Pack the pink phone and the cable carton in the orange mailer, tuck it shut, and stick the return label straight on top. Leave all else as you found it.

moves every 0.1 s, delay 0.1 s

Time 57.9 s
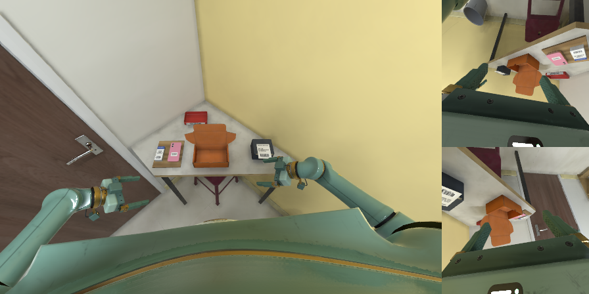C556 R545654321431568526464499407110e613594245 L422650299562568539443504582110e388591208

hold
B502502498
B509506494
B517511489
B523515484
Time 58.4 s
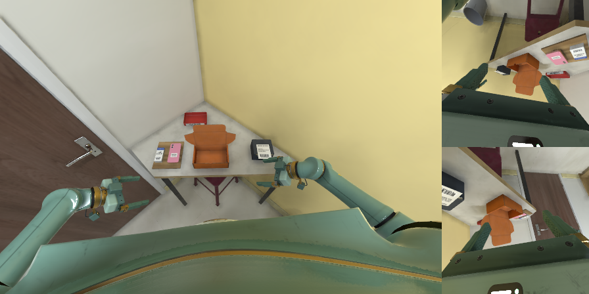C555 R545654321431568526464499407110e613594246 L422649299562568539443504582110e388591208

B527518481
B528519480
B525517482
B520513486
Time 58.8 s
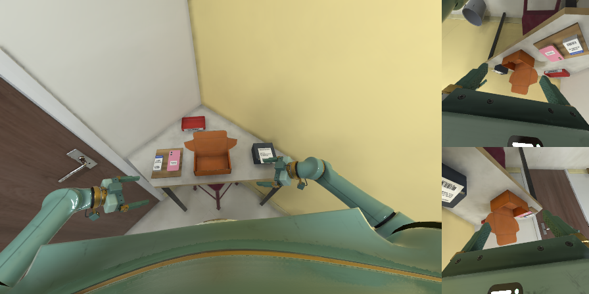C556 R546654321432568526464499407110e614594245 L422650299562568539443504582110e389591208

B513508491
hold
hold
hold
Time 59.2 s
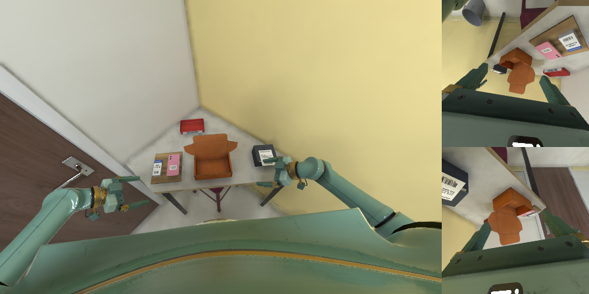C556 R545654321431568526464499407110e613594245 L422650299562568539443504582110e388591208

hold
hold
hold
hold
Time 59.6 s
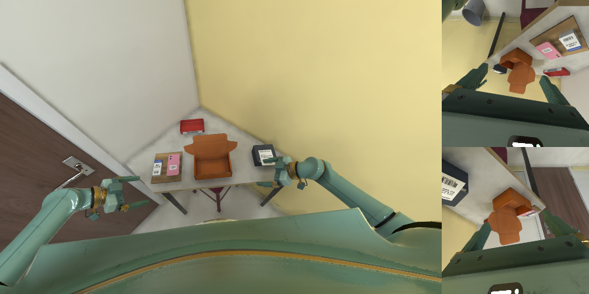C556 R545654321431568526464499407110e614594245 L422650299562568539443504582110e388591208

hold
R500499500
R497497502500501501500
R493493505500503504500e499501501
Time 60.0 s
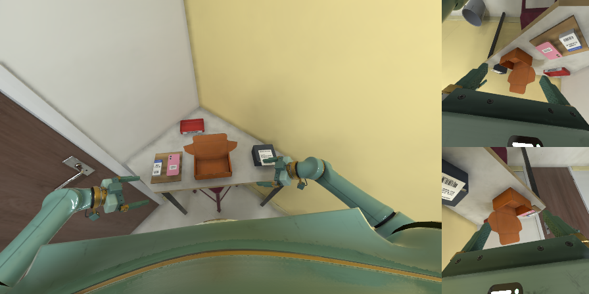C556 R545654321431568526464499407110e613594245 L422650299562568539443504582110e388591208

R488486509500505508500e498501503
R483479514499508512500e497502505
R478472518499510516500e496503506
R475465522498512519500e495504507
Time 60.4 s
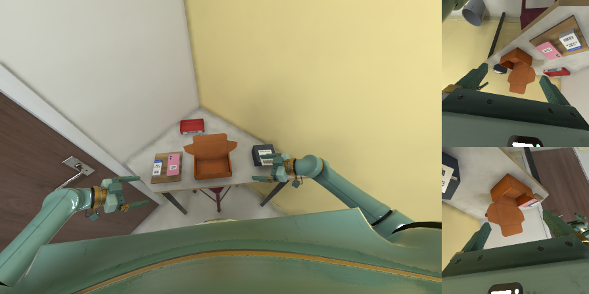C556 R538646327424556533454491411110e612595247 L422650299562568539443504582110e388591208

R473457525496514523500e494504508
R473451528495516527500e494504510
R475446529493517531500e493504511
R478440530490518534500e492505512
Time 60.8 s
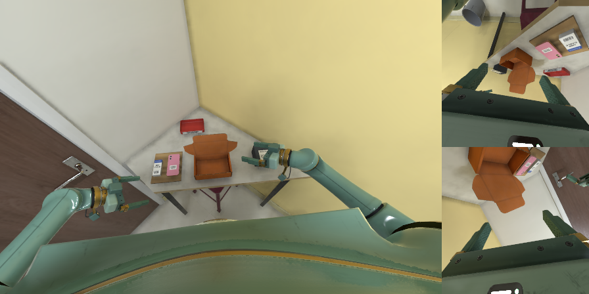C556 R527626338417529548444464425110e610597251 L422650299562568539443504582110e388591208

R481437531487517537500e490505513
R486437531484517540500e489505515
R491439531480516542500e488505515
R495443530477515544500e487505516
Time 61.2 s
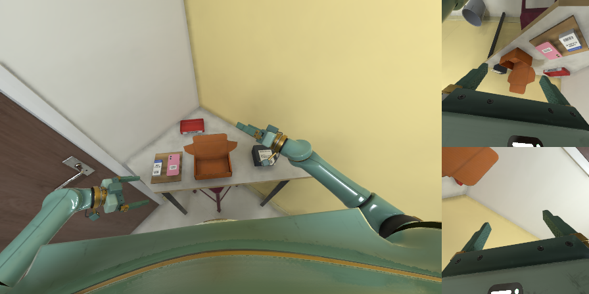C556 R521603350422501563457426448110e607598256 L422650299562568539443504582110e388591208

R498449528474513545500e486505517
R499459525471511544500e486504518
R498468522469509544500e486502519
R495477518466507543500
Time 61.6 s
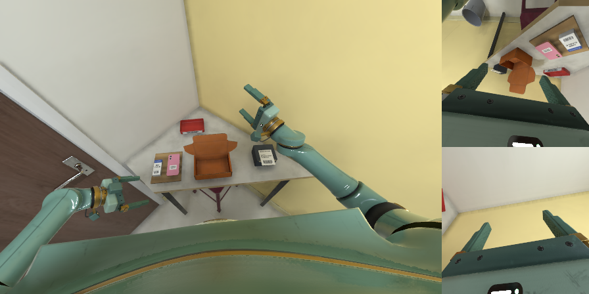C556 R520582362442486580517402495110e601599266 L422650299562568539443504582110e388591208

R492487513464506540500
R490497509463505536500e488498520
R491505506463505531500e493494522
R496513503463506524500e498490521
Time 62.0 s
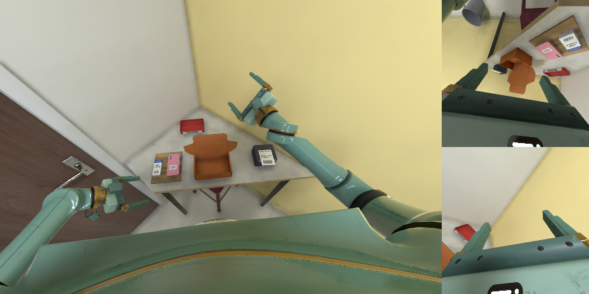C556 R516580367452504588564434538110e596598275 L422650299562568539443504582110e388591208

R503519500463507518500e501488519
R508522497465508513500e504486518
R510523492467509509500e505486517
R511521488469509505500e505485516
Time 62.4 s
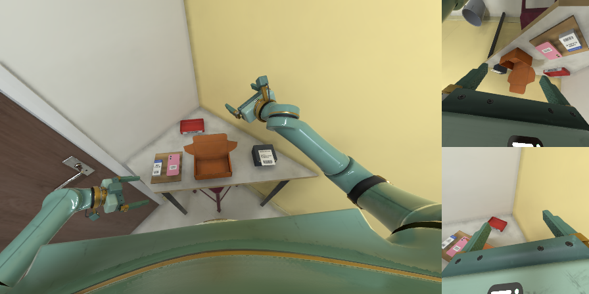C556 R518589366458539582580473553110e597593282 L422650299562568539443504582110e388591208

R511518484471508502500e504486515
R512515482475507500500e504486513
R512512481478506499500e504487512
R512508482481505498500e503488511
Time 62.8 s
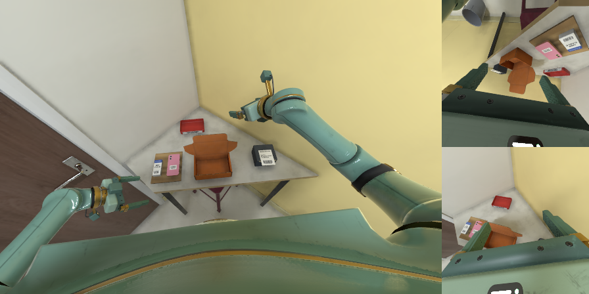C556 R523596358466566567586494550110e599587287 L422650299562568539443504582110e388591208

R511505483483504497500
R510504485486504496500
R509503487489503496500
R508501489492502497500
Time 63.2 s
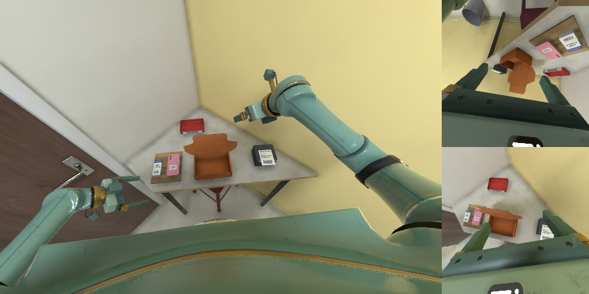C556 R527597352473580554589500546110e600583290 L422650299562568539443504582110e388591208

R506500492494501497500
R504499495496501498500
R503500498
R501500499
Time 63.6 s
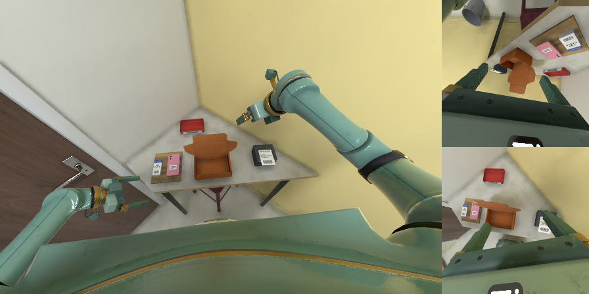C556 R529597350476584549590500544110e601581291 L422650299562568539443504582110e388591208

hold
hold
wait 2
L503500502502504503500
L509501506507513508500
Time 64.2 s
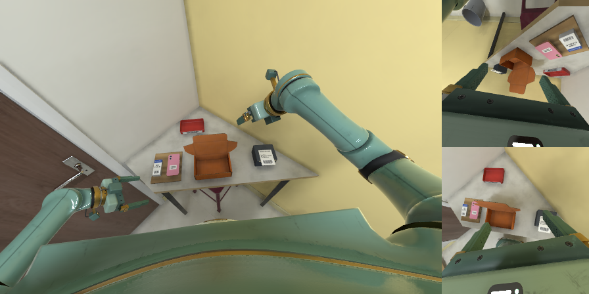C556 R529597349476584549590500544110e601581291 L422650299562569538445503583110e388591209

L516501512512523514500e504509518
L519500518516532521500e506512526
L520498525521539527500e507512534
L517495532524545532500e507511541
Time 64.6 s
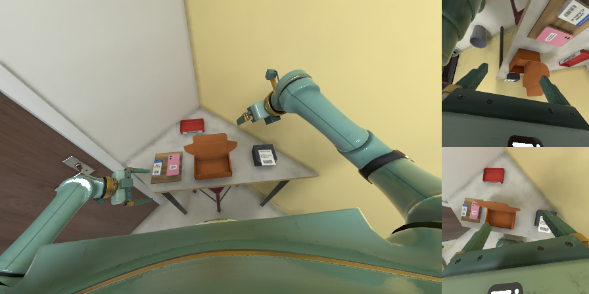C556 R529597349476584549590500544110e601581291 L430650306556578529489471595110e390595219

L512490539525549537500e508508547
L507481545526549540500e508504550
L502472550525546542500e508499549
L498466550522541541500e508496547
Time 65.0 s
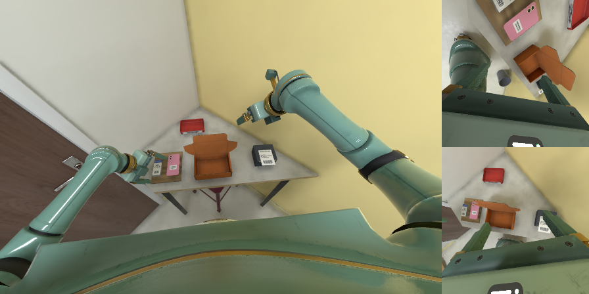C556 R529598349476584549590500544110e601581291 L433643325526591531571460558110e394597240

L496461546519535538500e507494542
L495462539516527533500e506493534
L496467529512519526500e505493525
L498478517507511516500
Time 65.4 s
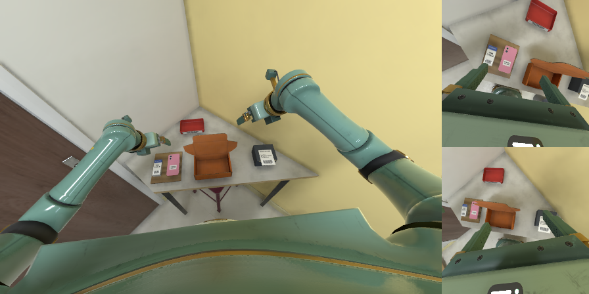C556 R529597349476584549590500544110e601581291 L431629341500589546598491518110e396595252

L499490507503504507500
hold
hold
hold
hold
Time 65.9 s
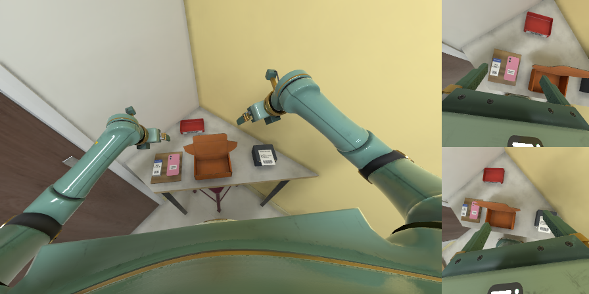C556 R529597349476584549590500544110e601581291 L431626344494587550599500511110e397594257

R500501500
R500504500e501502501 L500504500e501505500
R500509499e504503503 L500510500e501511499
R500514499e506507504 L500515499e501517499
R500519500e505511504 L500519500e501521499
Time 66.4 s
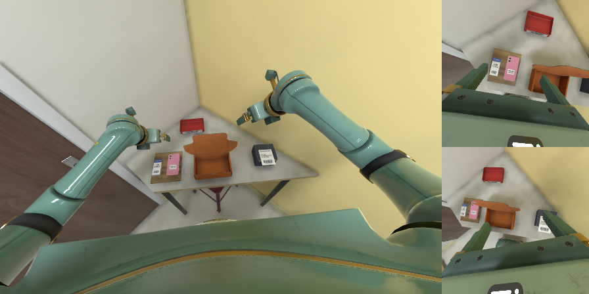C556 R529598349476584549590500544110e602580292 L431626344494587549599500511110e397595256

R500524500e505515502 L500524500e502524499
R500526500e504517501 L500527500e502525498
R500524500e503518502 L500524500e501524499
R500523500e503518502 L500523499e501524500
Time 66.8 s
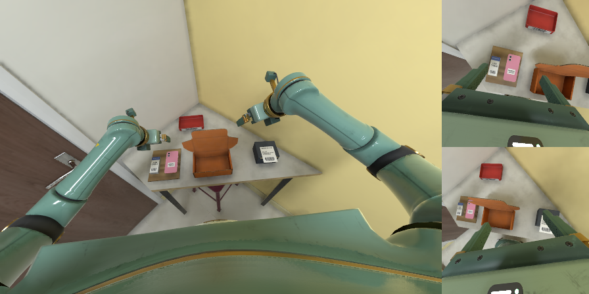C556 R529599349476584549590500544110e604579292 L431627343494587549599500511110e398596255

R500522499e503518502 L500522499e501523500
R501522499e502518502 L501522499e501523500
R500520500e502518503 L500520500e500522501
R500521500499500500500e501518503 L500521500e500523501
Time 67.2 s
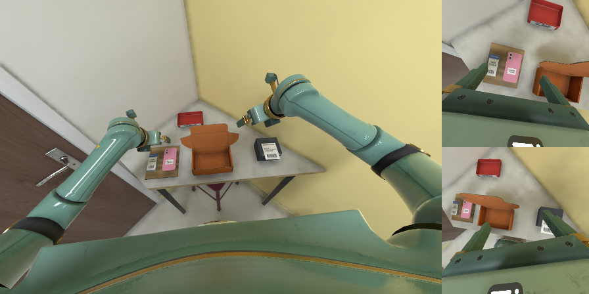C556 R530599348476584549590500544110e605577292 L431628342494587549599500511110e398597254

R500521500e502518503 L500521500e500523500
R500522500e502519502 L500522499e501523500
R500521499e502519502 L500521499e500522500
R500521499e502518502 L500521500e500522501
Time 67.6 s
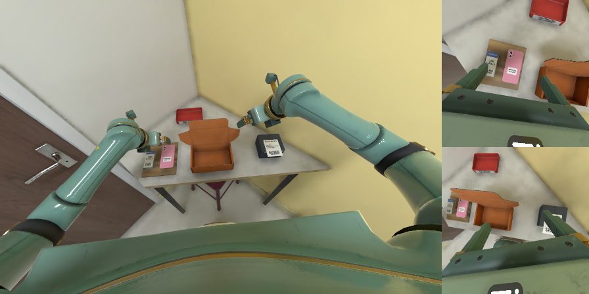C556 R530600347476584548590500544110e606576292 L431628341494587549599500511110e398597253

R500520500e502518503 L500520500e500522501
R500520500e502518503 L500520500e501523501
R500520500e502518503 L500520500e500523501
R500520499e503518503 L500520500e500523501
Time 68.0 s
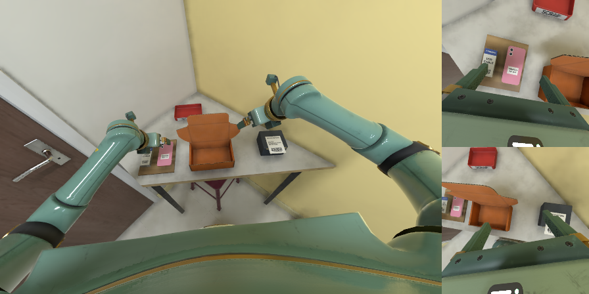C556 R530599346476584548590500544110e607574292 L431628340494587549599500511110e398598252

R500520499e503518503 L500520500e500523501
R500518500e503516504 L500518499e500523501
R500513500e503514506 L500513499e500522502
R500508499e502507504 L500508500e501515502
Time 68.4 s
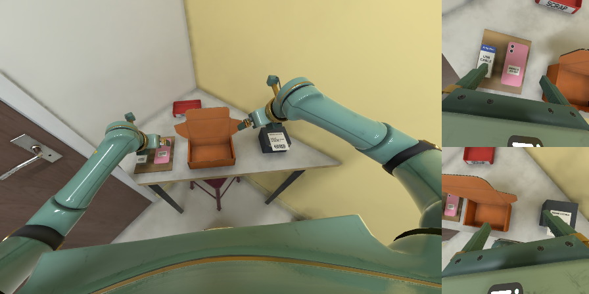C556 R530598344476584548590500544110e608572292 L431626338494587550599500511110e398598251

Re502501502 Le501506501
R500500500501500500500
L500500499
hold
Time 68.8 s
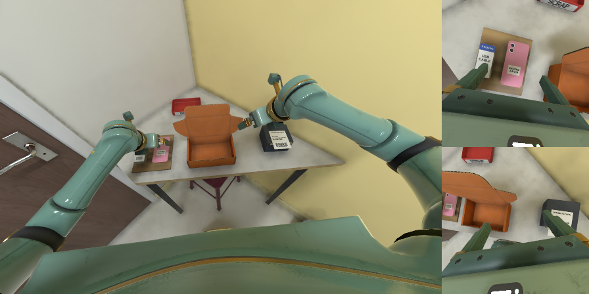C556 R530597343476584549590500544110e609570292 L431625338494587550599500511110e399597251

hold
L500511503500500500482
L500522507499501500500
L501531511
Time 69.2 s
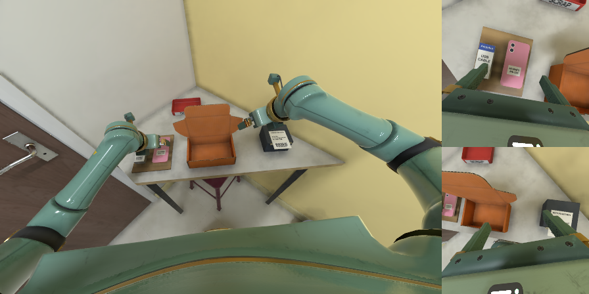C556 R530597343476584549590500544110e609570292 L431630339494587549599500511092e400598251

L500534514
L499533514
L499527513
L499519510
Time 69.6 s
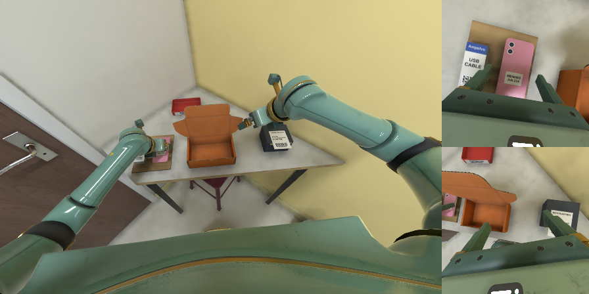C556 R530597343476584549590500544110e609570292 L431643345495587548599500511092e403599253

L499513507
L500507504
hold
hold
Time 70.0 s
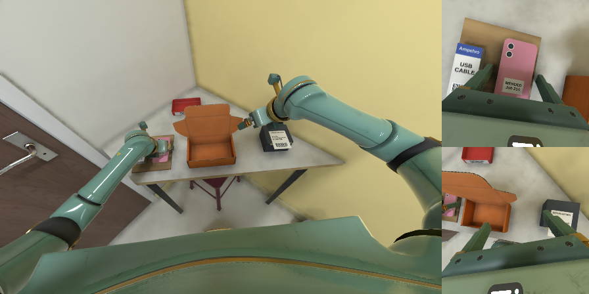C556 R530597343476584549590500544110e609570292 L431647347495587549599500511092e405600254

L500499499500500500464
hold
hold
hold
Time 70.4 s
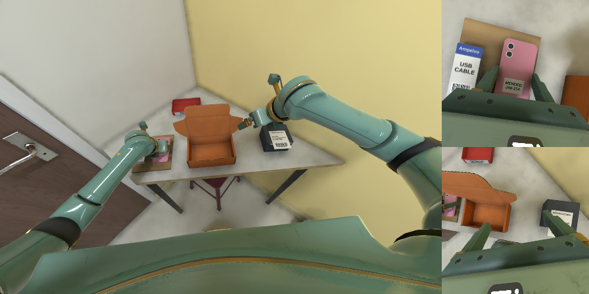C556 R530597343476584549590500544110e609570292 L431647347495587549599500510068e405600254

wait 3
L500497500
L500494500
L500489500
L500485500
L500484500
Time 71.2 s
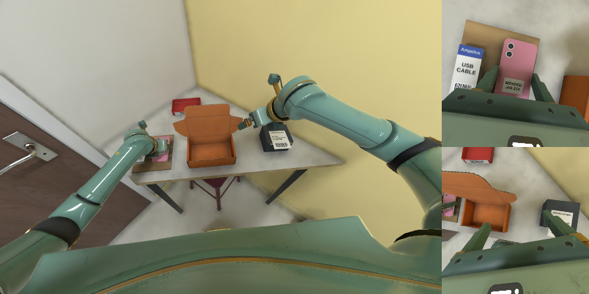C556 R530597343476584549590500544110e609570292 L431644347495587549599500511068e404599254

L500486500
L500492499
hold
hold
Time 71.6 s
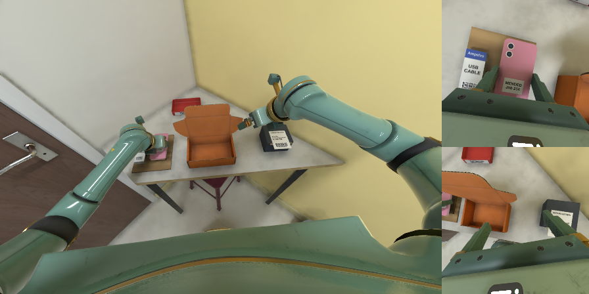C556 R530597343476584549590500544110e609570292 L431639347495587549599500511068e404599255

hold
L502497496500505500500
L505495492500509500500
R500499499 L506493487500514500500
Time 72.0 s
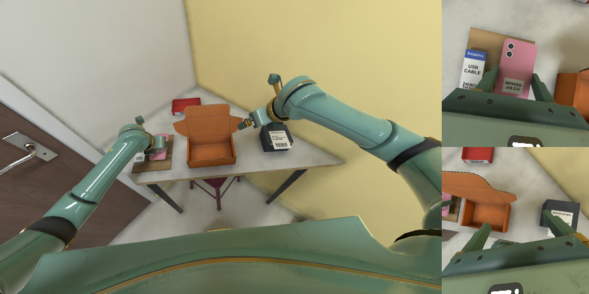C556 R530597343476584549590500544110e609570292 L432638346498587549600500504068e402598254

L508492485500517500500
L509491483501519500500
L510491483501520500500
L512492484500520500500
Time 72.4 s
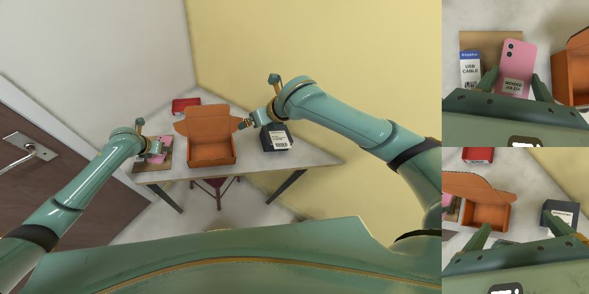C556 R530597343476584549590500544110e609570292 L435635339511587549597501477068e395595249

L515492487500520500500
L520493491500520500500
L525494493500520500500
L528494495500519500500
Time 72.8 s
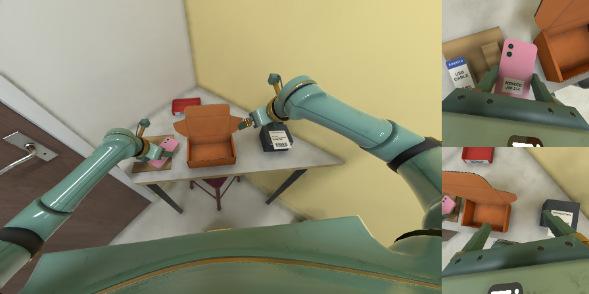C556 R530597343476584549590500544110e609570292 L444633335524587543587501450068e392592250

L529494495501519500500
L529494496501520500500
L529495497500520500500
L530495500500519501500
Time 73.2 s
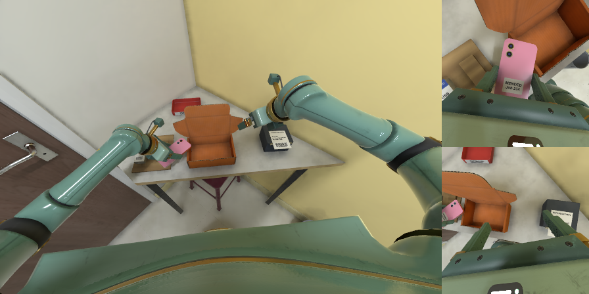C556 R530597343476584549590500544110e609570292 L456631333535587535569501427068e395592255

L531497502500519501500
L533498505500520500500
L534498508501520500500
L534499511501519500500
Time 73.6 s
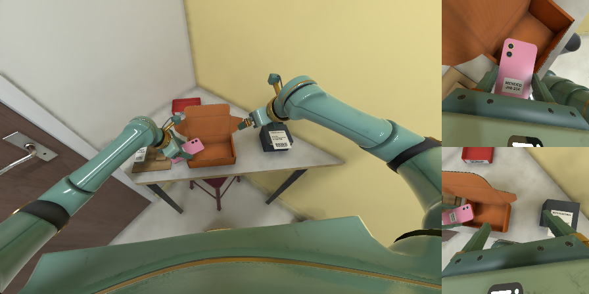C556 R530597343476584549590500544110e609570292 L470630335543587524545502411068e402592265

L534500512501519501500
L533500512500518501500
L531500511500517501500
L525500509501514500500
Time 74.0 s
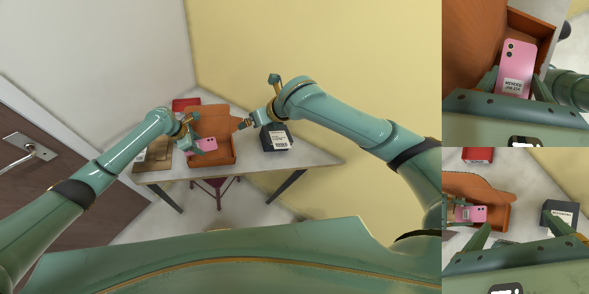C556 R530597343476584549590500544110e609570292 L484630341547587511519502402068e414590277

L517499506501510500500
L508499502
hold
hold
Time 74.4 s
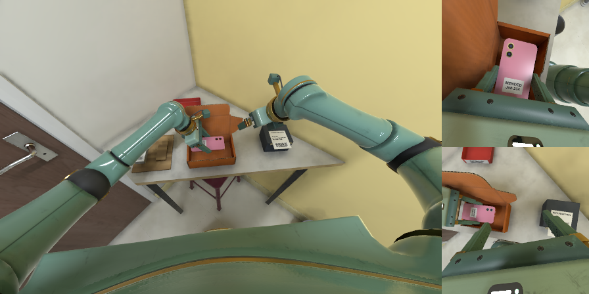C556 R530597343476584549590500544110e609570292 L488630342548587508510503401068e419588280

hold
L500499500
L502504500
L506514500
L507523500
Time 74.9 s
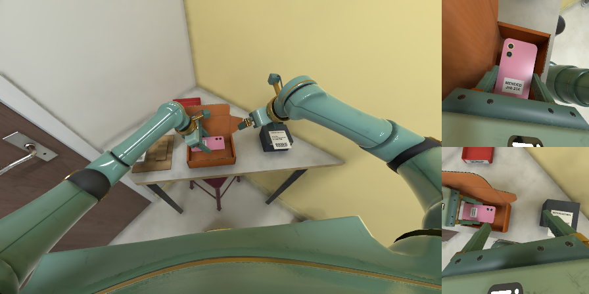C556 R530597343476584549590500544110e609570292 L489632343548587508510503401068e420589280

L505529501
L503529500
L501525499
L500519499
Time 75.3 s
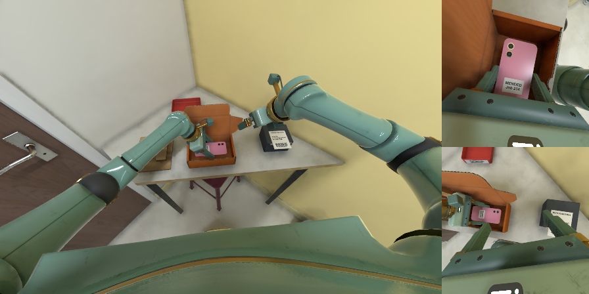C556 R530597343476584549590500544110e609570292 L491644343548587508510503401068e425592278

L499515499
L499510500
hold
L500502500501500500510
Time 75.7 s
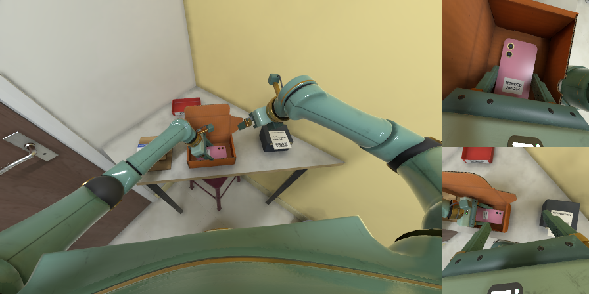C556 R530597343476584549590500544110e609570292 L491649343549587507510503401068e426593278

L500502500501500500508
hold
hold
hold
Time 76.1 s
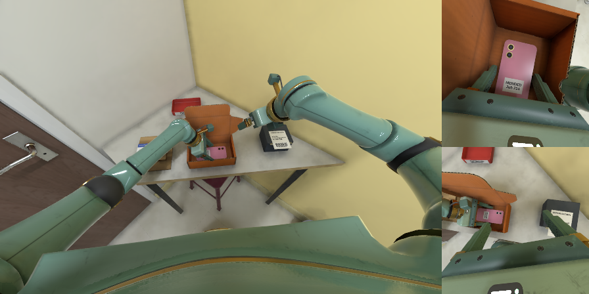C556 R530597343476584549590500544110e609570292 L491649343549587508510503401076e426593278

hold
L498490499
L496477498e492498499
L494463499e487494501
L491459497500498500500
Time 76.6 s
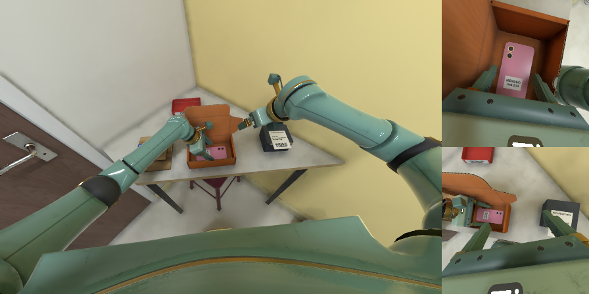C556 R530597343476584549590500544110e609570292 L490641342549587508510504401076e423592277

L484466496500491500500
L478479494499485500500
L474489492499482499500
L473494492499482499500
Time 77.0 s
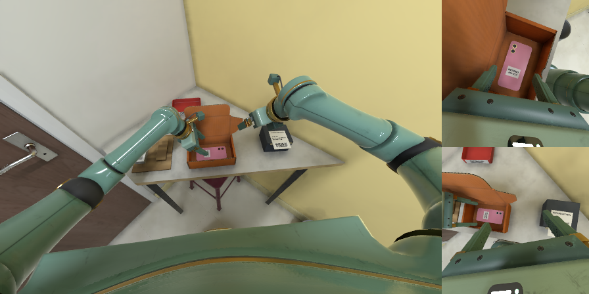C556 R530597343476584549590500544110e609570292 L481631340546587517529503404076e412591274

L473496492499482499500
L473496493500482500500
L473497493500481500500
L472497494499481500500
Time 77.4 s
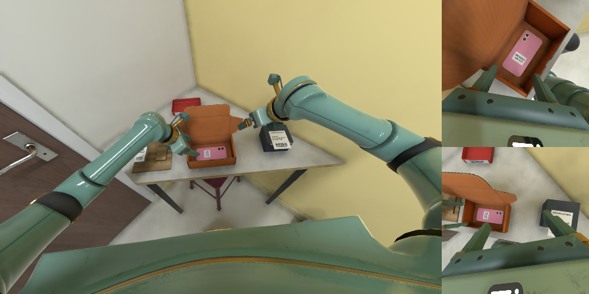C556 R530597343476584549590500544110e609570292 L471629337541587527551503414076e405592267

L471498495499482500500
L469499496500482500500
L468499497500481499500
L466500497500481499500
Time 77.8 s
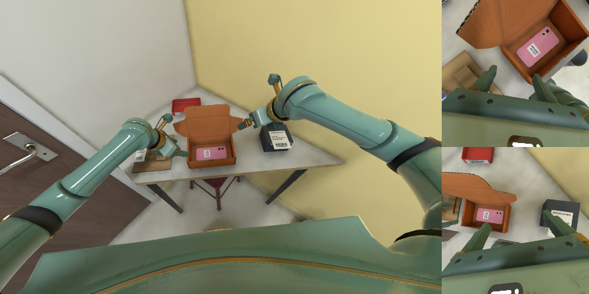C556 R530597343476584549590500544110e609570292 L457628335532587538575502434076e396592258

L465502499499482500500e488500482
L464502500499482500500
L464502500500481500500
L463502499500481500500
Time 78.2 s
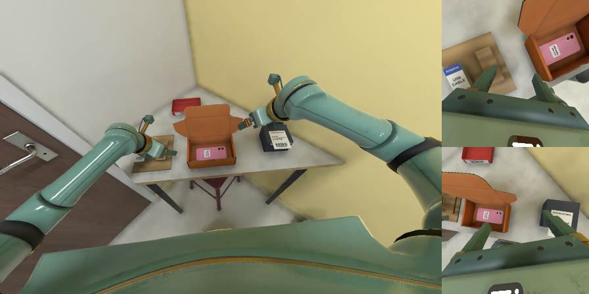C556 R530597343476584549590500544110e609570292 L443629335522587544588501453076e392591252

L463503499500481500500
L463502499500482500500
L463502499499482500500
L463502499499481500500
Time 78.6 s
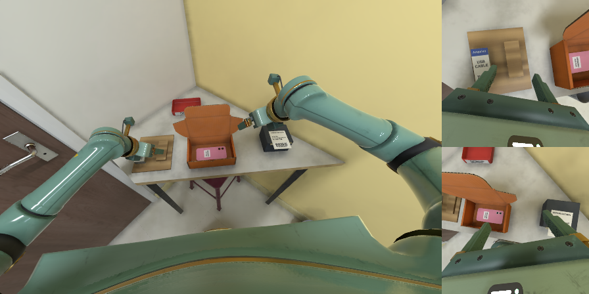C556 R530597343476584549590500544110e609570292 L426630335508587548598500482076e386589245

L465502499500482500500
L467502499500483500500
L473501499500487500500
L482501499500491500500
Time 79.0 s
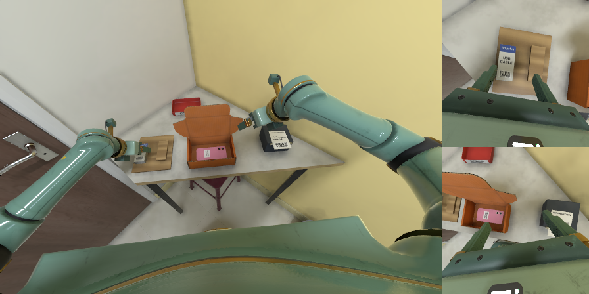C556 R530597343476584549590500544110e609570292 L413631335498587549600500505076e384588242

L491500500500495500500
L497500500
hold
hold
L499508503
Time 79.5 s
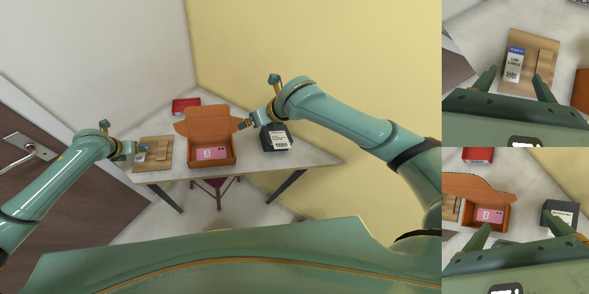C556 R530597343476584549590500544110e609570292 L410631334495587548599499511076e384587241

L498516507
L498523511
L498525514
L498523512
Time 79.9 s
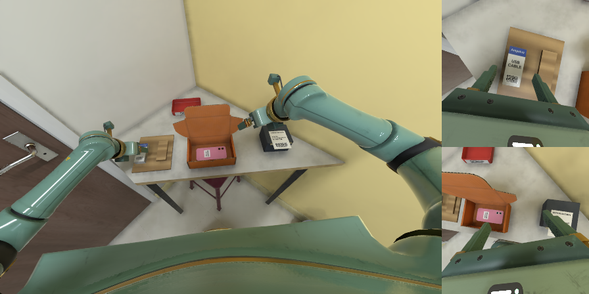C556 R530597343476584549590500544110e609570292 L409639338495588548599499511076e388590244

L499519510
L499514508
L499510506
L500506503
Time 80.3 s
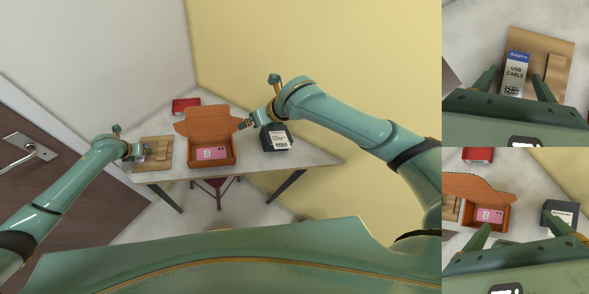C556 R530597343476584549590500544110e609570292 L408647342495588548599499511076e391593247

L500502500500500501500
hold
hold
hold
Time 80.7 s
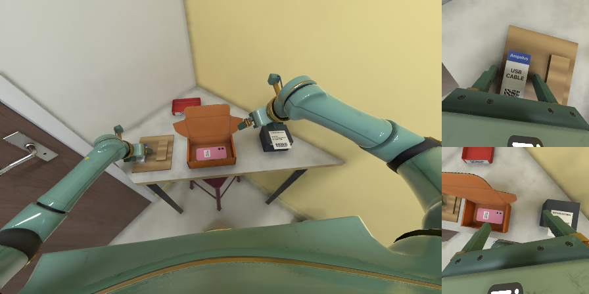C556 R530597343476584549590500544110e609570292 L408648343495587548599500511076e391593247

L500500500500500500460
hold
hold
hold
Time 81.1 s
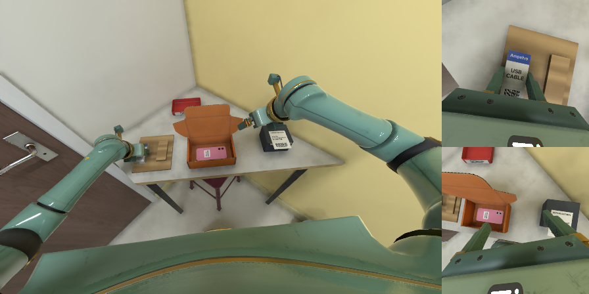C556 R530597343476584549590500544110e609570292 L408648343495588548599500511043e391593247

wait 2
L500499500500500500490
hold
L500498499
L500495499
L500491500
L500487500
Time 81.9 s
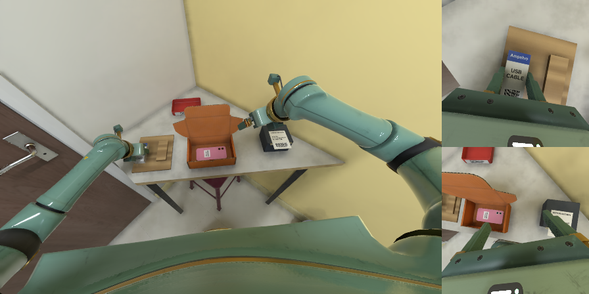C556 R530597343476584549590500544110e609570292 L408646343495588548599500511043e391592247

L500485500
L500485500
L500489500
hold
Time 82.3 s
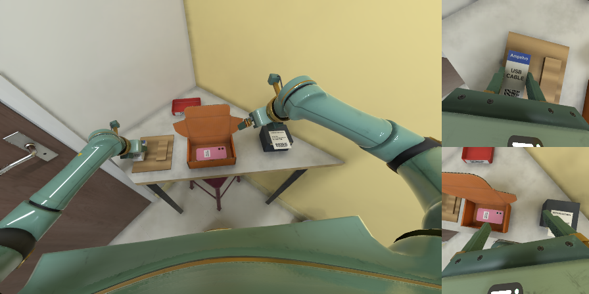C556 R530597343476584549590500544110e609570292 L408640343495587548599500511043e389591247

hold
hold
L507497498500504500500
L514494495500509500500
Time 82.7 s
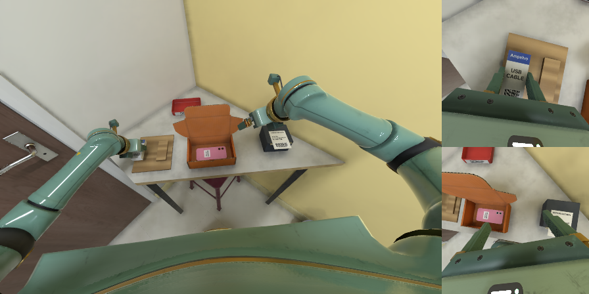C556 R530597343476584549590500544110e609570292 L409640343496588548600500508043e389591247

L520491493501513500500
L524490492501516500500
L528489491500518500500
L529488491500519500500
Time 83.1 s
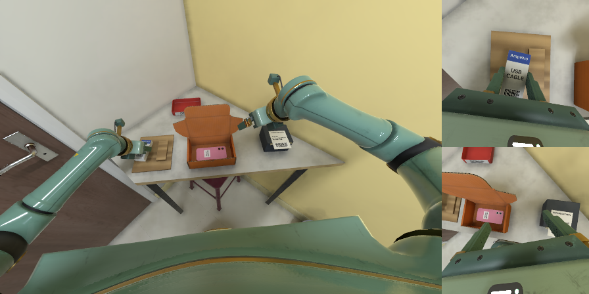C556 R530597343476584549590500544110e609570292 L419636339506587549599501486043e387589246

L529488492500519500500
L531490493500519500500
L534491495500519500500
L536493497500519500500
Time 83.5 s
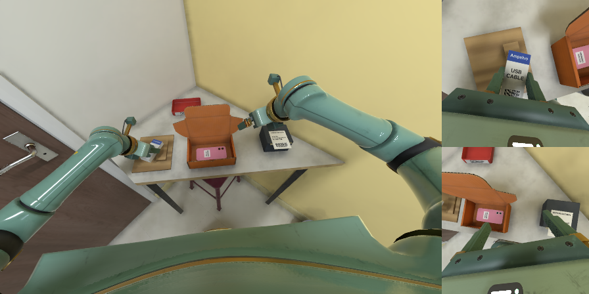C556 R530597343476584549590500544110e609570292 L432632337519587545591501460043e387588248

L538494499500519500500
L539495499500519500500
L539495499500519500500
L539495499501519500500
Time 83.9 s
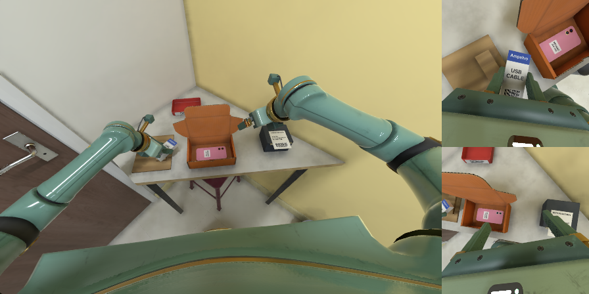C556 R530597343476584549590500544110e609570292 L448630336531587538577501436043e391589255

L538496499501519500500
L536497500500519500500e519505518
L535497502500519500500
L535498503500518500500
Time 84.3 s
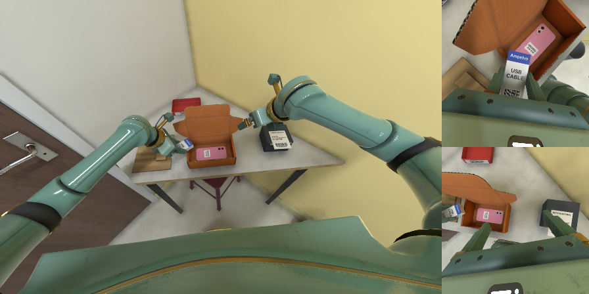C556 R530597343476584549590500544110e609570292 L464628337540587529555502417043e399591263

L534499505500518500500
L532500505501518501500
L532500506501519501500
L532501506500519500500
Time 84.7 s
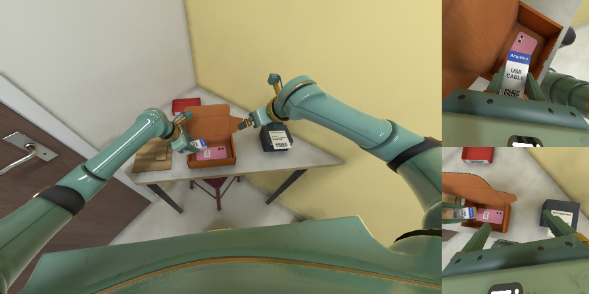C556 R530597343476584549590500544110e609570292 L478628339546587518531503405043e409590273

L530505505500517500500
L525511505501514501500
L517521504501508501500
L509528503500503500500
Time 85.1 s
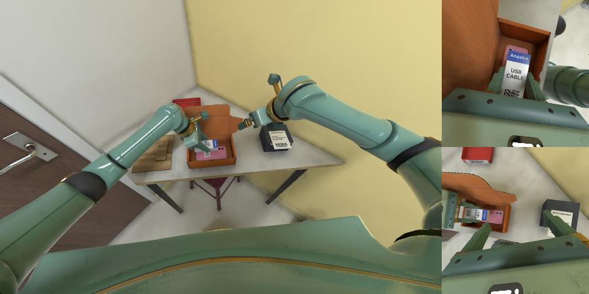C556 R530597343476584549590500544110e609570292 L489634341548588508511503401043e419590279

L504529502
L502525501
L501520500501499500500
L500514500
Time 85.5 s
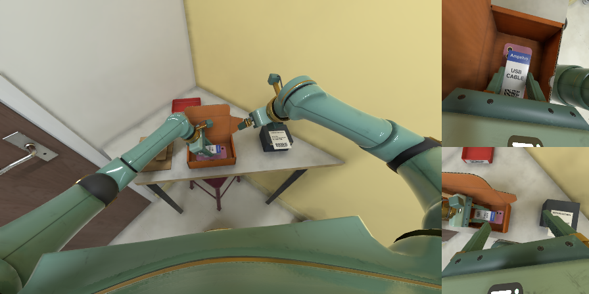C556 R530597343476584549590500544110e609570292 L490644342548587507510503401043e423592278

L500508500
L500502500500500500517
hold
hold
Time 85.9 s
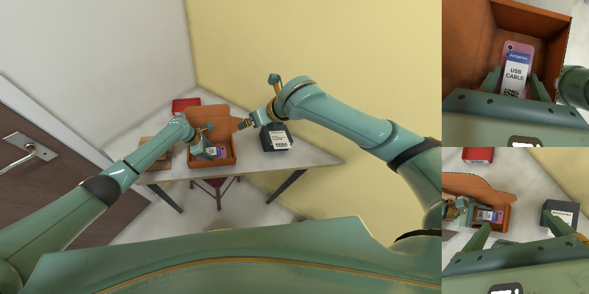C556 R530597343476584549590500544110e609570292 L490647342548587508510503401060e424593278

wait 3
R500501502500496500460 L498489499
R499502505500491500460 L495477498
R499502507500487500460 L491466498
R498503509500484499460 L486461497
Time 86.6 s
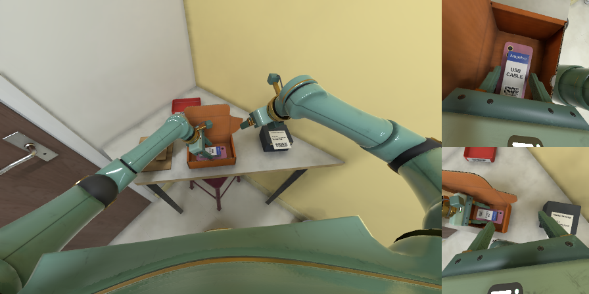C556 R530598345472584547586500552068e610570291 L489640342548587508510503401060e420591278

R498504510500482499467 L476462496499500499500
R498504510500481500500 L466466494499500499475
R499504510499481500500 L459469494498500499500
R499504510500481500500 L458471494498500498500e468487491
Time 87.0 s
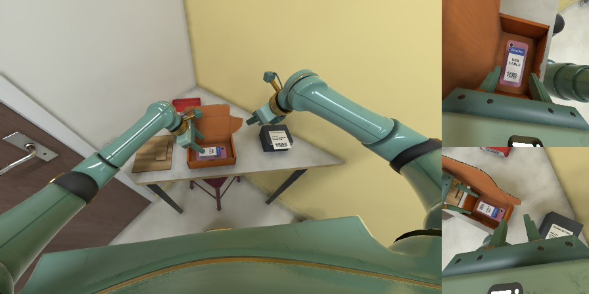C556 R529600349461584537569500572036e610570291 L478625340549587508511503401046e407585277

R499504510500481500500 L457472494e470487490
R499505509500481499500 L458473496498501499500
R499504509500482499500 L461475505498501499500
R499504510500482499500 L466478516
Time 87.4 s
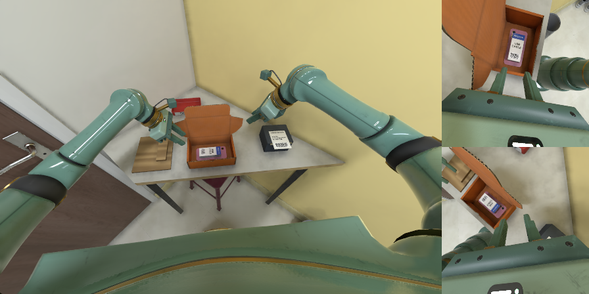C556 R529602353453585525546500589036e607570294 L460614338550586506511501401035e396579274

R500504510500481499500 L475483526499500499500
R499505510500481500500 L483488532
R500504510500481500500 L489492529
R500505509500482499500 L493495522
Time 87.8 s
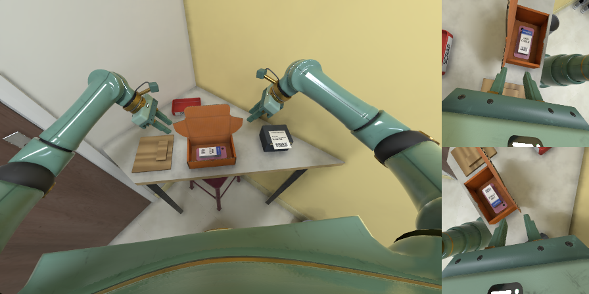C556 R528604357449585513524500597036e603570297 L451608348552586505510499401035e397574279

R500504508500482499500 L497497511
R500504507500483499500 L499499503
R500502506500487500500
R500502504500491500500
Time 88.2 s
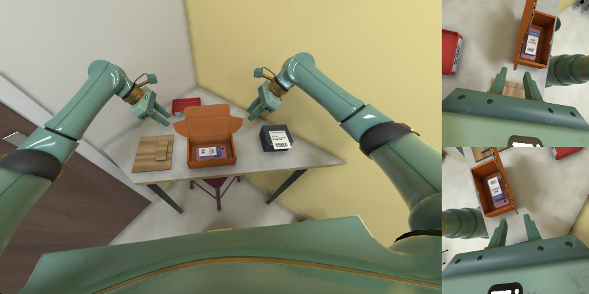C556 R528606361448586497495501600036e595568303 L449606354551586505510499401035e400571283

hold
hold
hold
R493509500500500499500 L504509500
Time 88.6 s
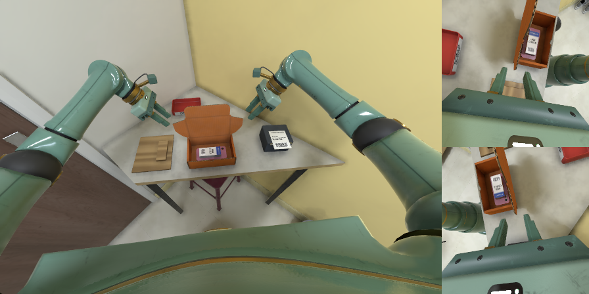C556 R528606362448586494489500599036e593568304 L449606354551586505510500401035e400571283

R486519500 L508520500
R482525499 L512526501500499500500
R482526499 L514526501
R486523498 L513521501
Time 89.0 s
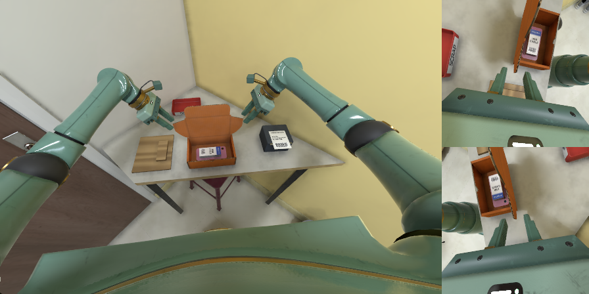C556 R523614362449586494489501599036e588572304 L453615354551586505511499401035e404576282

R490517498 L510516500
R495508499 L505508500
hold
hold
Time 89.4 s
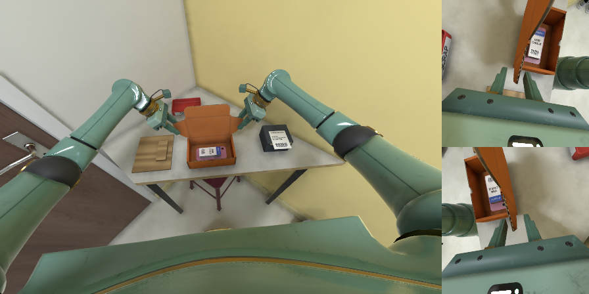C556 R519621362449586494489501599036e585575304 L456620354551586505511500401035e406578282

R500499499500500500465 L500499499500500500465
hold
hold
hold
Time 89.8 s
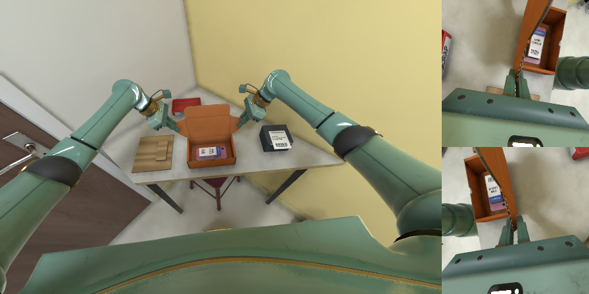C556 R519620362449586494489501599002e585575304 L456620354551586505511499401002e406578282

hold
hold
R500499499500504500500 L500499499501496500500
R500499497500509500500 L501499497501491500500
R501499495500514500500 L501499495500486500500
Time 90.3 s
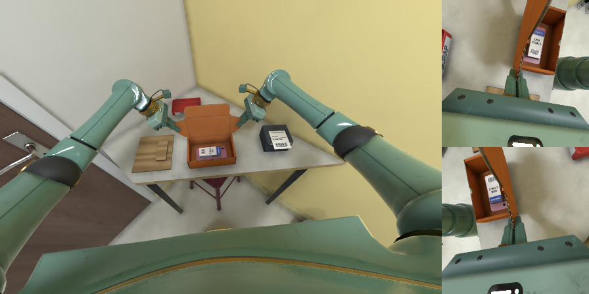C556 R519620361449586496493501600002e587575302 L456620354551586508515500401002e405579281

R500499494500517500500 L501499494500483500500
R500500493500519500500 L502500494500481500500
R500500493500520500500 L502500494500480500500
R499500494500520500500 L502499494500480500500
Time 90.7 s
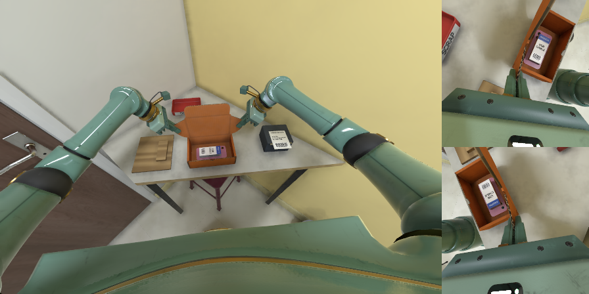C556 R519620359449586508515500599002e592577299 L457620352548586519536500407002e401581276

R499500494499519500500 L502499494500481500500e496508488
R499500494499519500500 L502499495500481500500
R499500494500520500500 L503500495500480500500
R498500495500520500500 L503500495500480500500
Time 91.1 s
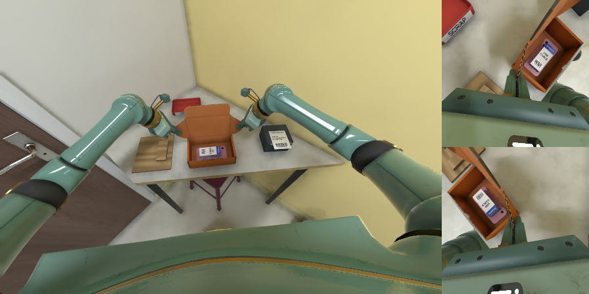C556 R518621357454586523545500589002e597579295 L458620350540586533564500423002e399585270

R498500495499520500500 L503499495500480500500
R498500495500520500500e495509496 L503500496500480500500
R498500495500520500500 L504500496500480500500
R497501495501520500500 L504500496501480500500
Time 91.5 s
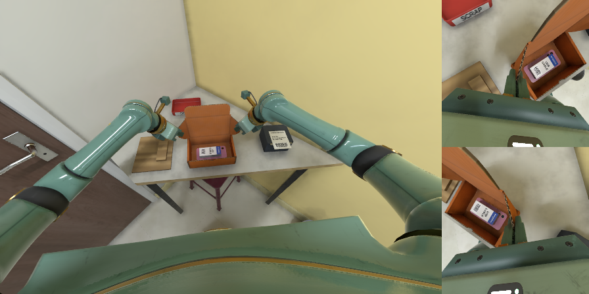C556 R517620355462585536569500572003e595583293 L460620348529585544583500445002e400588268

R497501495502520500500 L504500496502480500500
R497501495503519500500 L504500496503481500500
R497502495503519501500 L504501495504481500500
R497502495504519501500 L504501495505481500500
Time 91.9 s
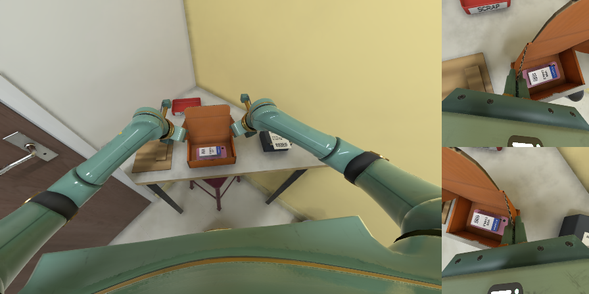C556 R515621353473583548586499550003e591587291 L462621347515584553595501470002e405593267

R497503495505519501500 L505502495506481499500
R497504494507519502500 L504503496507481499500
R498504494509518503500 L504503495509482499500
R498505493511516503500 L504504494512484499500
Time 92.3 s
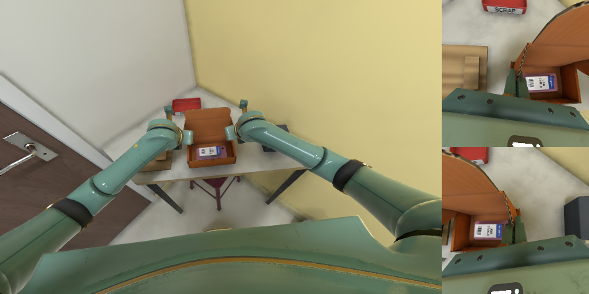C556 R513622350485578561597499525003e585594287 L465622345501578563600501497003e413599263

R499507493513514503500 L503506493513486499500
R500509493515511503500 L502507493516490499500
R502510493518507503500 L500509492518494500500
R503511492519504502500e510506485 L499510492519497501500
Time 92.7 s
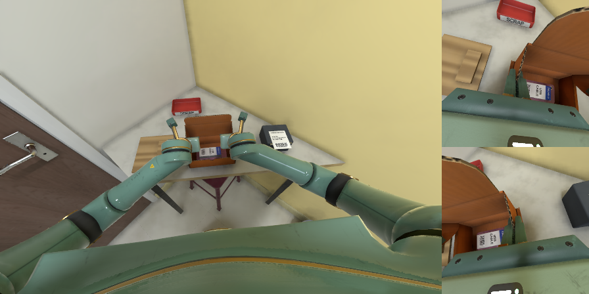C556 R511624347492563577600502509003e583600279 L467624342490563577599498514003e415604256

R504512493520502501500 L499510492520498502500e491503485
R504512495519501501500 L499510494519499503500
R504512496517500500500 L498510494517500503500
R504510496514501500500 L498508495514500502500
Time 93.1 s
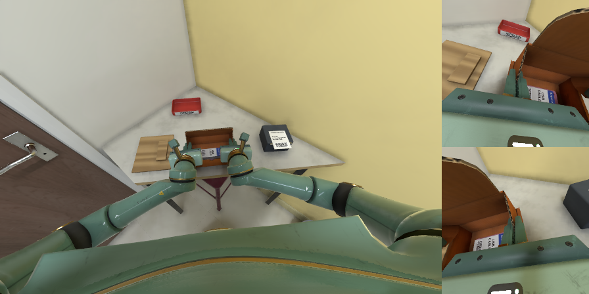C556 R512628345491539591600503509003e587601275 L467628340488539591599498514003e412605250

R504507497510501500500 L498506497510500501500
R503505499505501500500 L498503498
L498502499501499500500
hold
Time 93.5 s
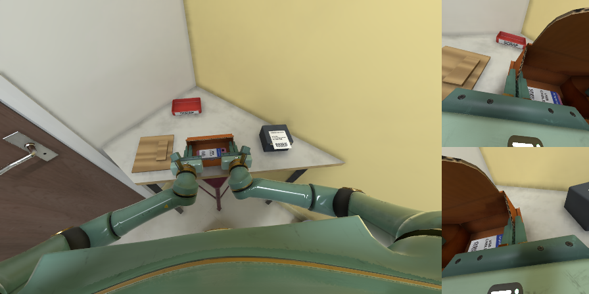C556 R512630343489528595599503510003e587602274 L467630338488528595599498513003e412605249

hold
L500499500500500500500
hold
hold
hold
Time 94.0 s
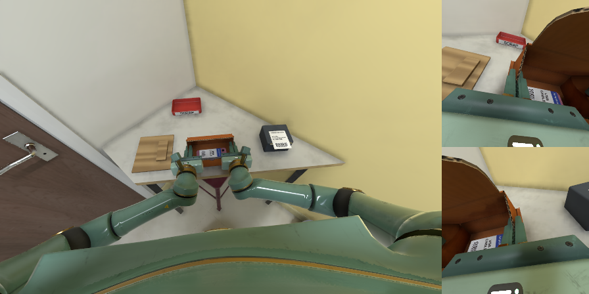C556 R512630343489528596599503510002e587602274 L467630339488527595599499512002e412605249

L500500500500500500500
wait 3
L500500499500500500526
hold
L500500499
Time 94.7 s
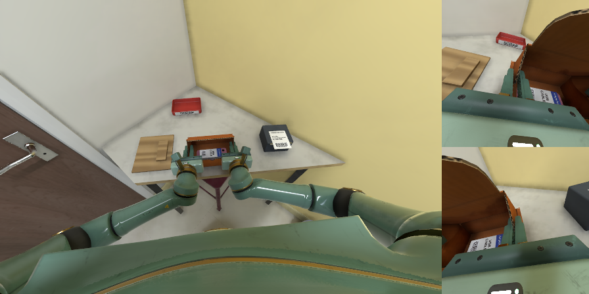C556 R512630344490528596600503509002e587602273 L467630339488527596599499512028e412605249

hold
hold
L500499493500499499500
L500496481
L502492467
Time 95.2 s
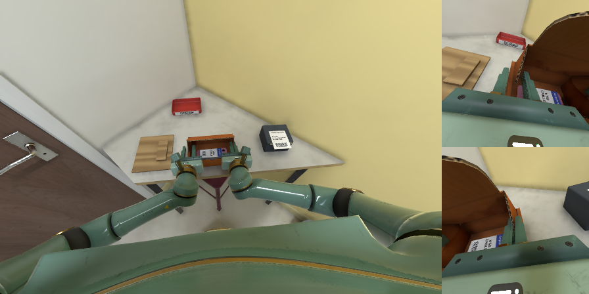C556 R512630344490528596600503509002e587602273 L467630337488527595599498513028e412605248

L503488458e493503475
L493488462499503503500
L476492476497509508500
L469493490495513511500
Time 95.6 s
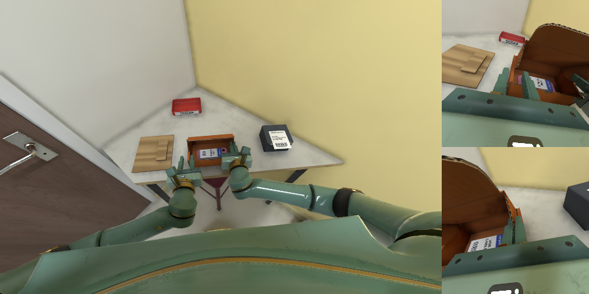C556 R512630344490528596600503509002e586602274 L465625321491529595600500510028e402603238

L474490501495514512500
L485487508495514513500e466469515
L494484512495515513500e474471520
L499482514495515512500e480473521
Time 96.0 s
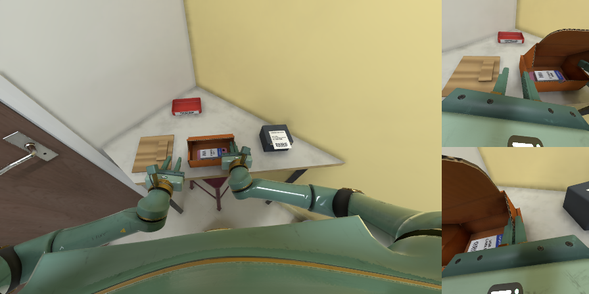C556 R512630344491528596600502509002e587602273 L457622321503534594598516491028e390593240

L501481514495514512500e483474521
L501481514495514512500
L500481514495515512500
L500481514495515512500
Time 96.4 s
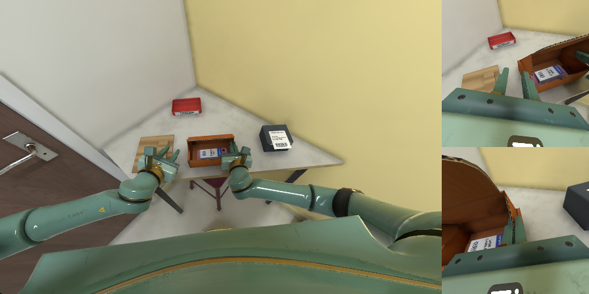C556 R512630344491528596600502509002e587602273 L457613328517544588588533466028e380579251

L500481514495514512518
L500481514495514512500
L500481513495515512500
L501482513495515512500
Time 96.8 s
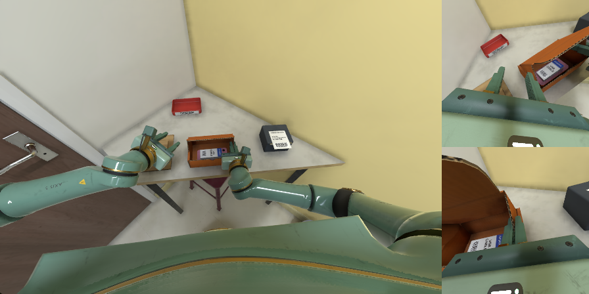C556 R512630344491527596600502509002e587602273 L456605333527554580572544446046e377567258

L502483512495514512500
L508485511495514512500
L515488508495515512500
L525493504494515512500
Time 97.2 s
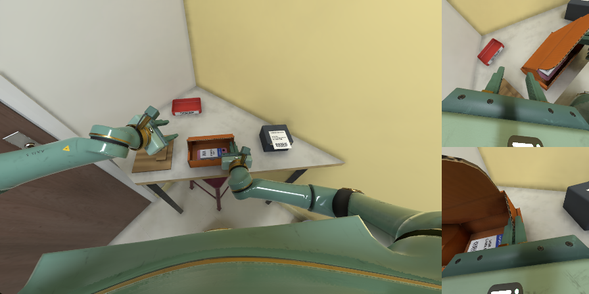C556 R512630344491527596600502509002e587602273 L459599338532564569550551430046e378558267

L534498501494514512500
L539500499495514512500e529489538
L540501498495514512500
L535501498496511510500
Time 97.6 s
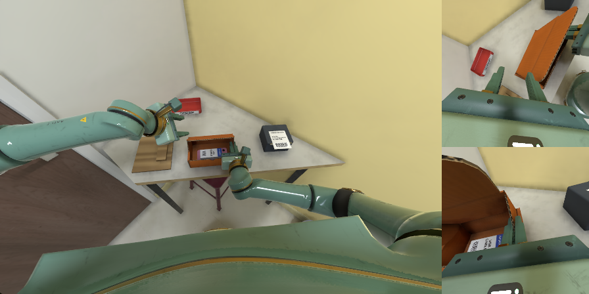C556 R512630344491527596600502509002e587602273 L473598339533575557524552418046e389553282

L526501499497508507500
L515500499498505504500
hold
hold
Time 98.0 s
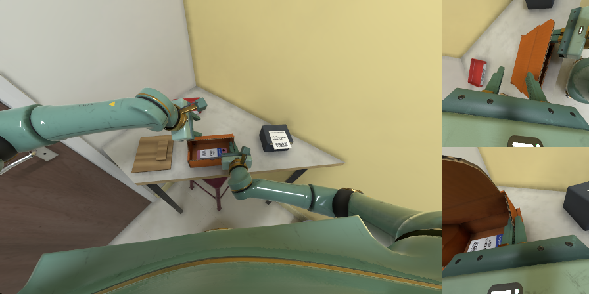C556 R512630344491527596600502509002e587602273 L482598338532581550510550414046e396551288

L500501499
L503505496500502500500
L504510491500503500500
L504514488
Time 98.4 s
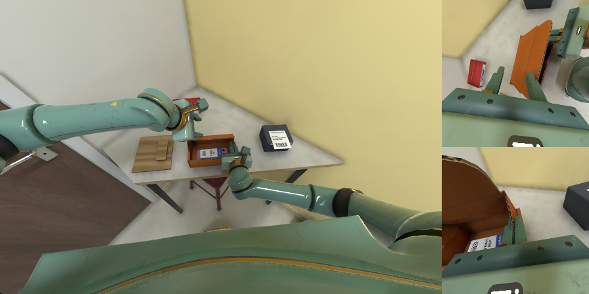C556 R512630344491527596600502509002e587602273 L483599338532581550510550414046e396552288

L502516487500501500500
L501519489
L501522492
L500522496
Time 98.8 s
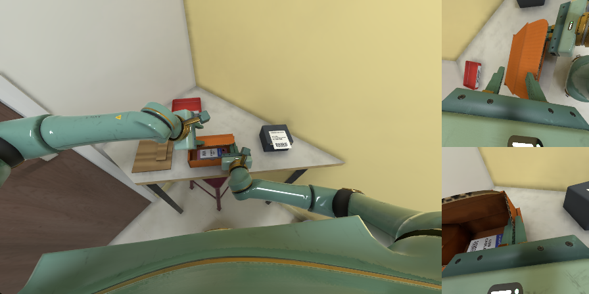C556 R512630344490527596600502509002e587602273 L484606333533580550508550414046e396557286

L500522499
L500520502
L499517502
L499511501
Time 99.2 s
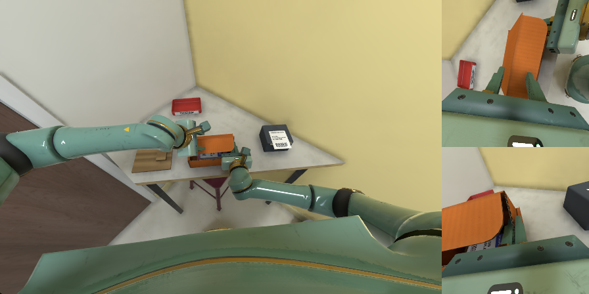C556 R512630344490527596600503509002e587602273 L484614333533580549508550414046e396561285

L499505501
L500496498
L500490496
L500487496
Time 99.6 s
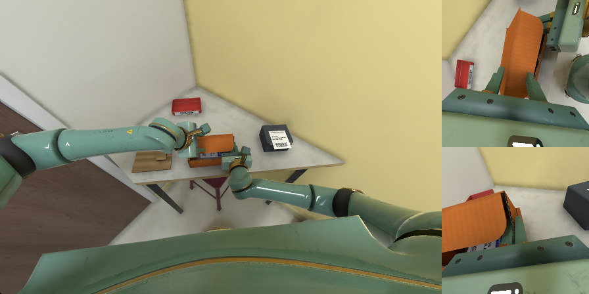C556 R512630344490528596600503509002e587602273 L484614333533581549508549413046e396561285

R500500500500500500526 L500489498
L500493499
hold
hold
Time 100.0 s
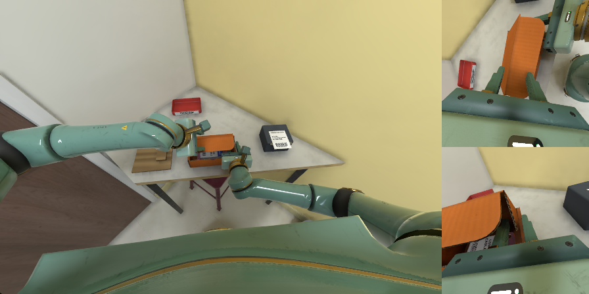C556 R512630344490528595600503509028e587602273 L484610332533581549508550413046e396559286

R500499497
R501496488
R502493476
R504490464
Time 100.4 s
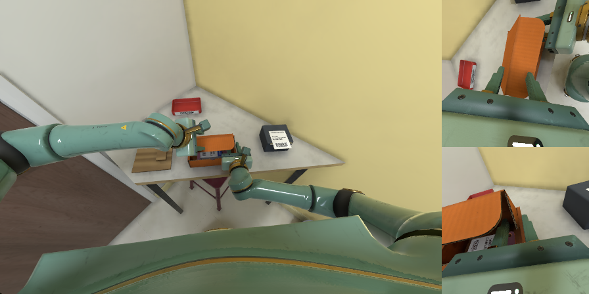C556 R513629340490528595600503509028e588603270 L484610332533581549508549413046e396559286

R508488459500499499500e514502480
R522488470498495496500e533488490
R536491487495490494500e551470501
R539494501493486492500e555458510
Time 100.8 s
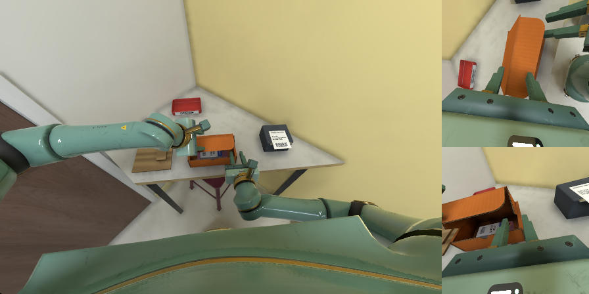C556 R519625327487531594599499514028e602598266 L484610332533580549508550414046e396559286

R533496510492485491500
R519498517491485491500
R506499522491485491500
R498499525491485492500
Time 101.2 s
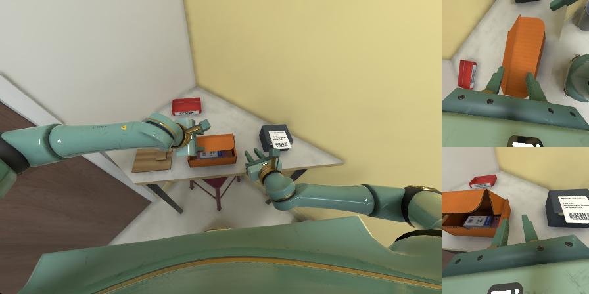C556 R530624330473543586594491533028e614585271 L484610332533581549508550413046e395559286

R495500526491485492500
R495501525491485492500 L500503498
R495500525492485491500e498473527 L501506497
R496500525492485491500e496470528 L501508496
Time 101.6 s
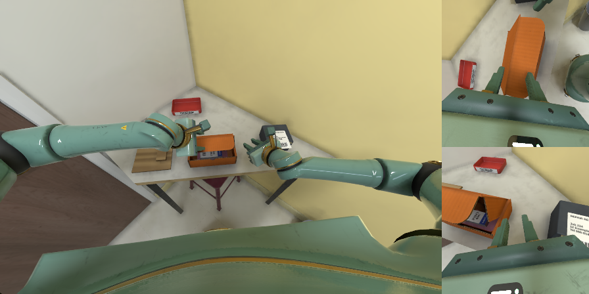C556 R528624342461558571581485557028e616571283 L484611331533581549508550413046e396560285

R495499525491485492500 L501508495
R495499524491484492500 L501508495
R496500523491484491472 L500507495
R497500524491485491500 L500504497
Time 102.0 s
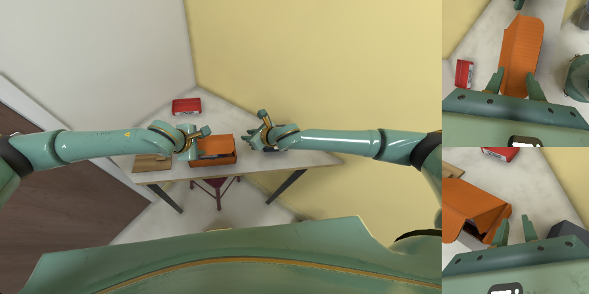C556 R526625351455569556566484573028e613562292 L484614330533581549508550414046e396562285

R496500524491485491500
R496499524491485491500
R495499523492485491500
R488500519492485491500
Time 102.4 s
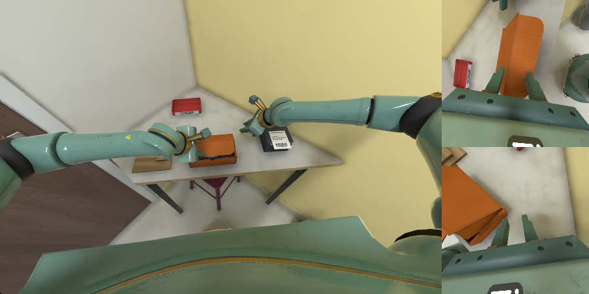C556 R525625363455582534544487589020e600548307 L484615329533581549508550414046e396563284

R478503515491485492500
R463505508492486493500
R453508500493487493500
R448509495494489493500
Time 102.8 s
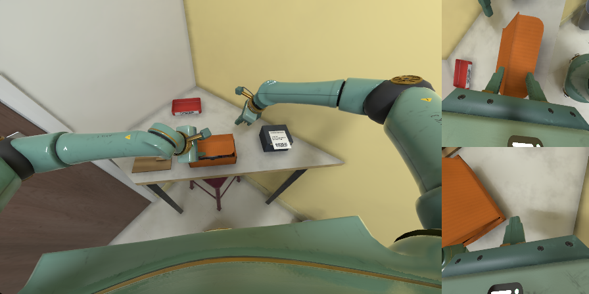C556 R516626369459589517525493597000e587549313 L484615329533581549508550413046e396563284

R448509494495491494500
R454513493496493496500
R463517493498495497500
R474521494499497498500
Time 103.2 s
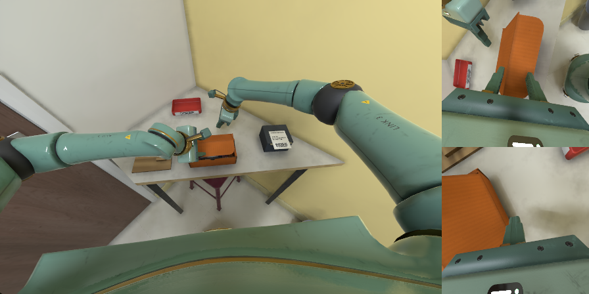C556 R493632366465594503510500600000e558556315 L484615329533581549508550413046e396563284

R481522494
R489518492e489508497
R495511490e501501500
R499504493
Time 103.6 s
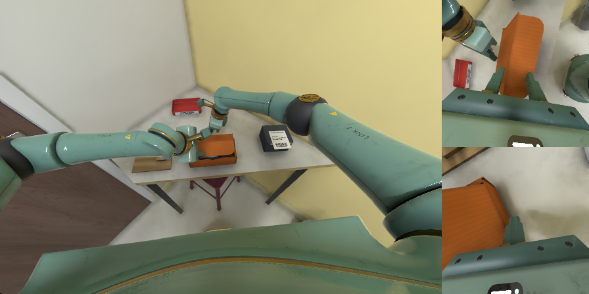C556 R486639364466594502508501600000e551560314 L484615329533580549508550413046e396563284

R500501497
hold
hold
L501503502497500500500
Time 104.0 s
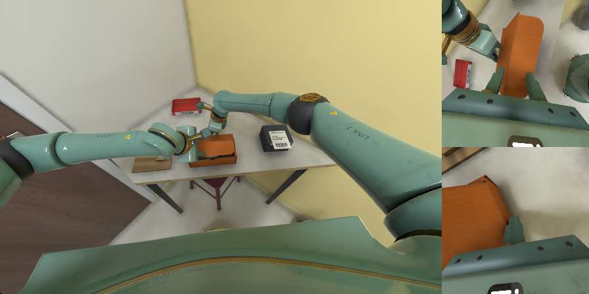C556 R486640362466594502508500600000e551560314 L484615329533581549508550413046e396563284

L501505504494500500500
L502507507490500499500
L503509510488499499500
L503510512486499499500
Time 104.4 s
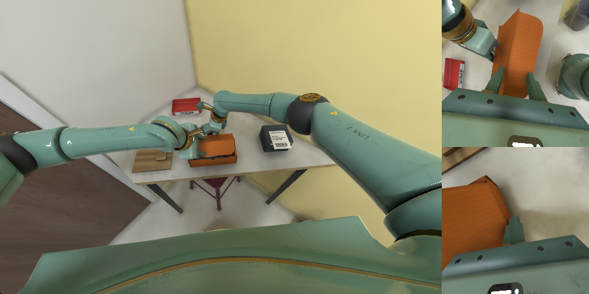C556 R486640362466594502508500600000e552560314 L485618332534586538509537408047e398561287

L503510512486499499500
L503509511488499498500
L503509510490499498500
L501512511494499499500
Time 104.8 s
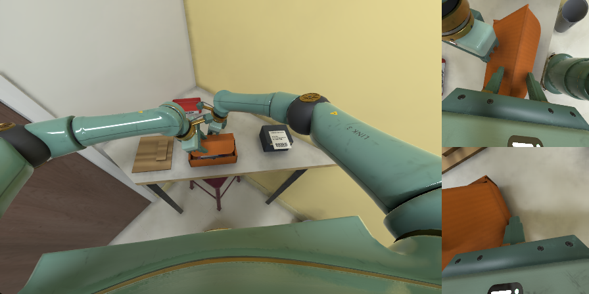C556 R486640362466594503508500600000e552560314 L486622336536591521510519402047e403559291

L500514511498500500497
L499514510500500501496
L499512507
L499510503501500500500
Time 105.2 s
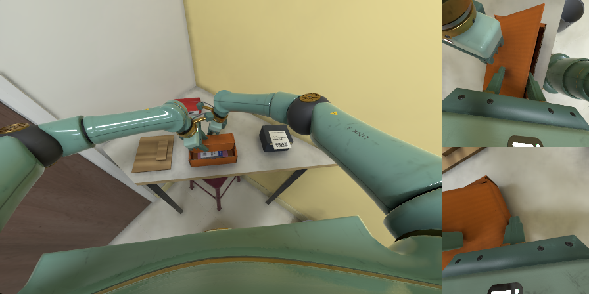C556 R486640362466594503508500600000e551560314 L486626339535592519510516402045e406562291

L499509499
L499510497
L499512496499500500508
L500514494
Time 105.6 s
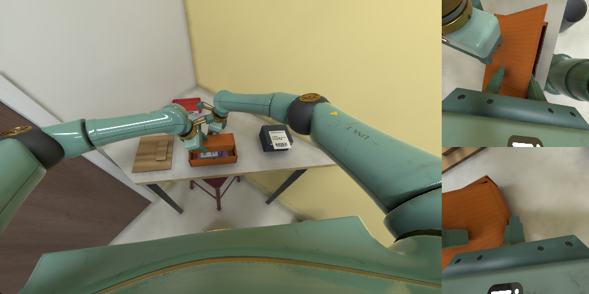C556 R486640362466594503508500600000e551560314 L486628338536591521510519402053e405563291

L500513495
L500508497
hold
hold
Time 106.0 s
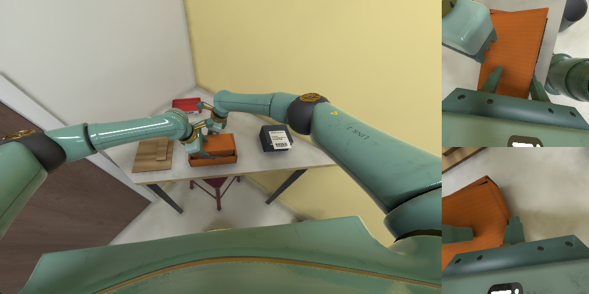C556 R486640362466594503508500600000e551560314 L486631337536591521510518402055e405564290

hold
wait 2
L501505495
L503506491498500500515
L503506487
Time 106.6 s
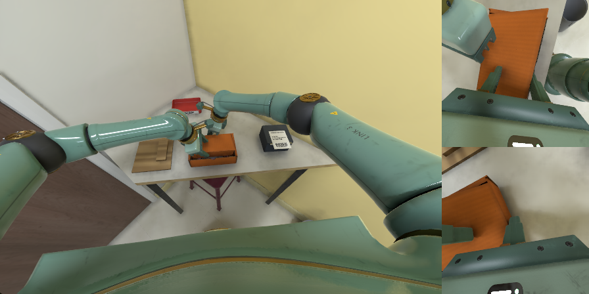C556 R486640362466594502508500600000e552560314 L486632336536591521510518402070e405565289

L502504488499500500518
L501505491
L501504495
L501508496
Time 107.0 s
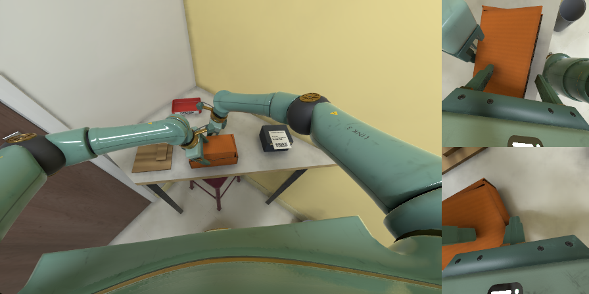C556 R486640362466594502508500600000e552560314 L487633333536591521510518402089e405566289

L501511496
L501511497
L500509497
L500508498
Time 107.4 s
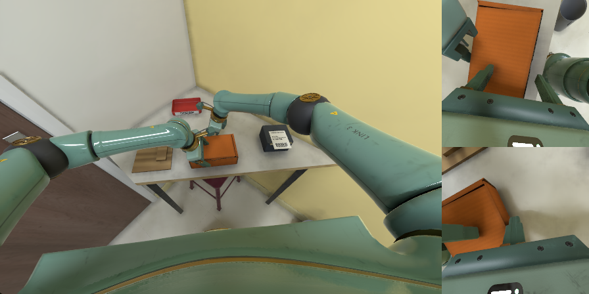C556 R486640362466594502508500600000e552560314 L487636332536591521510518402089e405568288

L500507498
L500506498
L500507498
hold
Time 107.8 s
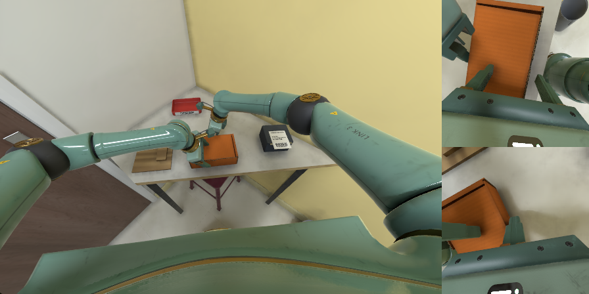C556 R486640362466594502508500600000e552560314 L487637333536591522510519402089e405569288

hold
R502488503 L500496498
R505476505501500500500 L500484498e498487506
R514468504504500500500 L498470502498499499500
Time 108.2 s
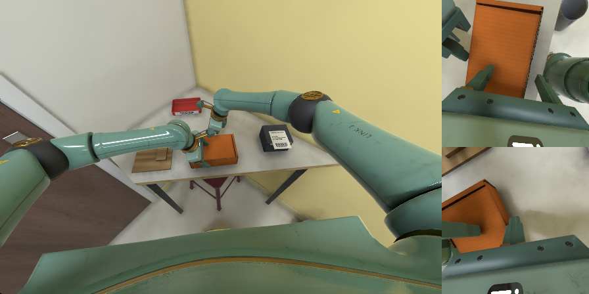C556 R487635363466594503508500600000e554556315 L487634332536591521510518402088e405566288

R524468498507500499534 L494465506497498498460
R535475491512499499500 L486472515495495496460
R543486483517498499500 L479482524494493493460
R547492479519498499500 L475488529493492491460
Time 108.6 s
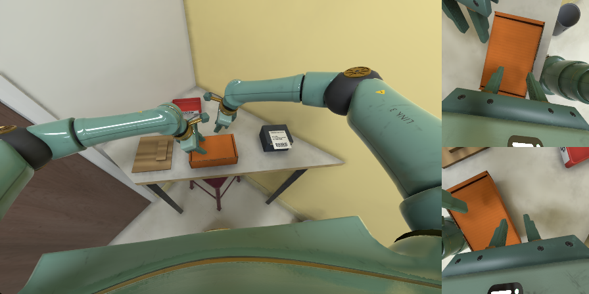C556 R500625360467593519507482598034e575544316 L481623338540590518518511402047e400560289

R547492478518498498500 L475491528493492492460
R547492478518499498500 L479493522494493494484
R547492478519499499500 L485495516496494495500
R547491478519498499500 L493497508
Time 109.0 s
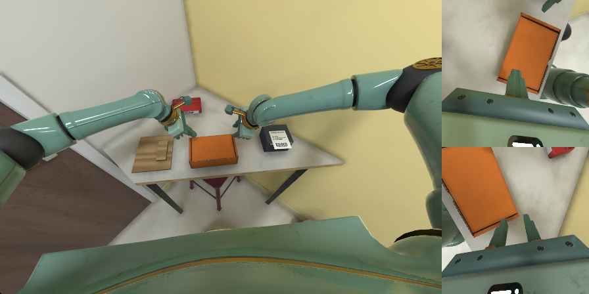C556 R520622351468584543505456590034e599541308 L473620348547587514528500404000e398559287

R547491479519498498500
R547493480520499498500e547513459
R546497480520499498500e542513456 L500500500
R544502481519499498500
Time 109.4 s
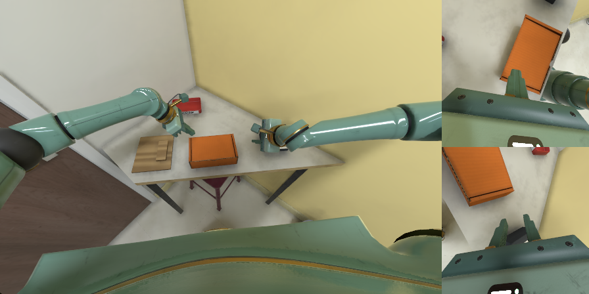C556 R539619343468570564502433574034e619547292 L472620349548587514529500404000e398559287

R542508482519499498500
R540514484519499498500
R539518484518499498500
R538520484517499498500
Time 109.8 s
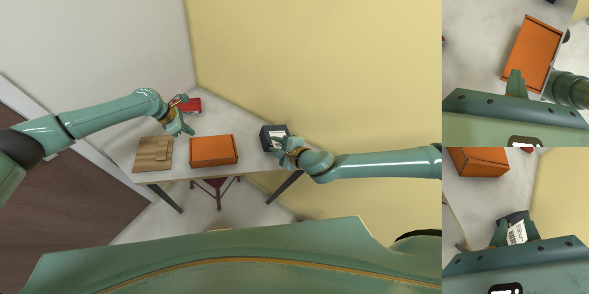C556 R554622337468553578500417556034e628551278 L472620349548587515529500404000e398560287

R535518484517499498500
R527514487514499499500
R519510490510499499500
R510505495505499499500
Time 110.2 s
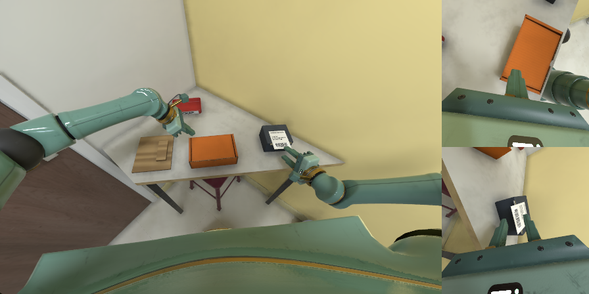C556 R568630331468535588498407536034e631556268 L472620349548587515529500404000e398560287

hold
hold
hold
R499502508e496502508
R498504517e494503513
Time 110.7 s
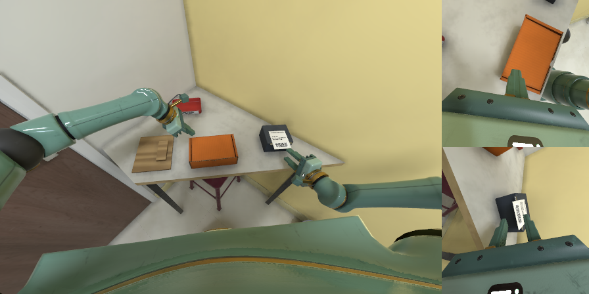C556 R568630331467534588497406535034e631557269 L472620349548587515529500404000e398560287

R498503521
R498502519500500500500
R499500516
R499499514
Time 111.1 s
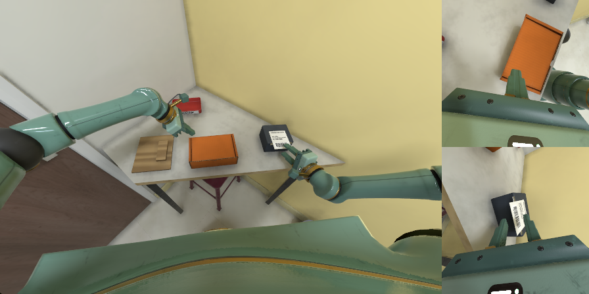C556 R568631339467534588497406535034e629558273 L472620349548587515529500404000e398559287

R500499509
R500500503
hold
R500500499500500500466
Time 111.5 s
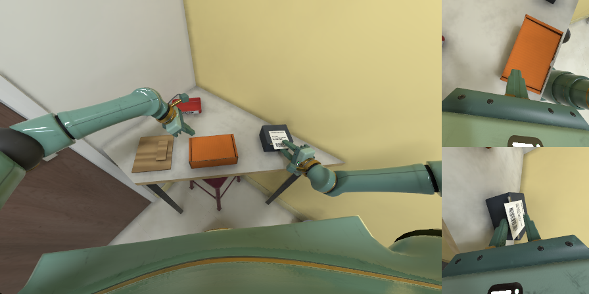C556 R567631342467534588497406534034e628558274 L472620349548587515529500404000e398559287

hold
hold
hold
R500499500
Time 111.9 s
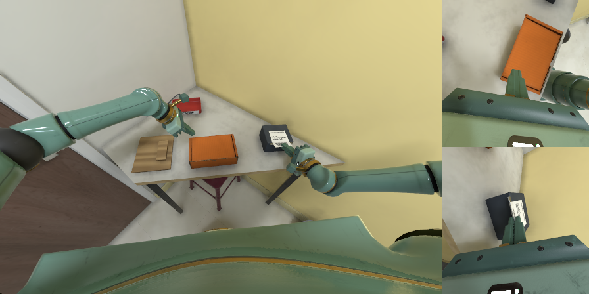C556 R567631342467533588497406534000e628558274 L472620349548587515529500404000e398559287

R500494500
R500487500
R500483500
R500482499
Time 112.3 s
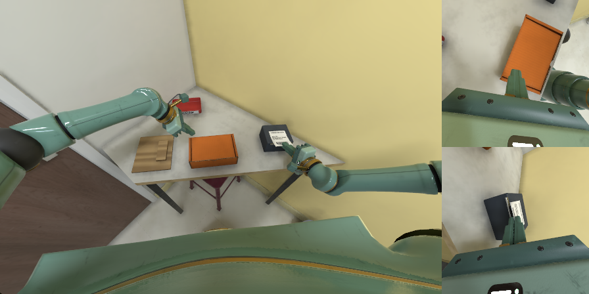C556 R567628342467534588497406535000e630555272 L472620349548587514529500404000e398559287

R500479498
R500477497
R500477496
R500480496
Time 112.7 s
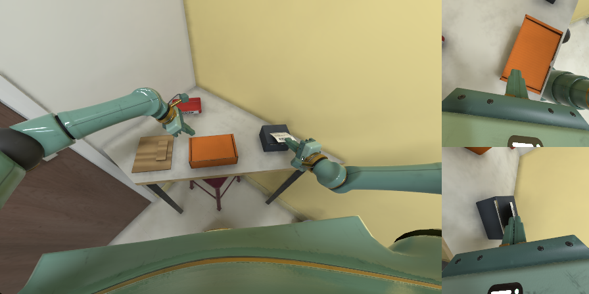C556 R568619341467534588497406535000e633551268 L472620349548587515529500404000e398559287

R500488497
R499496499
hold
hold
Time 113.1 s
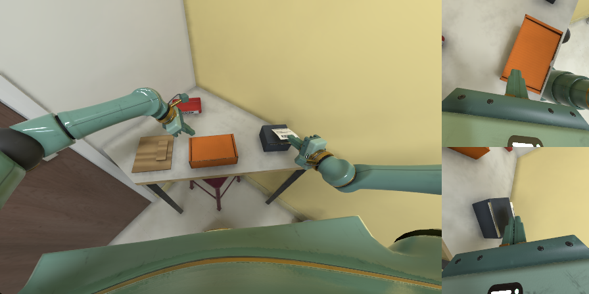C556 R567615340467534588497406535000e634549266 L472620349548587515529500404000e398559287

R488500499
R475500498e491507519
R461500497500499500500
R452500497
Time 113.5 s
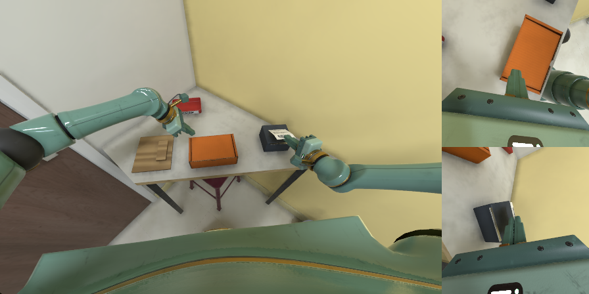C556 R560615340467533588497406534000e630552273 L472620349548587515529500404000e398559287

R447502497
R445501497500499501500e470525534
R445501496e466525533
R446500496500499500500e463525530
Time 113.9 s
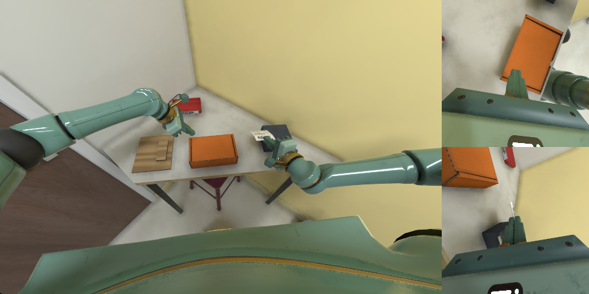C556 R538616339465533588497406534000e618563287 L472620349548587515529500404000e398560287

R446501496e461526526
R446500496500499500500e458526522
R446500496500499500500e456525519
R446500496500499500500e454523516
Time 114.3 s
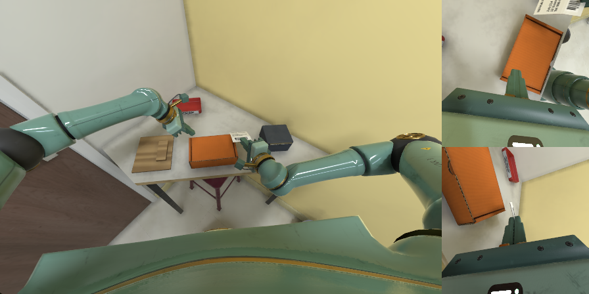C556 R516616337464533587496406534000e600574296 L472620349548587515529500404000e398560287

R448501496500499500500e454521512
R452502497e457518508 L501500500
R466510498e468514504 L510504501
R482518499 L520508502
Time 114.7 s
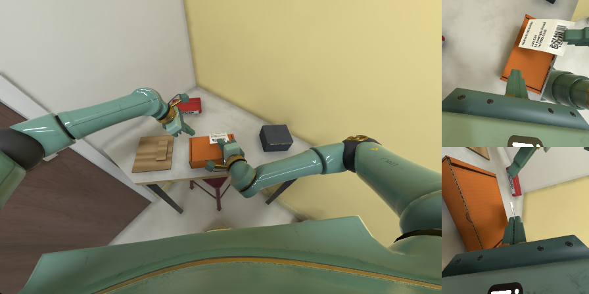C556 R495617336464533587496406534000e583582300 L472620349548587515529500404000e400560288

R495521499 L528511502
R500519497 L532513503
R501517495 L533514503
R501517494 L530514503
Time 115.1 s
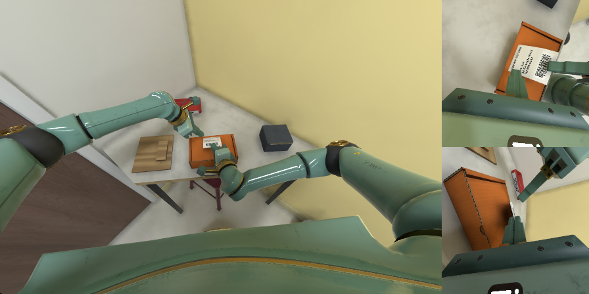C556 R492626335464533587496406534000e580585298 L484625350548587514529500404000e409564292

R501516495 L520516502
R501515496 L510517501
R500509497 L503514500
L501509500
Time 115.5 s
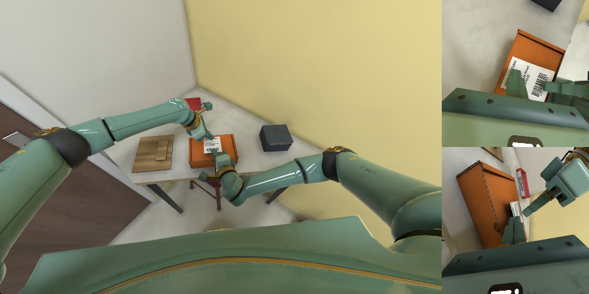C556 R492632333463533587496406534000e579588296 L492632351548587514529500404000e416568293

L500507500
R500499499500499500500 L500506500
hold
hold
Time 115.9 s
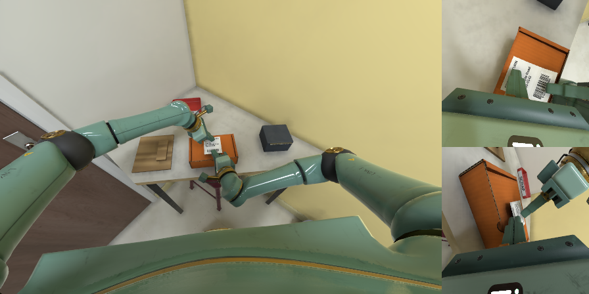C556 R492632334463533587496406534000e579588296 L492634352548586515529500404000e416568293

hold
hold
R500499499500500500513
R500498499
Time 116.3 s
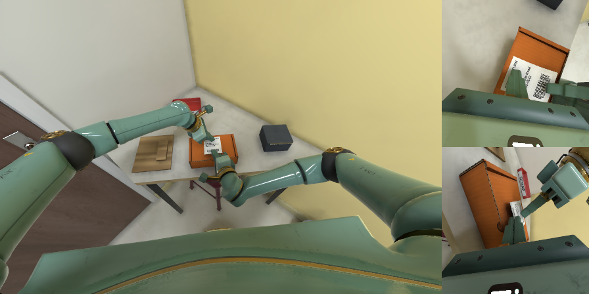C556 R492632334463533587496406534001e579588296 L492634352548586515529500404000e416568293

R500498499
R500499499e500497503
R501497495
R501495490
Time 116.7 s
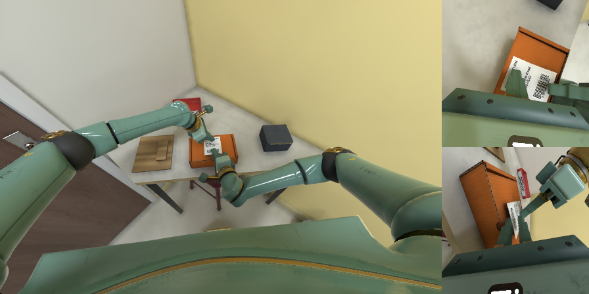C556 R492632333463533587496406534013e579587297 L492634352548586515529500404000e416568293

R503494485
R505491484500499500500 L500504499
R512489488500498500500 L500498497
R521487493500497500500 L501494493
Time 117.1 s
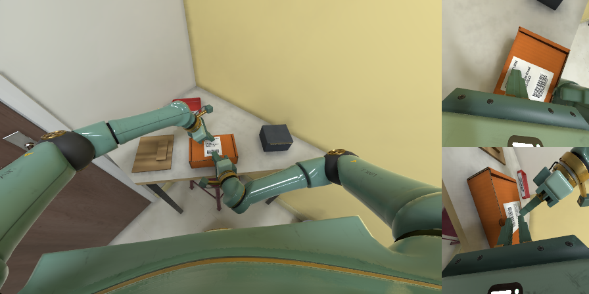C556 R494628327462533586495406534013e583588295 L492634351548586515529500404000e416568293

R530483498500495500500e535475505 L503495484
R536481501500493500540e542465505 L503501475e488498496
R539481504500493500540e545461500 L502507480e492500496
R539481505500493500539e545460495 L501508492
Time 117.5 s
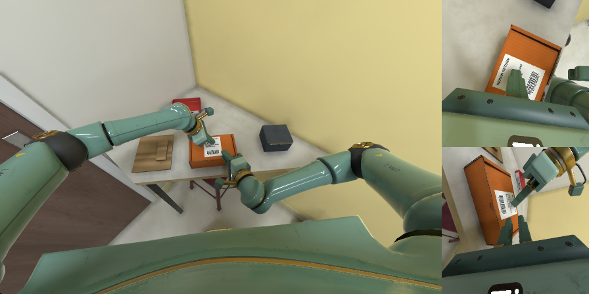C556 R507621326456534583493406534037e600575296 L493633344548587515529500404000e412567292

R538482504500493500500e543461490 L500506498
R536483504500493500500e540463485 L500503498
R529487503500495500500e531470485 L500498496
R520490502501496500500 L501493492
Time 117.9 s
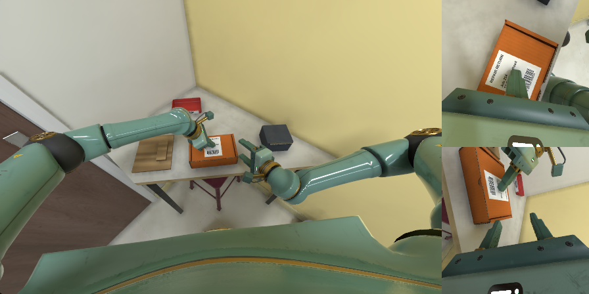C556 R523614328448534578489406533060e616560290 L493634343548587515529500404000e411568291

R510495501 L502495483
R504498500 L503502476
L502507481
L501508491
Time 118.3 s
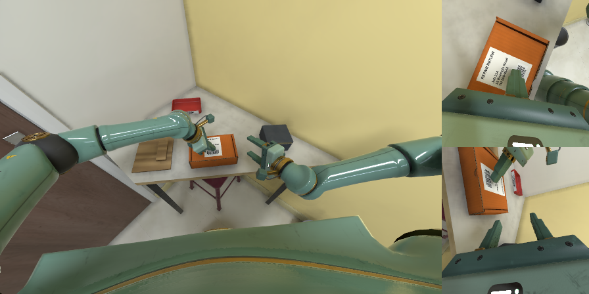C556 R527612328446533577488406532060e619558288 L494633337548587515529500404000e409567290

L500505498
hold
hold
L498493498
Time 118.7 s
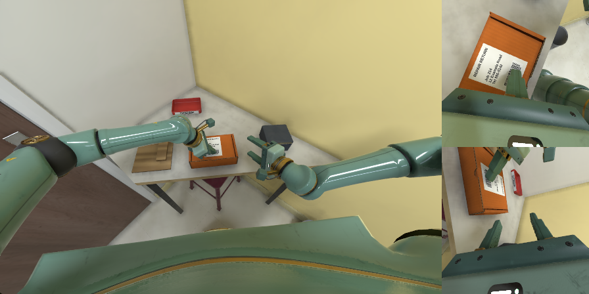C556 R527612328446533577488406532060e619558288 L494635335548587515529501404000e408568290

L493482499
L483471503500497500500
L471469506500493500540
L462470509500491500540
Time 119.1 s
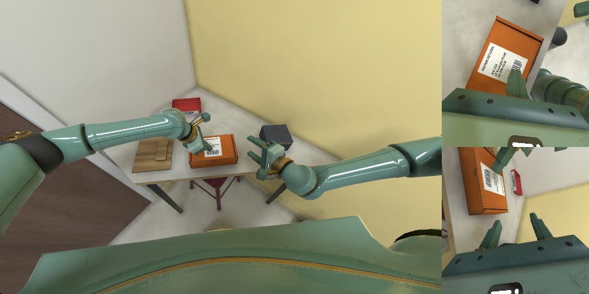C556 R527612328446533577488406532060e619558288 L487625336547587517534500406000e401562288

L456473511499489500540
L456475511499489499533
L458477511500490500500
L467481508500492500500
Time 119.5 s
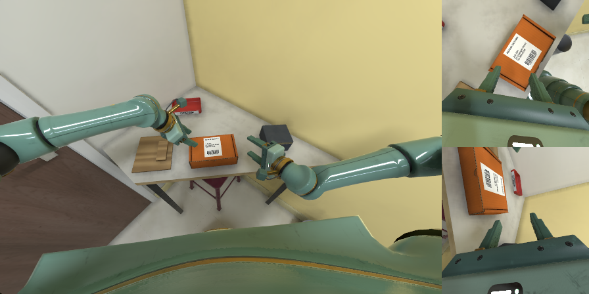C556 R527612328446533577488406532060e619558288 L469614340544587524548500412060e389555282

L477486506500494500500
L488493503
L496498501500499500500
hold
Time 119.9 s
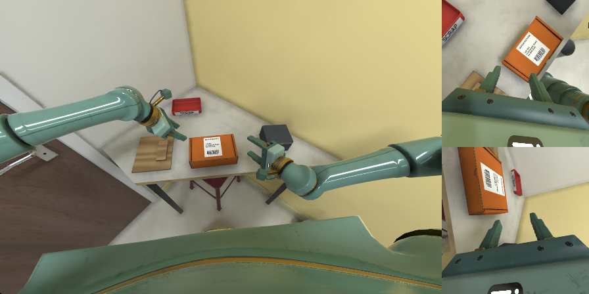C556 R527612328446533577488406532060e619558288 L462611342543586526553500415060e386553279

hold
hold
hold
hold
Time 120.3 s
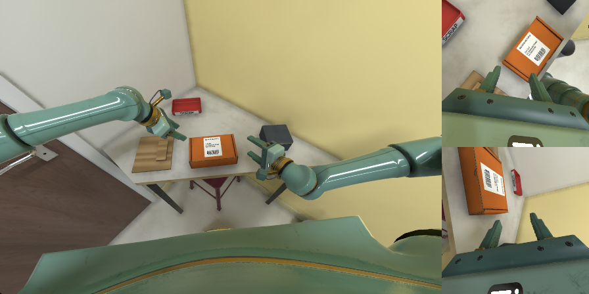C556 R527612328446533577488406532060e619558288 L462611342543586526553500415060e386553279

hold
hold
hold
hold
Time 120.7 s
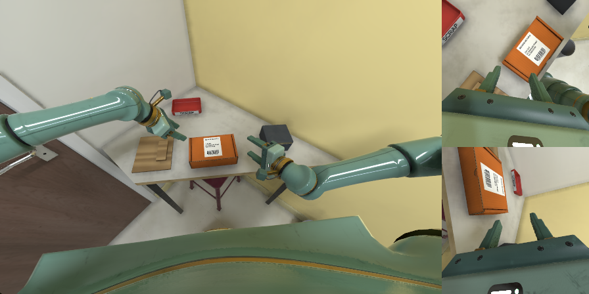C556 R527612328446533577488406532060e619558288 L462611342543587526553500415060e386553279

done
